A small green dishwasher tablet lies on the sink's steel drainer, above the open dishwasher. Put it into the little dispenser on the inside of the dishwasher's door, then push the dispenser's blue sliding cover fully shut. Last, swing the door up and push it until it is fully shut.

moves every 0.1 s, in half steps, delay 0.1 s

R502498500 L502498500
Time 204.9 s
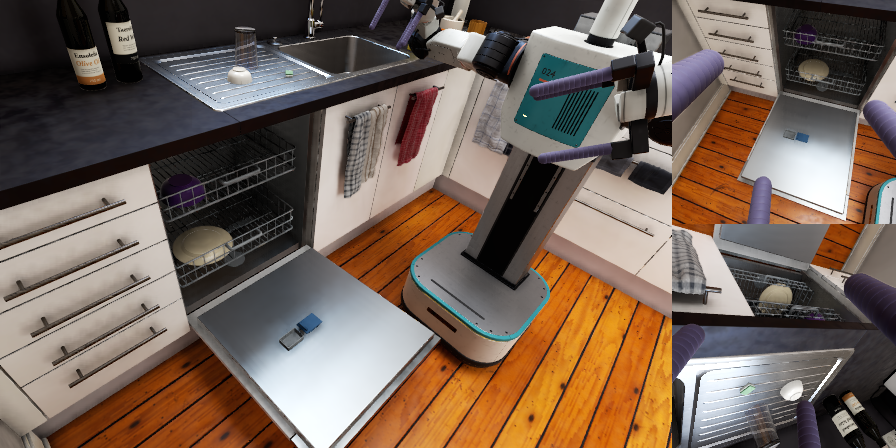C540 R547570548460588473540489409116e593584631 L582552387420548534531486594116e729512387

R493502505504496503500
R478510515509490507494
R464516523515486510500
R454518528518482513489
R447520531520480515500 L504498501
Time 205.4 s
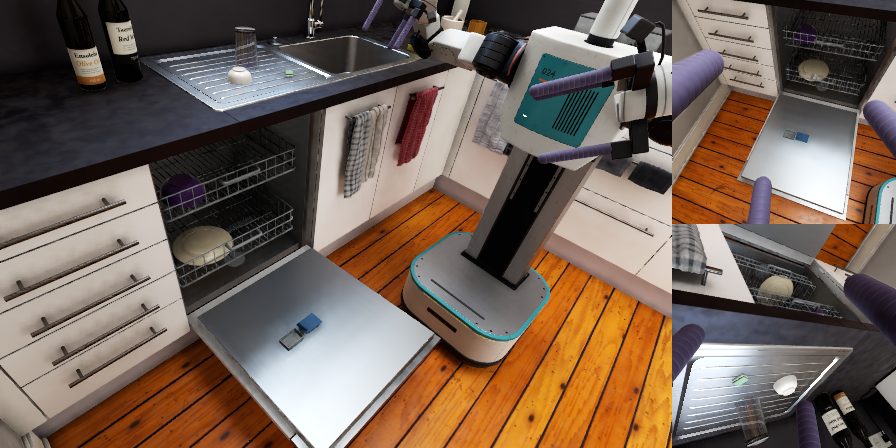C540 R539573552457587477550502413105e597584632 L582552387420549534531486594116e729512387

R445522533522478515496
R443524534522478517500
R443524532522478517496
R443522534522478517500
R443522532522478515495
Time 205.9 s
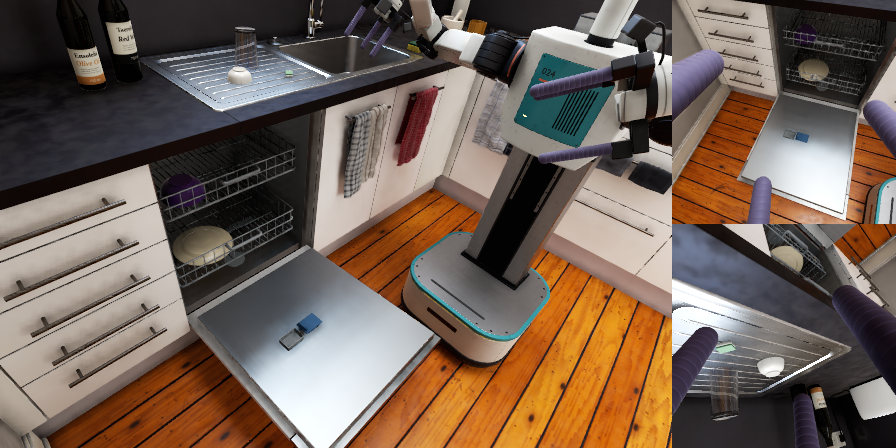C540 R524580560450585484564524427097e602584634 L582552387420549534531486594116e729512387

R441522532522478515500
R441520532522478517496
R443520532522478517500
R443522532522476517495
R443522532522476517500
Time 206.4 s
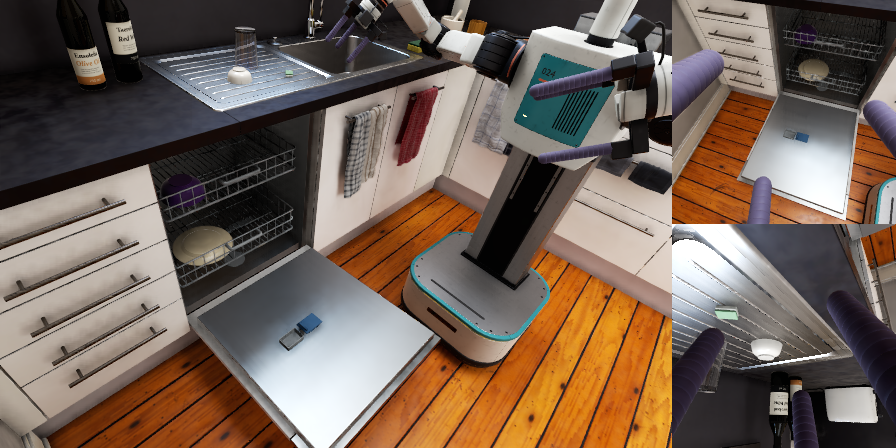C540 R507587569441580490572547450084e606585635 L582552387420549534531486594116e729512387

R443520530522478517496
R443520530522478517500e508502501
R441520530522478517496e504498501
R443520530522478517500
R443520530522478517496
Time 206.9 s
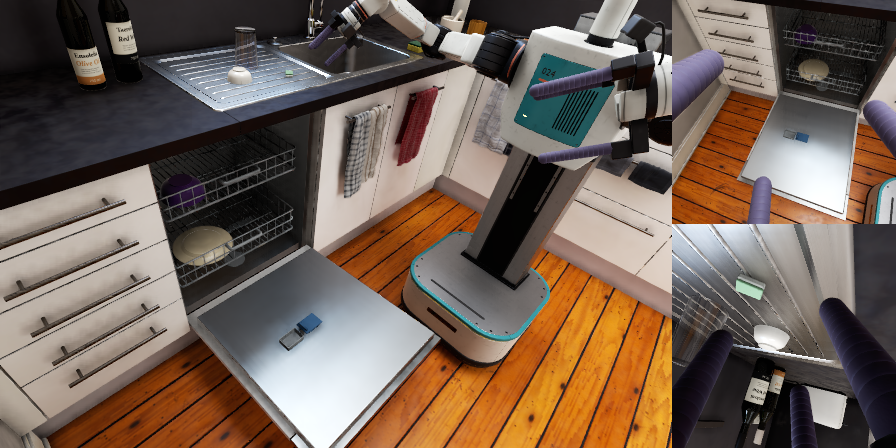C540 R488594579430571492571567481075e608586635 L582552387420549534531486594116e729512387

R445518529522478517500
R450518527520480515500
R456514522516482512500
R465510517512486512500
R478504511509492509500
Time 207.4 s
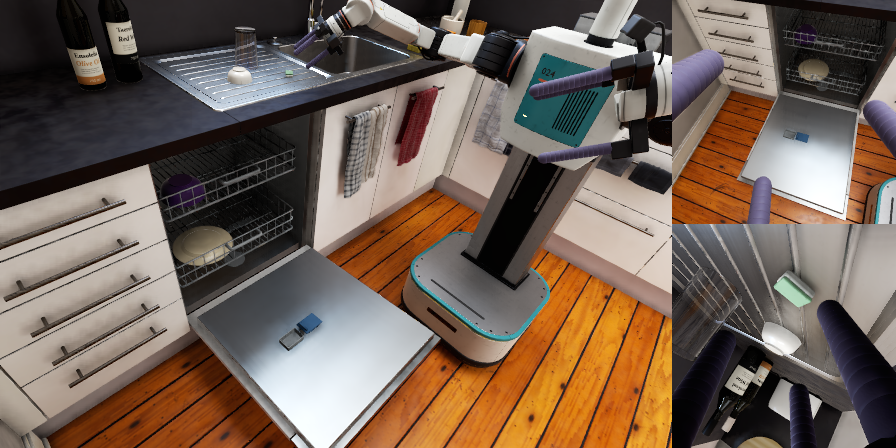C540 R475599585424564490564577506071e607588634 L582552387420549534531486594116e729512388

R493500505503496505497
R502496500500500500497
R504496501500502500497
hold
hold
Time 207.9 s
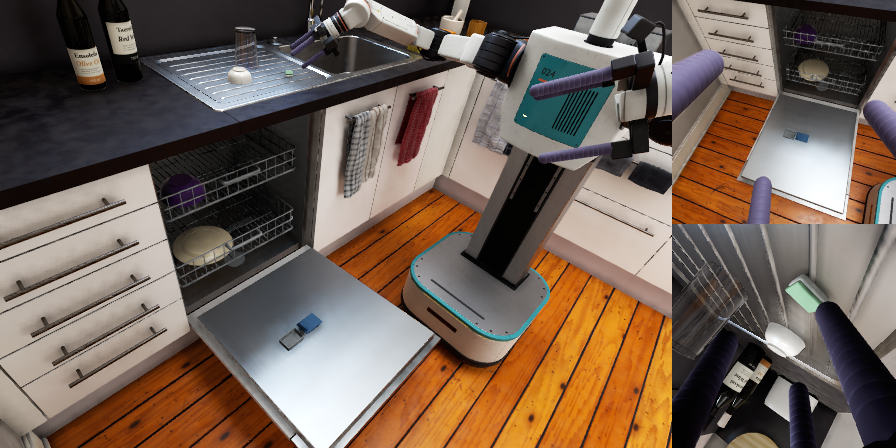C540 R474600586423563491562578508068e607588634 L582552387420549534531486594116e729512387

hold
hold
R504496499
R506494499
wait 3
R490510501498498500486
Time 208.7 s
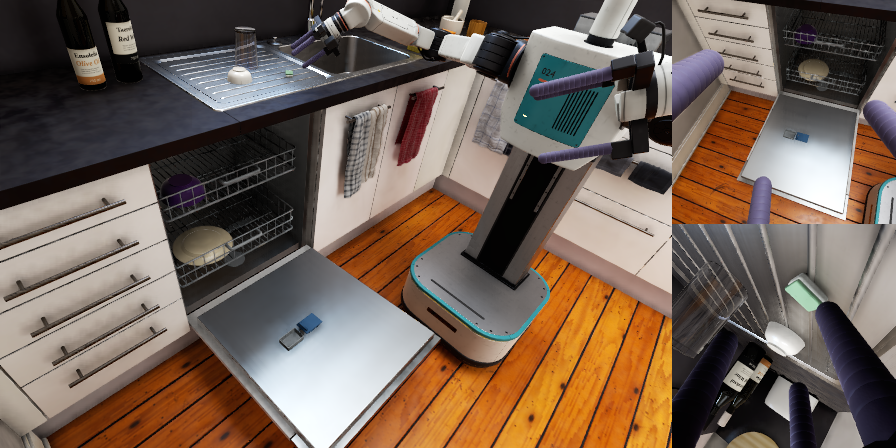C540 R474599586423563491562578508068e607588634 L582552387420549534531486594116e729512388

R476524499
R470538498
R470546498
R482540499
R494526499
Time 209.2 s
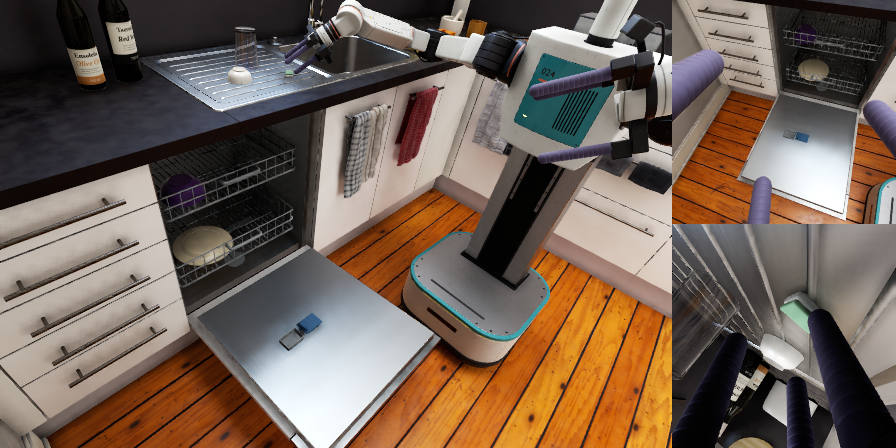C540 R467609586423563489563577508054e603589633 L582552387420549534531486594116e729512388

R500512500
hold
hold
R504498501500500500460
R504498501500500500460
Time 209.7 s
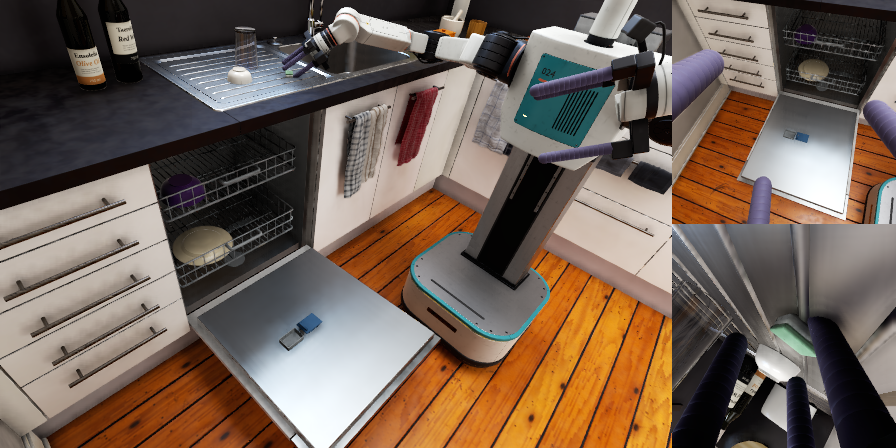C540 R466612586423563489562578508054e603590633 L582552387420549534531486594116e729512387

R502496500500500500460
R502496500500500500460
R502496498500500500460
R502496498500500500460
hold
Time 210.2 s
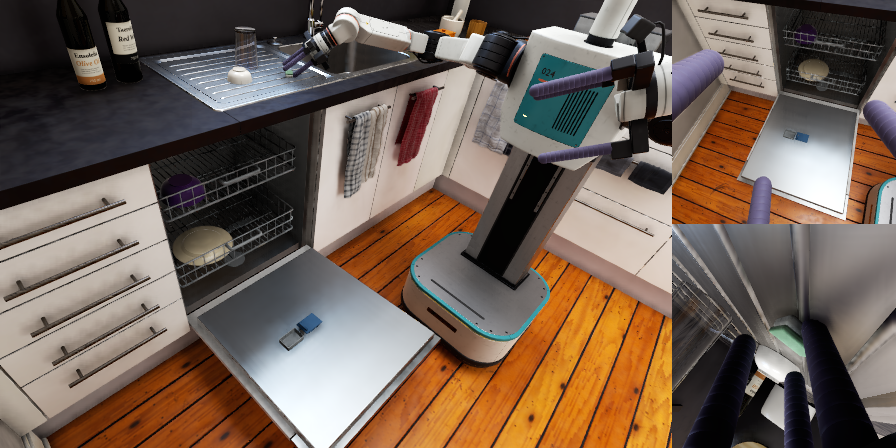C540 R466612586423563489563578508042e603590633 L582552387420549534531486594116e729512388

hold
hold
hold
hold
hold
hold
hold
hold
hold
hold
hold
hold
R504498501
hold
hold
R502496500
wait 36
R504478499
R507458495
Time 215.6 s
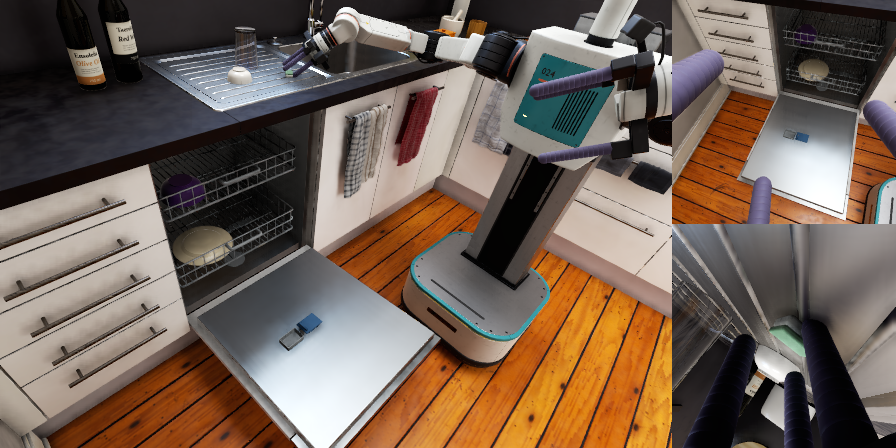C540 R466612586423563489563577508042e603589633 L582552387420549534531486594116e729512388

R510442483500498500500
R510438471
R509446449500496500500
R506460426502492500500
R505476408502488498500
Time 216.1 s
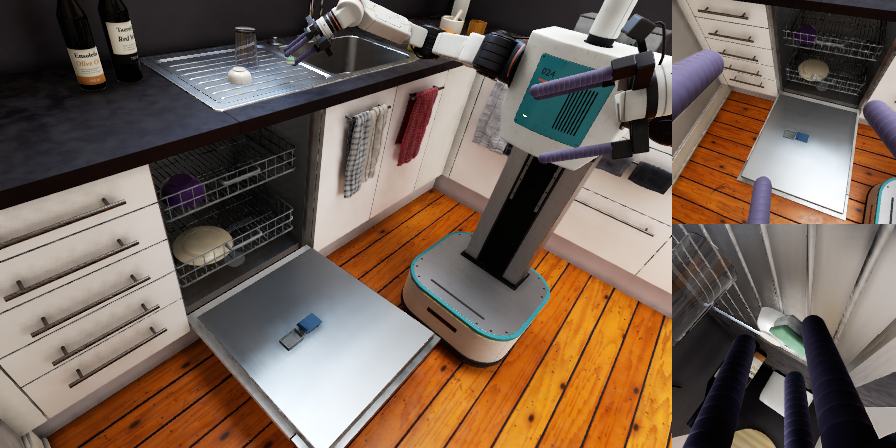C540 R468597574424563487562577511042e597585632 L582552387420549534531486594116e729512387

R503490395500488498500
R504496389500488498500
R504498387500486500500
R504496389500486500500
R504496389500486498500
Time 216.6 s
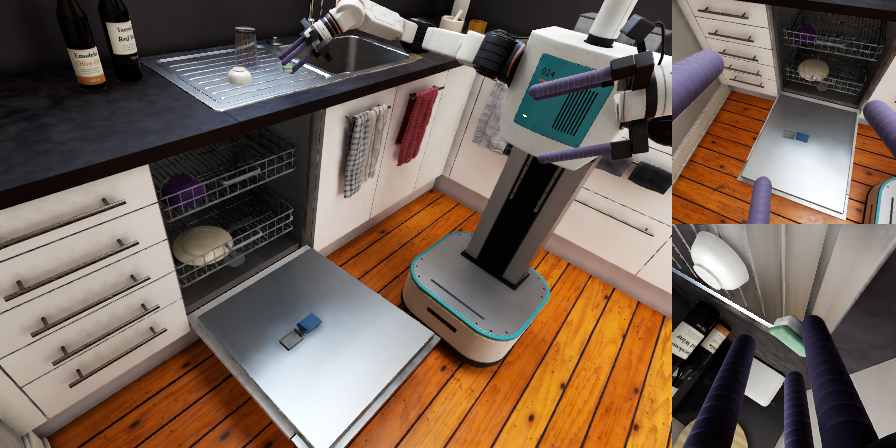C540 R468596547427565479562576518042e585581627 L582552387420549534531486594116e729512388

R504498389500486498500
R505500392500488498500
R507504392500488498500
R508508390500486498500
R508516390501486496500
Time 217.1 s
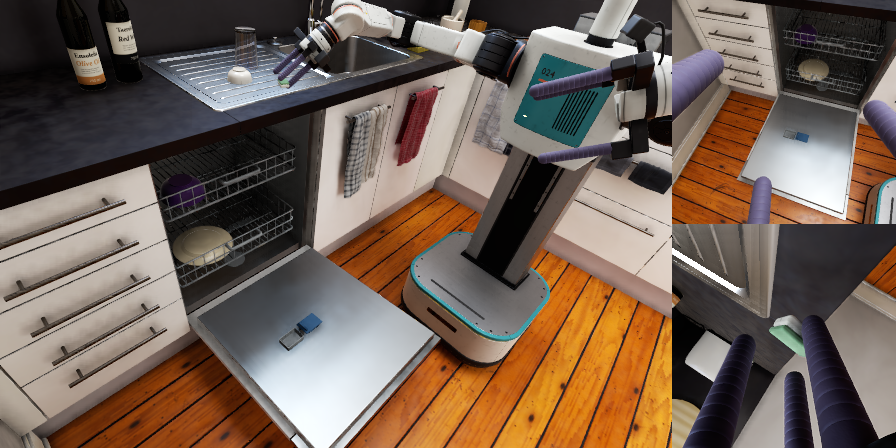C540 R469597516431567471561575526042e568574617 L582552387420549534531486594116e729512388

R509522394501486496500
R513532397503486496500
R514538399503488496500
R516548403503488494500
R517554409503488494500
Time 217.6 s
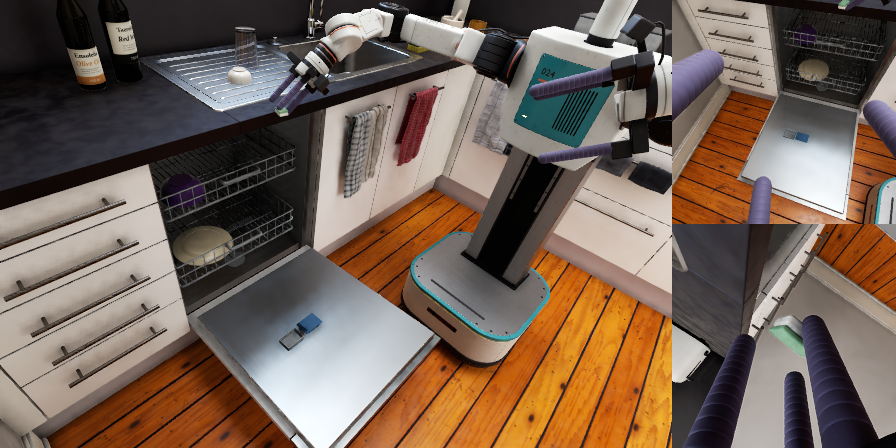C540 R471608484439571464561570537042e551566597 L582552387420549534531486594116e729512388

R518560416503488492500
R519568420503490492500e463504432
R523576426503490492500
R524580431503490492500
R523584439503490490500
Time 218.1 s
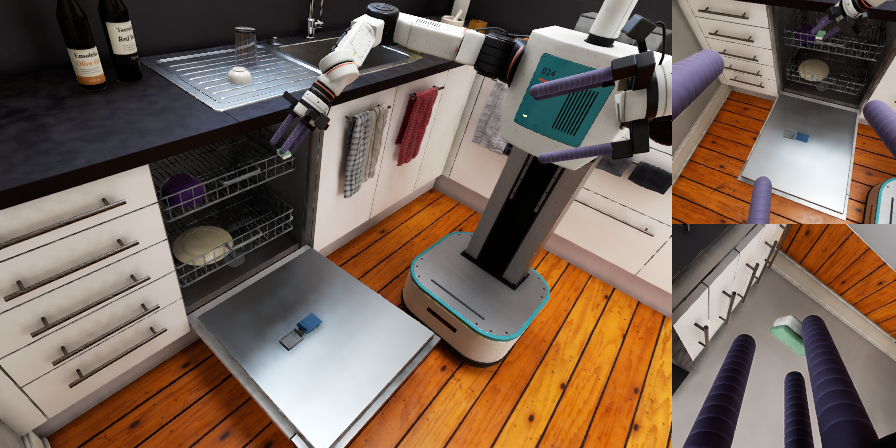C540 R476626464448576462562565545042e543565582 L582552387420549534531486594116e729512388

R524588445503492490500
R523590451503492490500
R525592453505492491500
R525594455505494491500e487534436
R526594457505494491500e491542438
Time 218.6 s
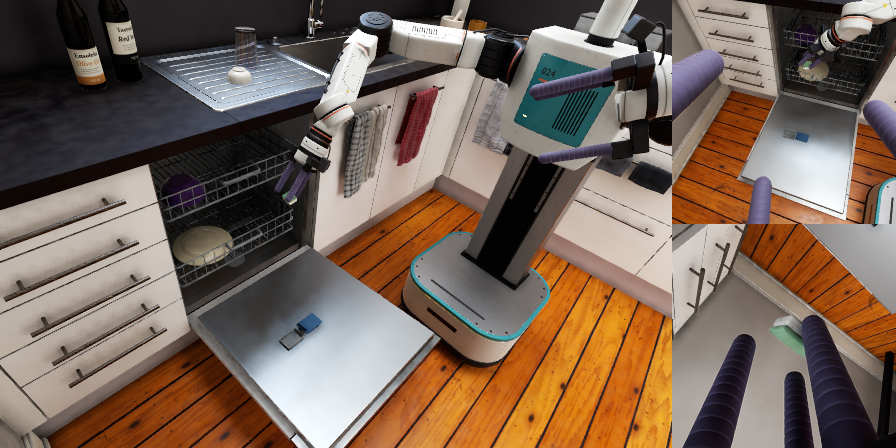C540 R482655447459583462564555553042e536572562 L582552387420549534531486594116e730512388

R526594457505492491500
R524592457505492493500
R524594457503494492500
R524594457503494490500
R524592459505494491500
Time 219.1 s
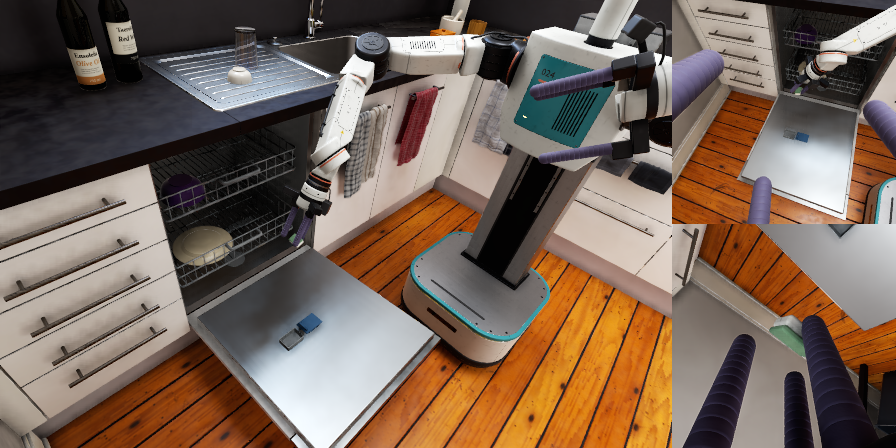C540 R488680436469588464565548559042e536581547 L582552387420549534531486594116e730512388

R522586461505494493500
R519568468503496494500
R513546480501496496500
R507520491500498498500
R504504499
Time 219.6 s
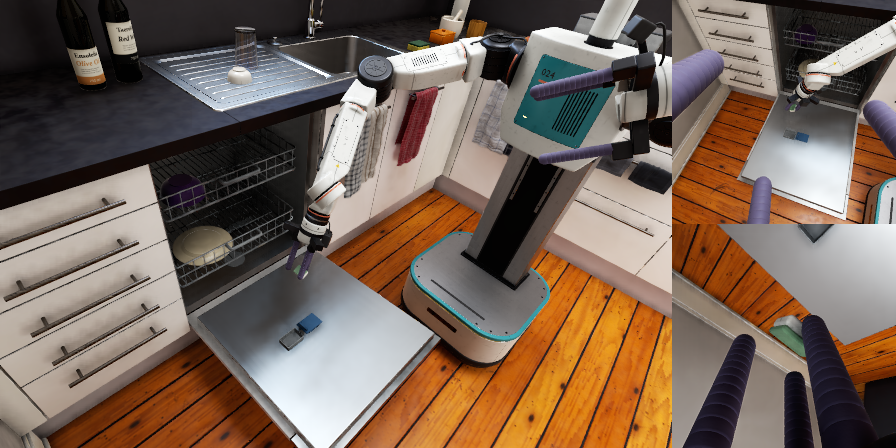C540 R493699428476591466565541564042e539592531 L582552387420548534531486594116e730512388

hold
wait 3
R500496502
R497496504
hold
hold
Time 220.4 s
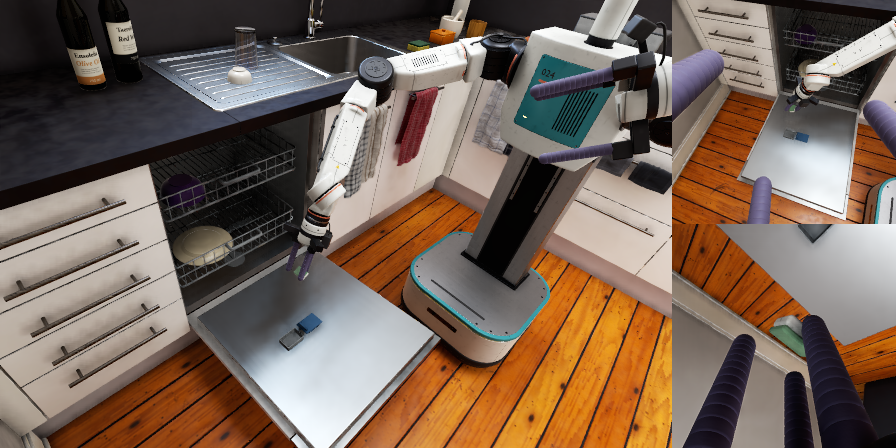C540 R493699428476591466565541564042e539593530 L582552387420548534531486594116e730513388

hold
R502498500
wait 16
R502504502e503516494 L502504502
R502512502e505526497 L502512502e495514495
R500522502500500500500e503530496 L502522502e494526497
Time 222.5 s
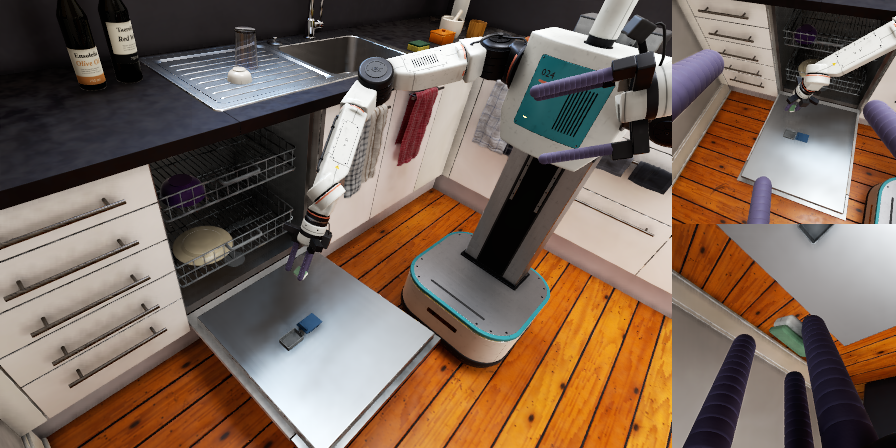C540 R493700428476591466565541564042e539594530 L582553387420548534531486594116e730513388

R500530502e501536494 L502532502e494536499
R502538500e501544494 L502540500e494542497
R502544500e503548492 L502544500e493544495
R502548500e505550491 L502548502e493544495
R502544500e503548492 L502544502e493542495
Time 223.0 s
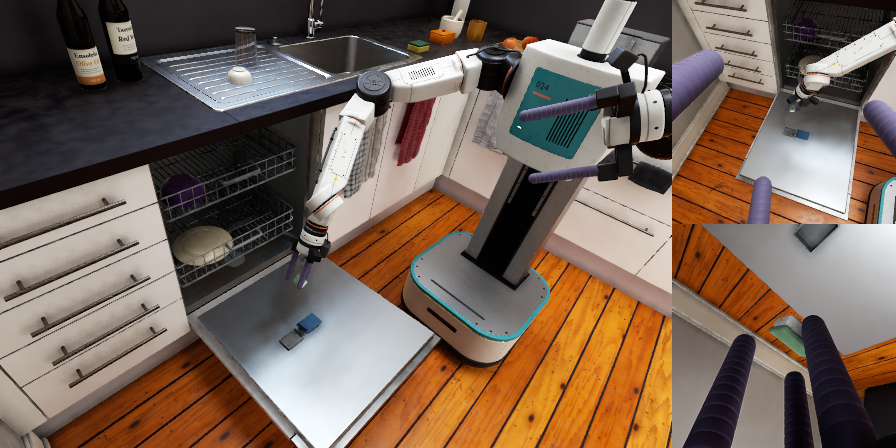C540 R493710428476591466565541564042e539604530 L582563387420548534531486594116e730522387

R502538500e503542494 L502538502e494540497
R502536502e501542494 L502536502e494540497
R502534502e501542496 L502536502e494540497
R502536500e503542494 L502536500e494540497
R502536500e503542494 L502536502e494540497
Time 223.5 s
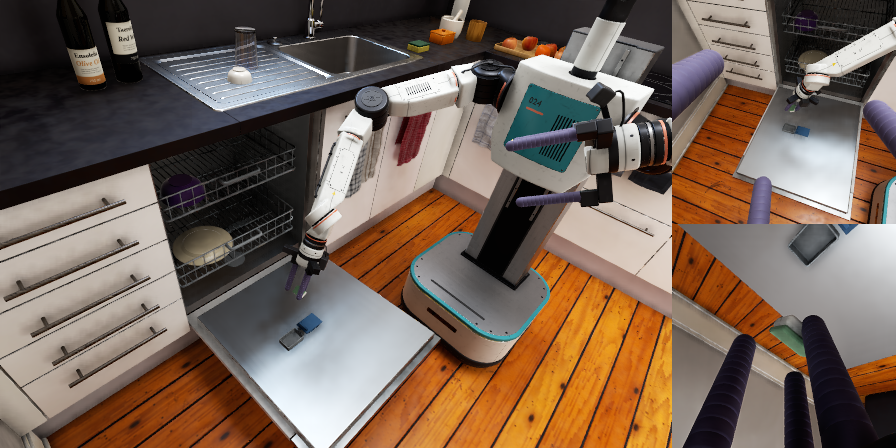C540 R493722428476591466565541564042e540616530 L582575387420548534531486594116e730534387

R502534500e501542496 L502536502e494538499
R500536502e501542496 L502538502e494540499
R500536502e501542496 L502536502e494542497
R502538500e503544494 L502538500e494542497
R502536500e503544496 L502536500e494540497
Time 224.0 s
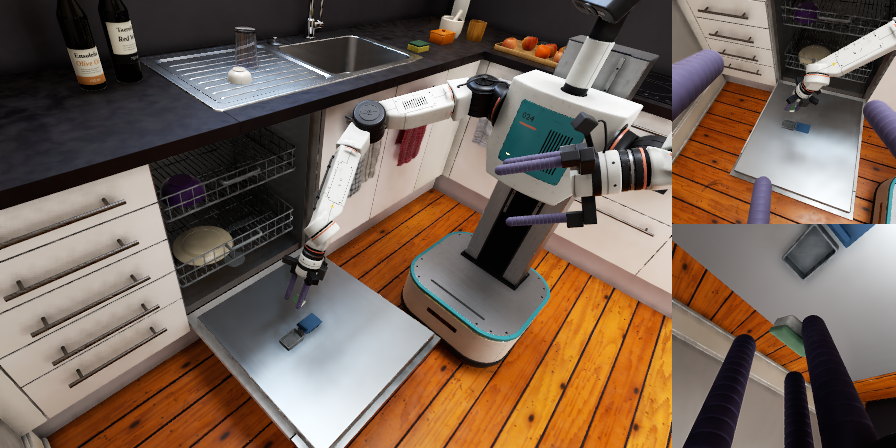C540 R493734428476591466565541564042e540629529 L582587387420548534531486594116e730547387

R502536500e503542496 L502538502e494540497
R500534502e501540496 L502536502e494540497
R500534502e501542496 L502536502e494540499
R502538500e503544494 L500538502e494542497
R502538500e503544494 L500538502e494540497
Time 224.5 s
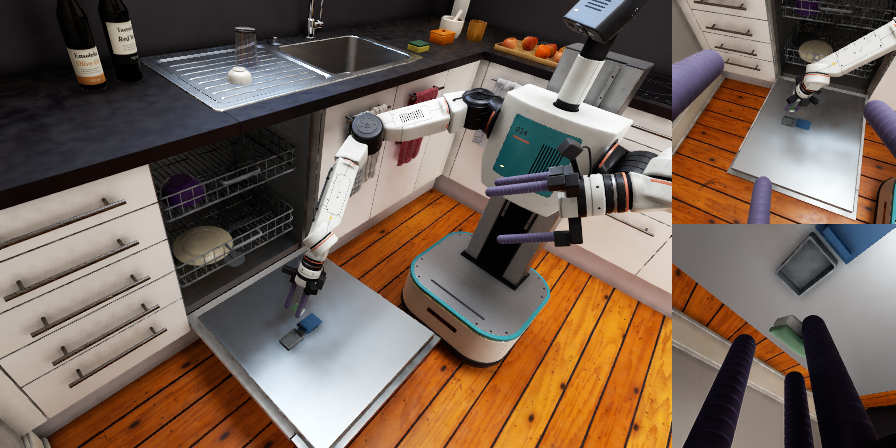C540 R493745428476591466565541564042e540640530 L583598387420548534531486594116e729558387

R502536500e503542494 L502536500e494540497
R500534502e501540496 L502534500e494538499
R500536502e501542496 L502536502e494540499
R502538500e501544496 L502538502e494542497
R502534500e500542498 L502534502e496540499
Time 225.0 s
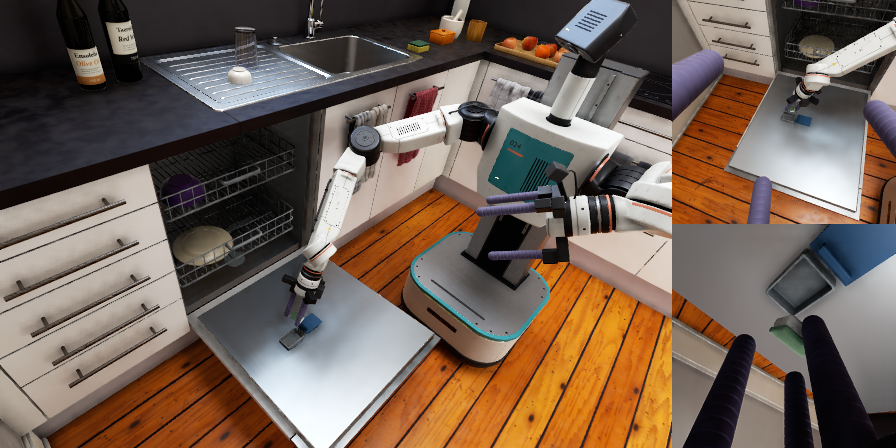C540 R493756428476591466565541564042e540651530 L582609387420548534531486594116e729569387

R502522500e498534500 L502524502e496536501
R500512502e500522500 L502514502e494524499
hold
hold
hold
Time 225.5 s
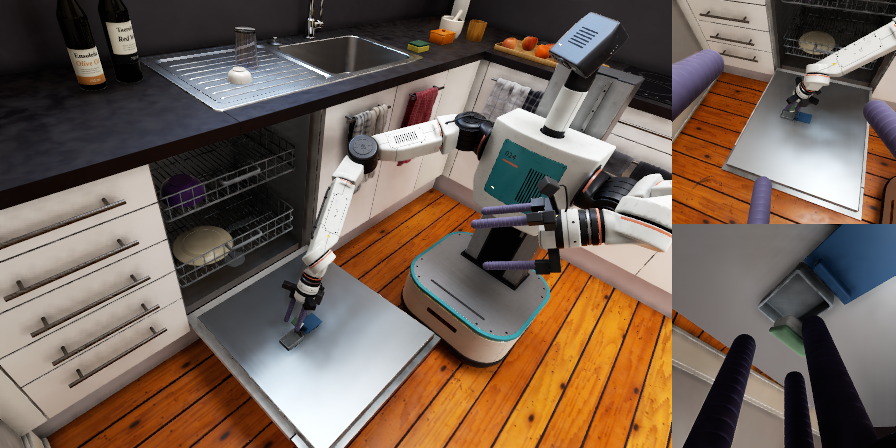C540 R493760428476591466565541564042e539655530 L582614387420548534531486594116e729574388

R502500500
hold
hold
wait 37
R491512491
R483528479
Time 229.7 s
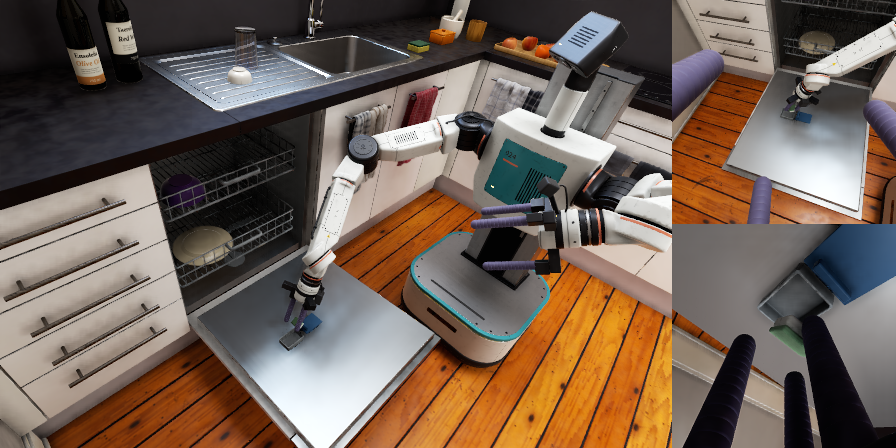C540 R492761427476591466565541564042e539655530 L582614387420548534531486594116e729574388

R481544475
R483546479
R493538489
R499526496500500500510
R500510500500500500508
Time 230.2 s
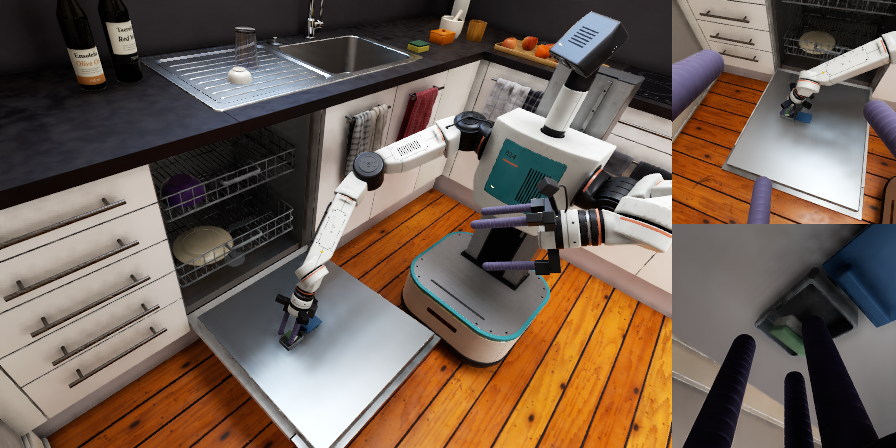C540 R488773422477591466566540564042e546665518 L582614387420548534531486594116e729574388

R502502502
hold
hold
hold
R501476504
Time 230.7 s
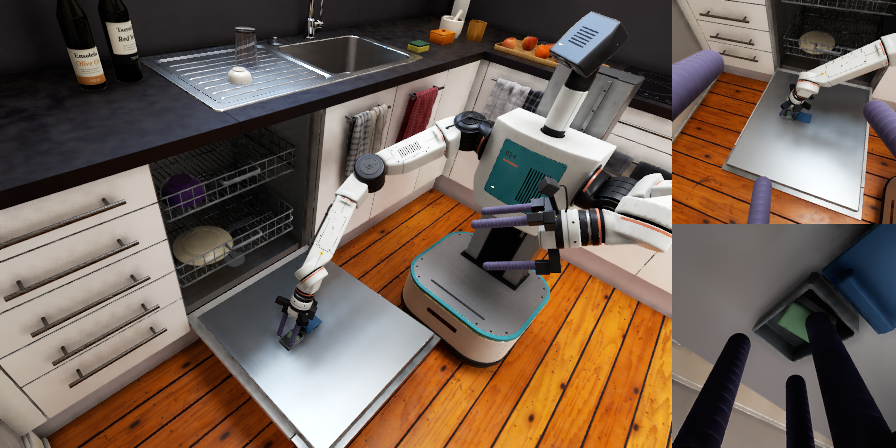C540 R488773422477591466565540564050e546665518 L582614387420548534531486594116e729574388

R505458509498502502488
R517464523495502505500
R535486537493500505476
R546496549493500507500
R550498549491500509493e487496575
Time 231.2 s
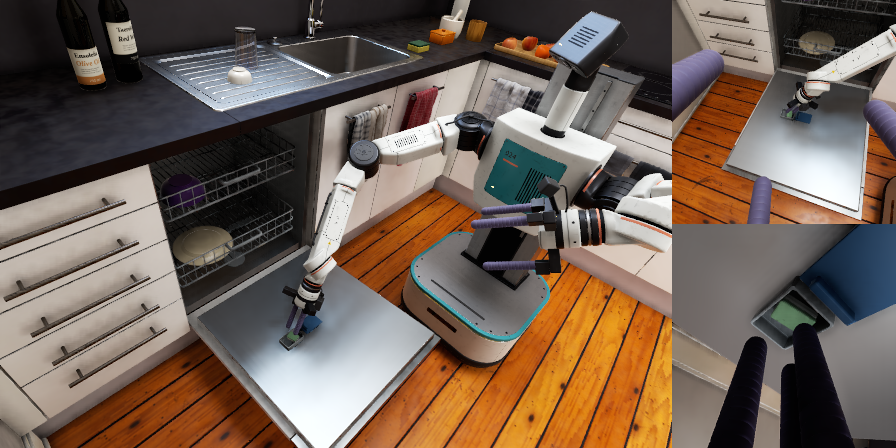C540 R495767430472588463564546562026e540658533 L582614387420548534532486594116e729574388

R544508543491500507500
R535518535493502503500
R520520517496502501500
R502520498498500502500
R486510484497500504500
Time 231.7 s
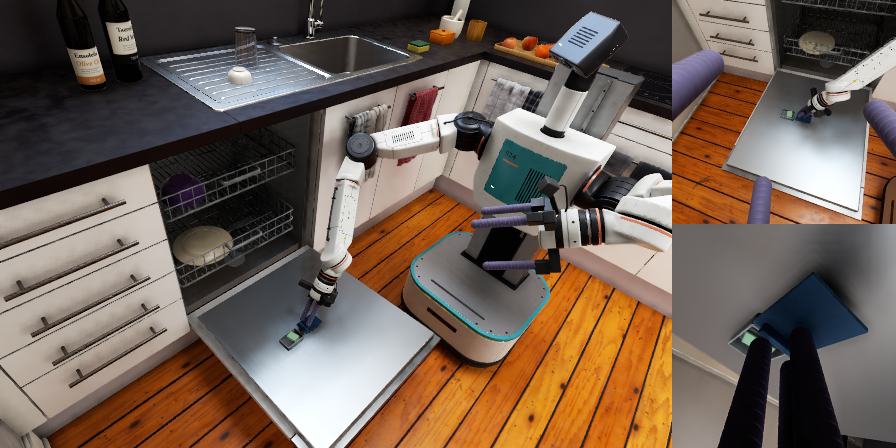C540 R502772436468585458562552558018e540661542 L582614387420548534531486594116e729574388

R477500477495500505500
R468496467493500507500
R461494460490502511500
R460494458488502512500
R460494458486500512500
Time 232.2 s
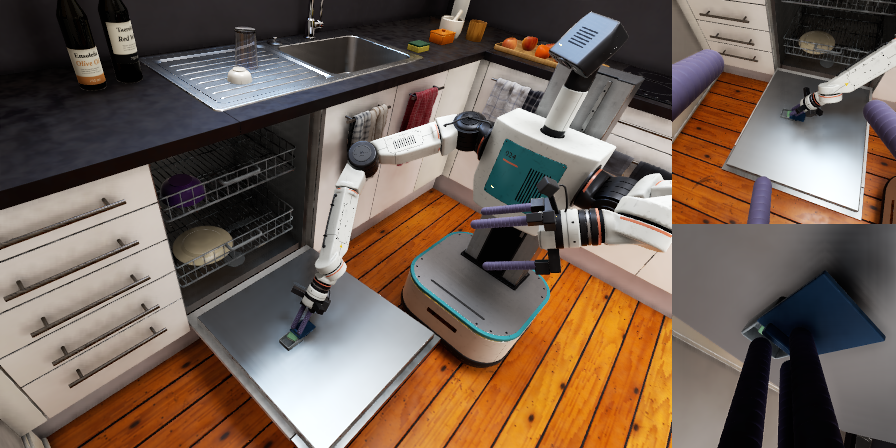C540 R493772427462579452558561554018e542665535 L582614387420548534531486594116e729574388

R465494465488500510500
R472496472493502507500
R479496479
R484498484e511512477
R488496488e508512483
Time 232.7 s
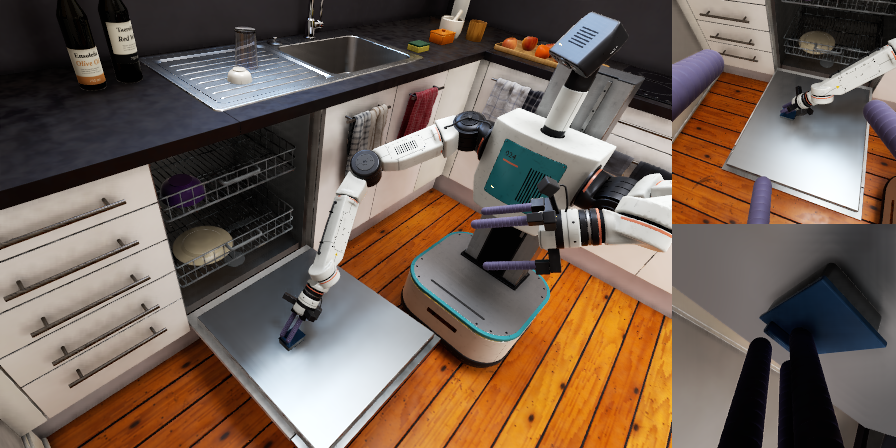C540 R487772420458575449556566550018e544669529 L583614387420548534532486594116e729574388

R489496490497500504500e506506487
Re504504488
hold
hold
R500470502 L503526505496504501495
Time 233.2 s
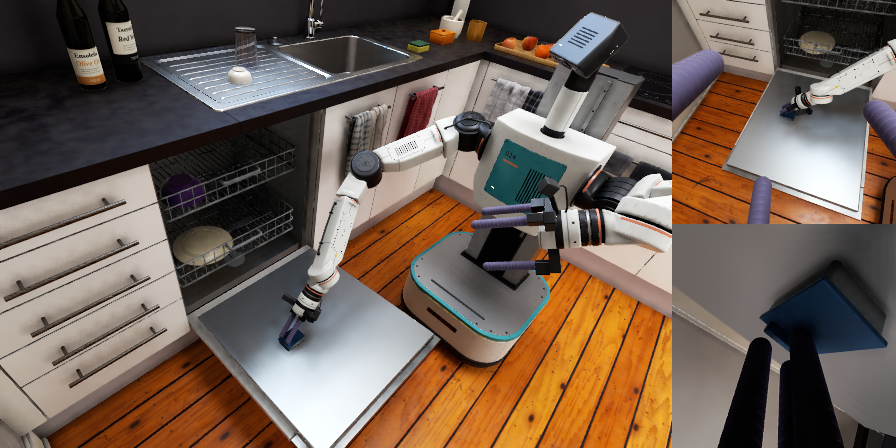C540 R486772420458575449556566550018e544669528 L583614387420548534531486594116e729574388

R511444510 L507558507492510503488
R524420514500500500500 L509580507489512505500
R531404508502502498497e478448541 L509588505489514507481
R529394496504502499500e482446528 L511598508487516506500
R526396486505502497500 L513604508485516506492
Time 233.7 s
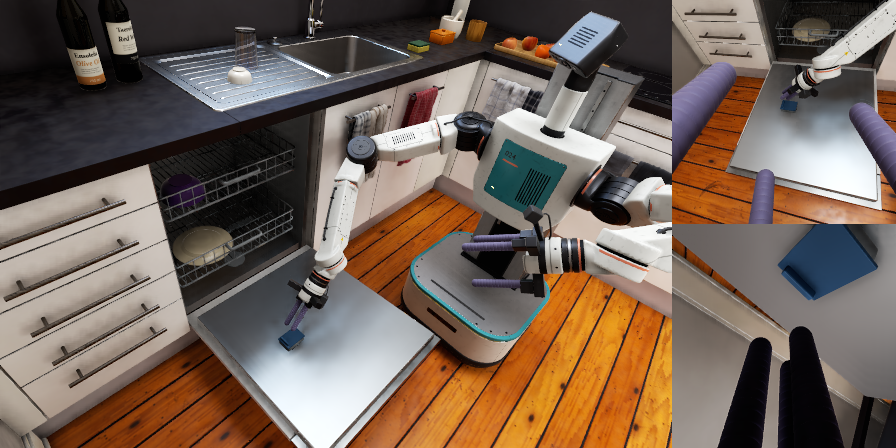C540 R492750421457575449556566550015e539657539 L584636388422549539543497590096e729585380

R525396479505502497500 L511606508485516506500
R523394479507502497500 L511606508485516506492e487562466
R523394481 L511606508485516506500e486564468
R525392479505502497496 L513606508485518506492e482560473
R525394481507502497500 L511606508485518504500e479556477
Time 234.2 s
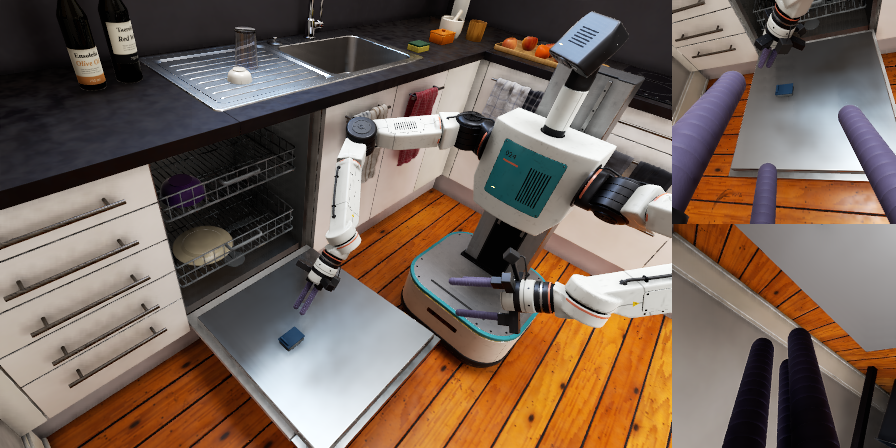C540 R497724416458577453558563551011e536644539 L587664390425550544556511582075e728598373

R523394479507502497500 L511606506485516504493
R523394479505502497500 L511606508487516506500
R523394479505502497500 L511606508487516506492
R523394479505502497500e505452479 L511608506485516506500
R523394479505502497497e507454477 L511606508485516506492
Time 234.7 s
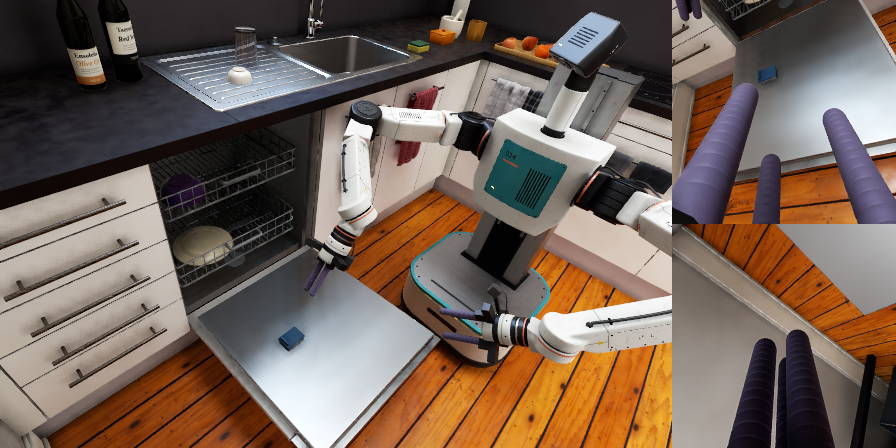C540 R504692409459581458561559553011e536625534 L590697392431553549568526568057e721617366

R523396481504502499500e510450473 L511606508485516506500
R523394479506502499500e513450467 L511608508485516506492
R521394479507502497500 L511608506485516506500
R523394479505502497500 L511606506485516506492
R523396481504502499500 L511606508485516506500e471570502
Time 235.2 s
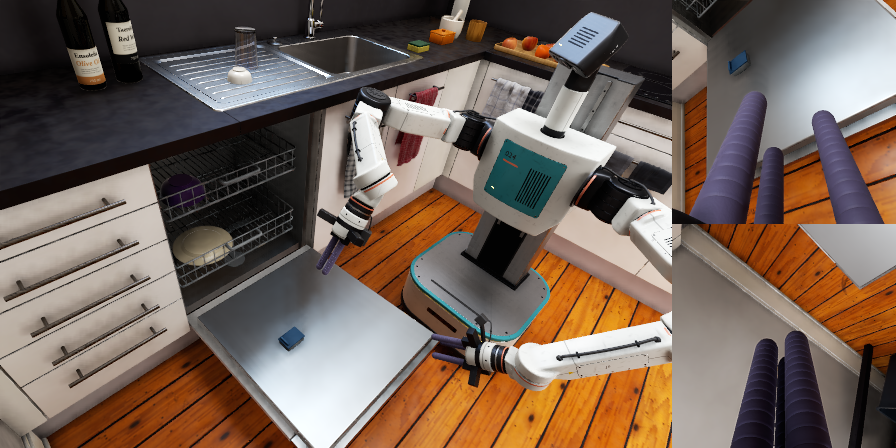C540 R510663403460584462563555555009e540610526 L593728394436556553576538552034e713635365

R521394481504502499491 L511606508483514506492e475568505
R521394481505502497500 L511608506483514506500e471568508
R523396481505502497500 L511606506485516506492e468570512
R523400481504502499500 L511606508485516506500e467570516
R521410483502502498500 L511608506485516506492e467572520
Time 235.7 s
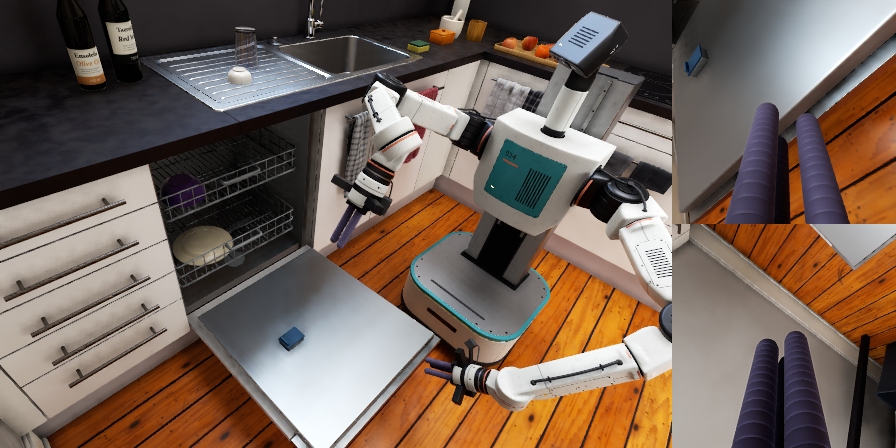C540 R516635397462586467566551556008e548595516 L596758395441560554581549533018e706654367

R514424488502502498500 L509606505483516506500e466572523
R511440492 L509606507483516504497e466572529
R507466495 L505606511485514504500e461574535
L495602518487512504491
R500500502500500500500 L480592527490510503500
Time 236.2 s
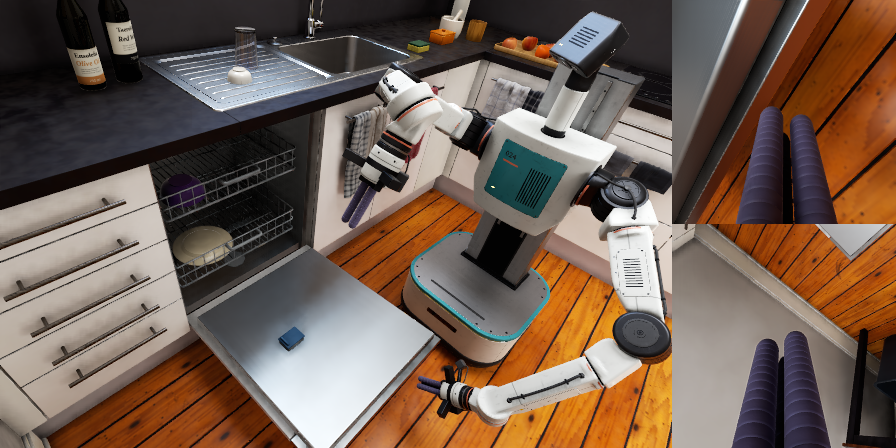C540 R519622395462587468566550556008e553589511 L597786397446564555582556515009e698670374

L467578536492506503500
L460564543
L455550544
L460538539
L470526528498500500500
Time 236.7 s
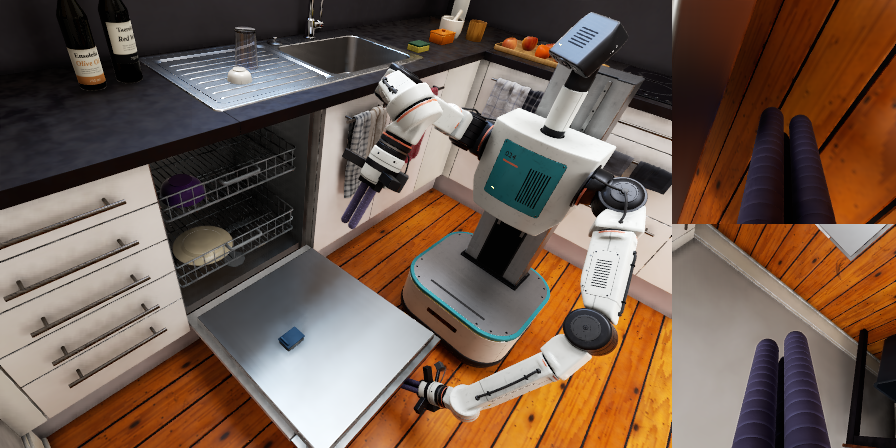C540 R519622395462587468566549556008e553589511 L587805408447565555581558509008e683687388

L486512516
L495502505
hold
hold
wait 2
L502496500
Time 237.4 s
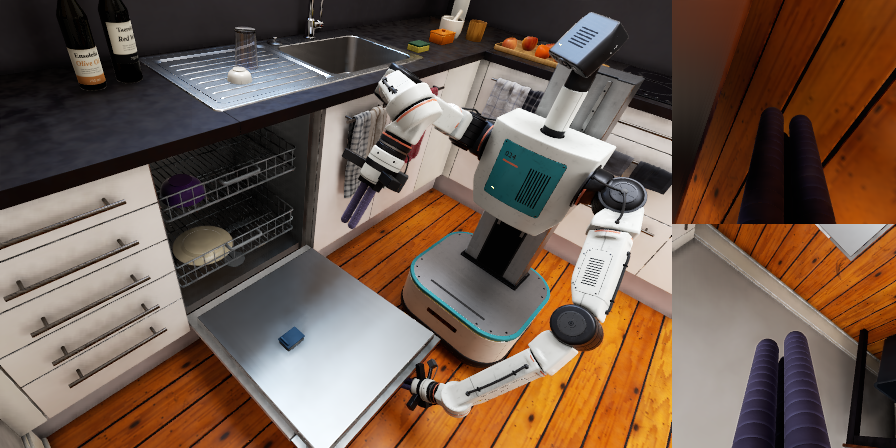C540 R519622395462587468567549556008e553589511 L584808411447566554581558509008e679690393

L502494500
hold
hold
hold
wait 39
L502484500
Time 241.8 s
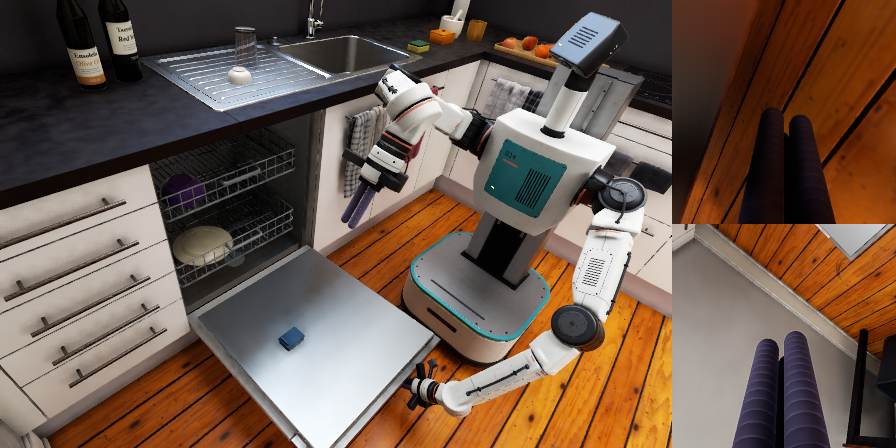C540 R519622395462587468567549556008e553589511 L584807411447566554581558509007e679690392

L502472500498500500500
L500464500
L502462500
L502460500
L500452502e516474476
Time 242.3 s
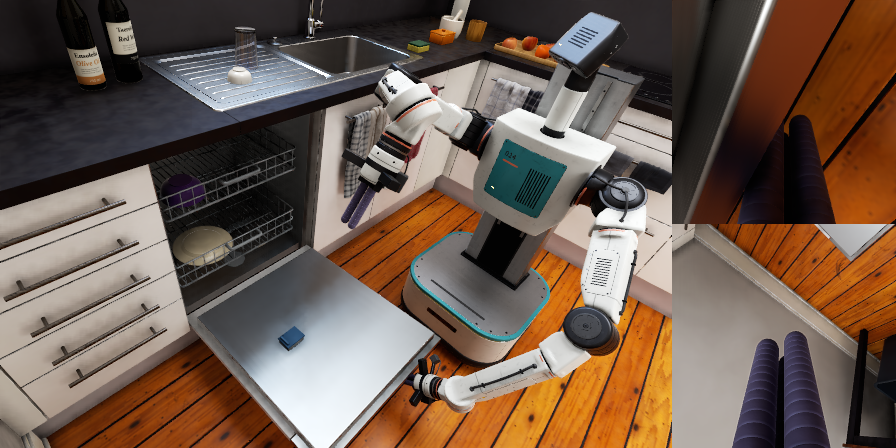C540 R519622395462587468567549556008e553589511 L585799411448566554581558508007e682682385

L498436502
L496422501
L495408503
L493398507500502500500
L490394511
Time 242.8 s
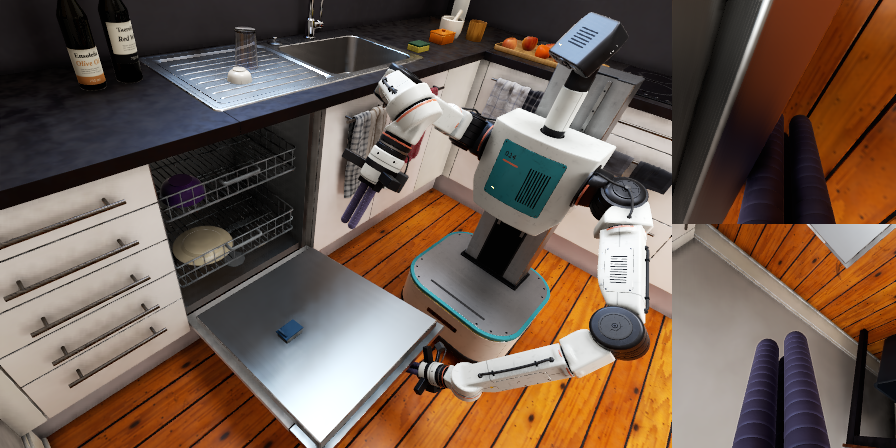C540 R519622395462587468567549556007e553589511 L584781412447566553581558509007e686671377

L488394512
L486392514502502500500
L483390518
L481394520e492428489
L477396523
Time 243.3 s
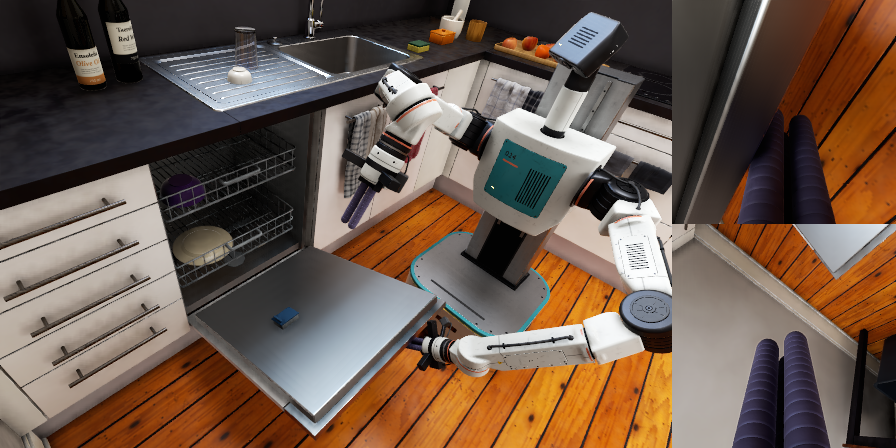C540 R519622395462587468567549556007e553589511 L580752416447566554581558508007e687648369

L474396525502502502500
L472396528
L469400530
L467402534502502500500
L465404535
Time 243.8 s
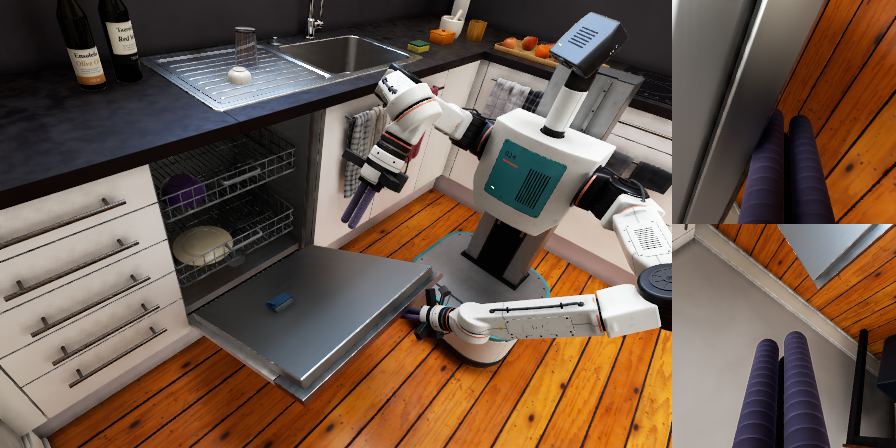C540 R519622395462587468567549556007e553589511 L571723425447564556580559508007e682624369

L462404537502500502500
L460406539504500503500e480454515
L460408543504502503500e477460517
L457410544
L455412546502502502500
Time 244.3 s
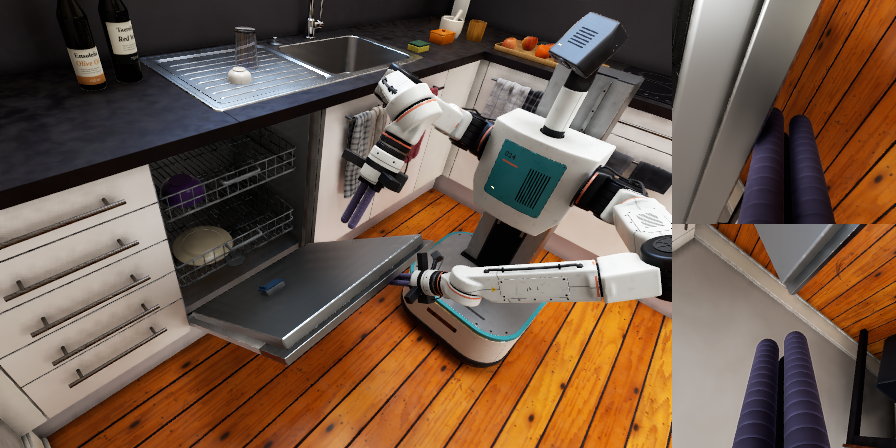C540 R519622395462587468567549556007e553589511 L561701434447563557580560508007e677612373

L451414550503502505500
L451418550505500505500
L448418553505500505500
L446420555503502505500
L443424557505502505500
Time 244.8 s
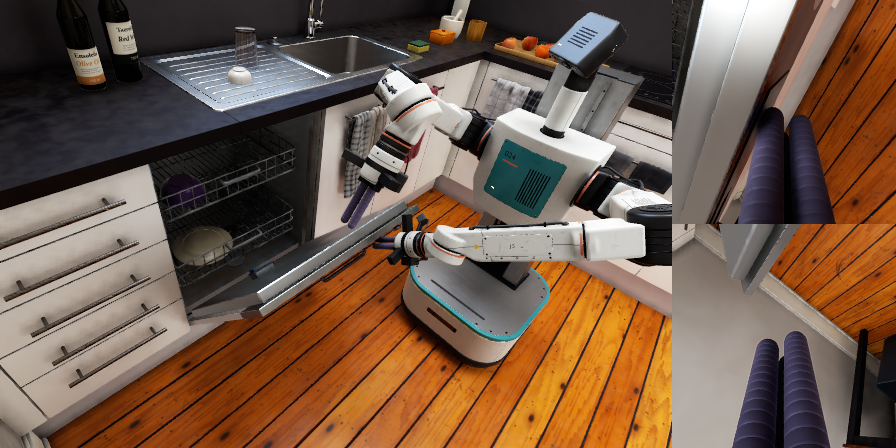C540 R519622395462587468567549556007e553589511 L546679448446560559579561509007e666599382

L443428557505500507500
L441432558505500507500e457496534
L441436560505500505500e452500540
L439440562505500505500e449500545
L436442564503500505500e446502551
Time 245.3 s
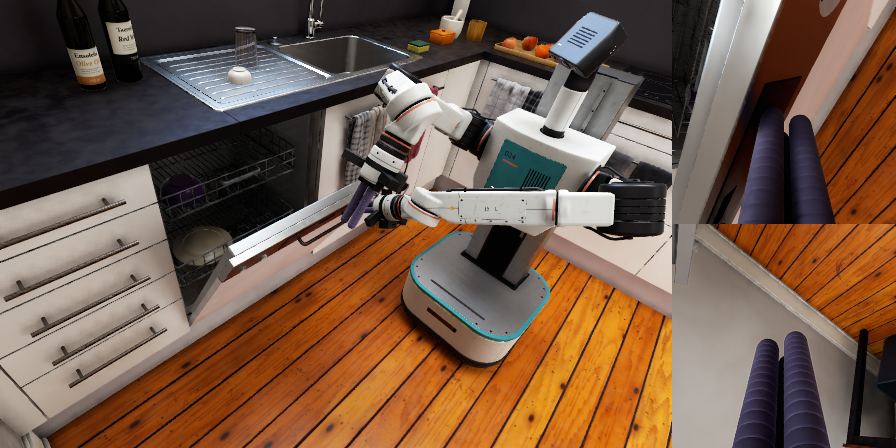C540 R519622395462587468567549556007e553589511 L528660466445555563576564511007e652594396

L434444565503500505500e446504555
L434448565505500507500
L436454566505500507500
L439460562505502505500
L448468553505502505500
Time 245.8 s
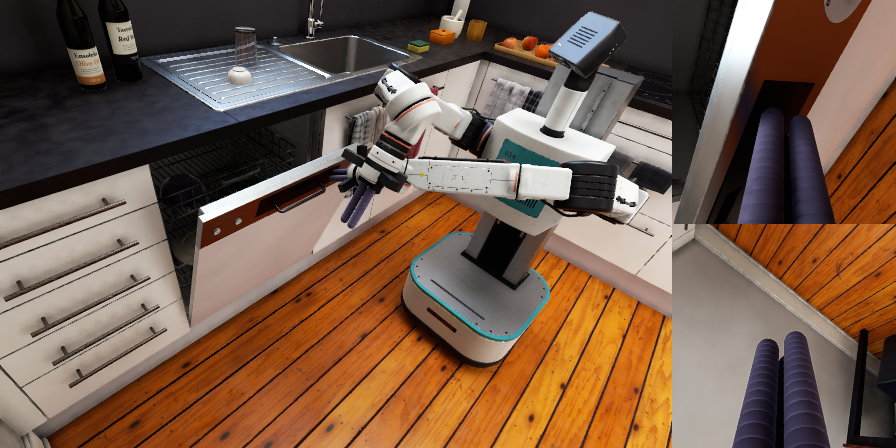C540 R519622395462587468567549556007e553589511 L511648483443551565574566512007e640594410

L458474542
L469480532504498503500
L481486522
L492494511502500502500
L499496504
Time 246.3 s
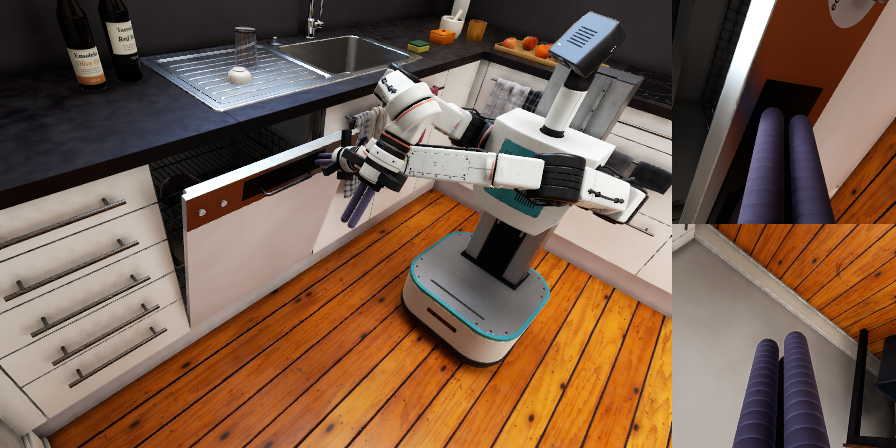C540 R519622395462587468567549556007e553589511 L501643492443548566573567514007e631598422

hold
hold
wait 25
R486506514503508507500 L519492482
R467516530507516511500 L538486461500500502510
R456524540510522516500 L557490441500500502504
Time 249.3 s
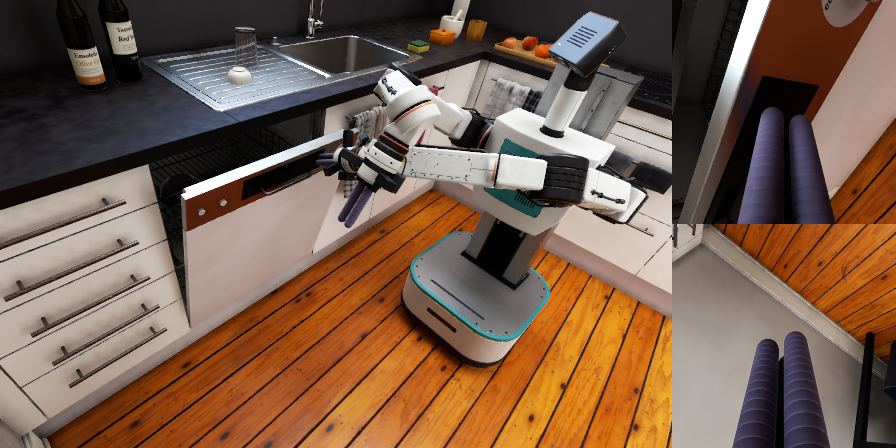C540 R515624398457586472568551553007e553589512 L504642488442547566572568514007e635596417

R447528549511526520500 L568502433500500500528
R442532554513528522500 L571518429
R440532556513528522500 L571532429500502498540e553516423
R440530556513528522500 L569538429500502498536
R441530556513530522500 L569538429500502500533
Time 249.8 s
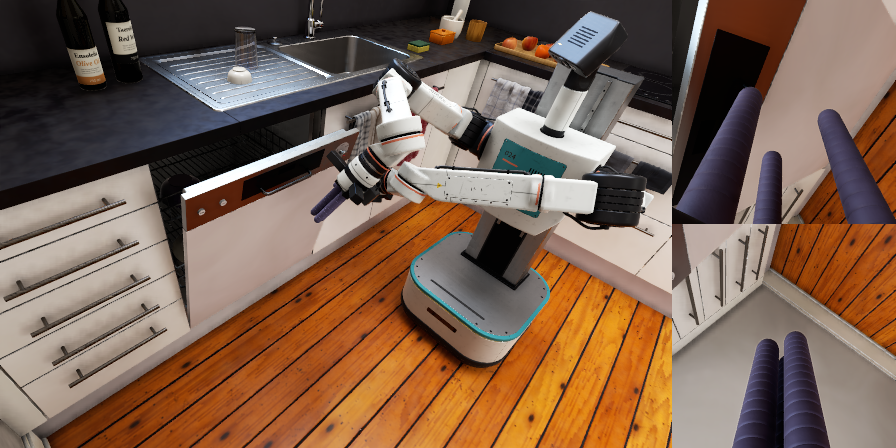C540 R500632411438579493569558543007e553588513 L521647471442547566572568515059e648594400

R444528555513530522500 L571538429
R444528555513528522500 L571538429500500498530
R443530557511528522500 L566538431
R443530559511528522500 L562536436500502500516
R439526560513528522500e498530469 L550528448
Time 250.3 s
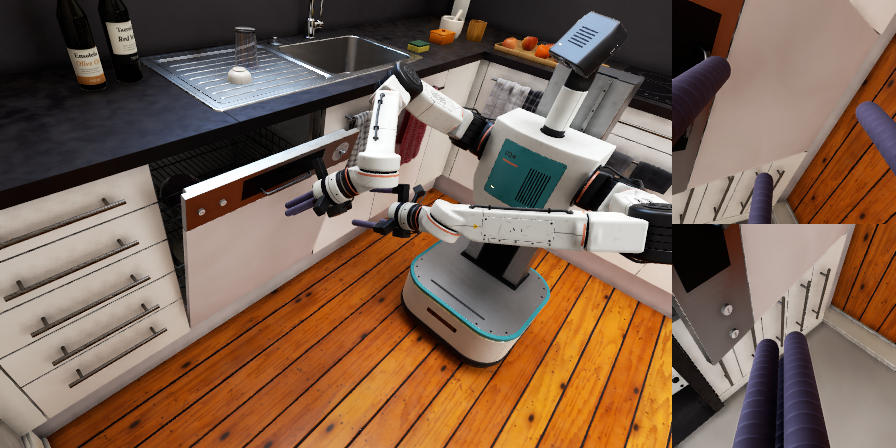C540 R482642428425562523566569530007e554590509 L541659450442547566572568515116e669601380

R437522562513528520500 L535518465
R438512564510522516500 L518510484
R443498563506514513500 L507502497
R450488554503508508500
R460484543 L502498502
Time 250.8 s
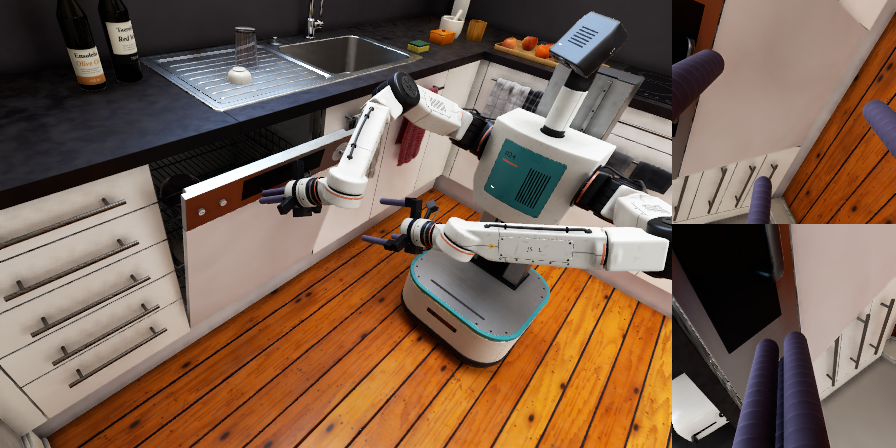C540 R466645444423549541561575524007e552594507 L546661445442547567572568514116e674602377

R464482537
R465482535500500500500
R460482543
R448480553
R441478558
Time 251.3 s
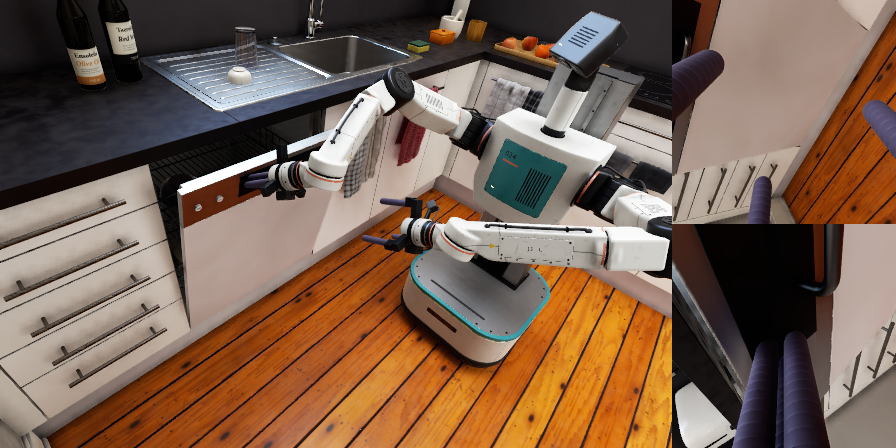C540 R453641456423549541561575524007e548594516 L546661445442547567572568514116e674602377

R443478557
R448482553 L502498500
R450484552
R457486544
R464488537
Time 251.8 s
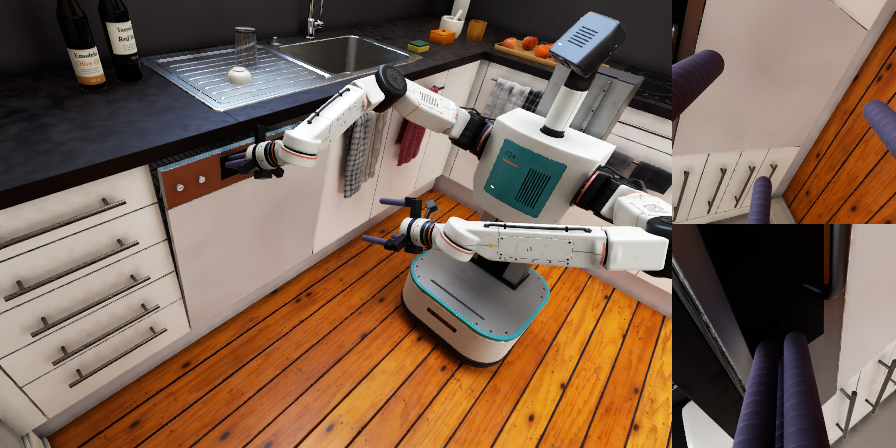C540 R438637470423549541561575524007e545596524 L546661445442547567572568514116e674602377

R474492529
R478494525
R483496520
R485496518
R492496511 L502498500
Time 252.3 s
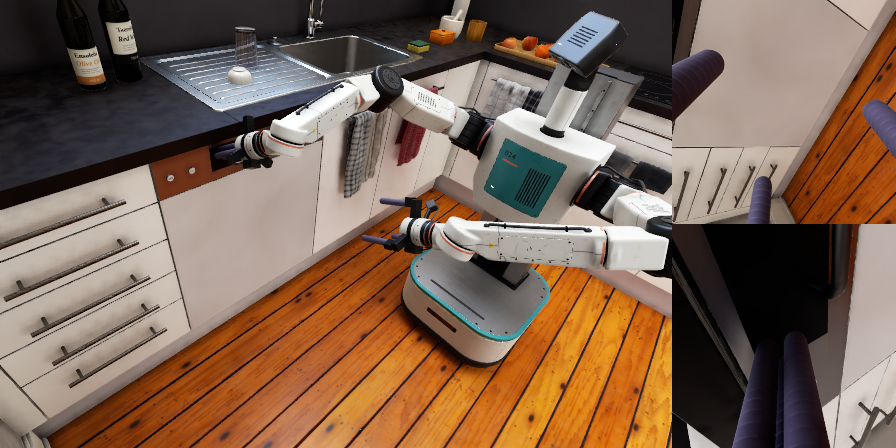C540 R432636476423549541561575524007e544597526 L546661445442547567572568514116e674602377

hold
hold
R497498504
L502498500
R508494497e499508496
R527488482
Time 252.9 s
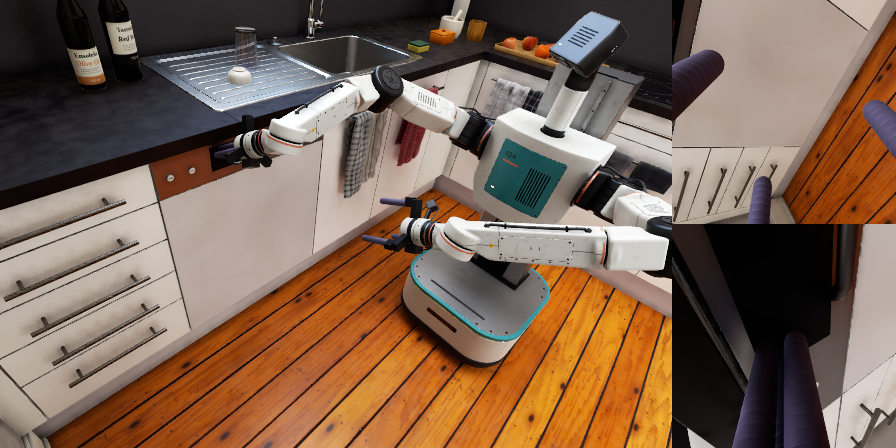C540 R432636476423549541561575524007e544597526 L546661445442547567572568514116e674602377

R554480463500500500523
R574472448 L502496500
R583468441500500500540
R583470439500502500540
R572476448500502500540
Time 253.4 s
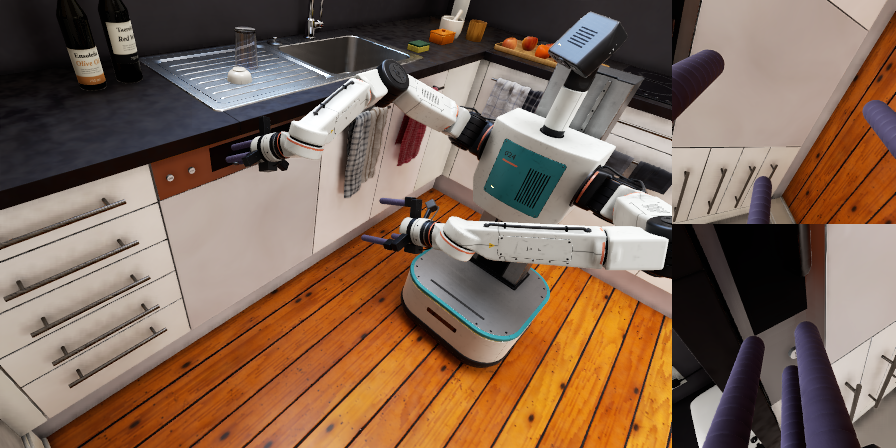C540 R446631466423549541561576524043e547591524 L546661445442547567572568514116e674602377

R554482461500500500540
R533488480500500498540
R513492494500502498518
L502498500
R502500500500500500500
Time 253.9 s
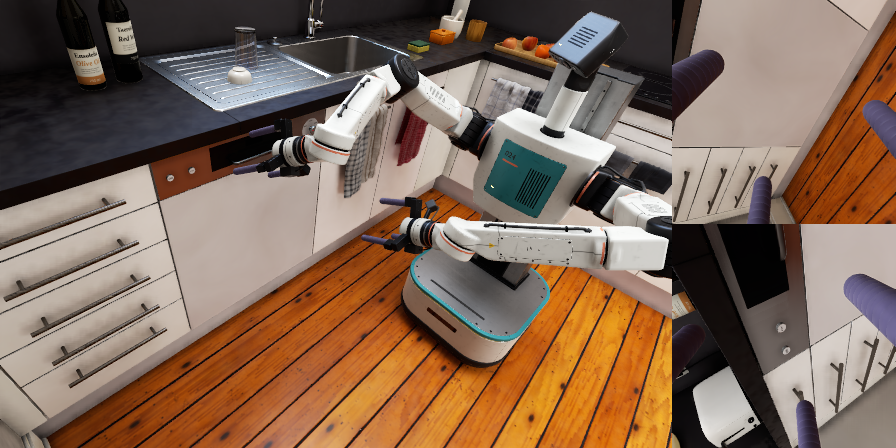C540 R458627457423549542561575524115e552586518 L546661445442547567572568514116e673602377

hold
hold
hold
hold
hold
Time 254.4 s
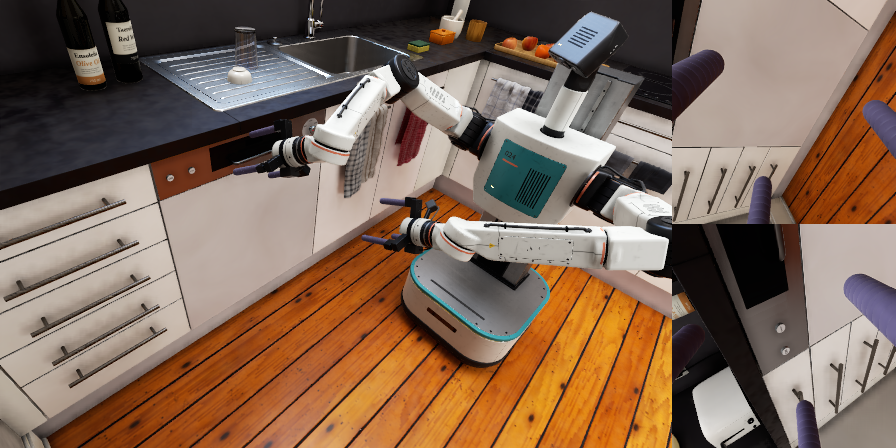C540 R458627457423549542561575524115e552586518 L546661445442547567572568514116e674602377

hold
hold
hold
hold
hold
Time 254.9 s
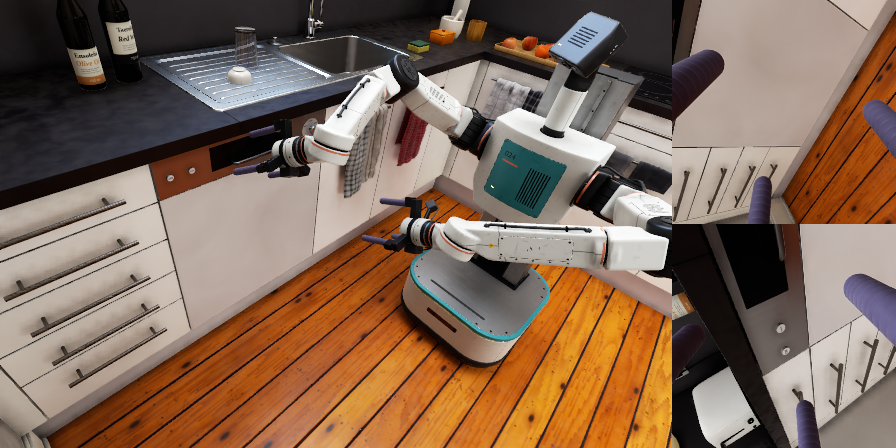C540 R458627457423549542561575524115e552586518 L546661445442547567572568514116e674602377

done
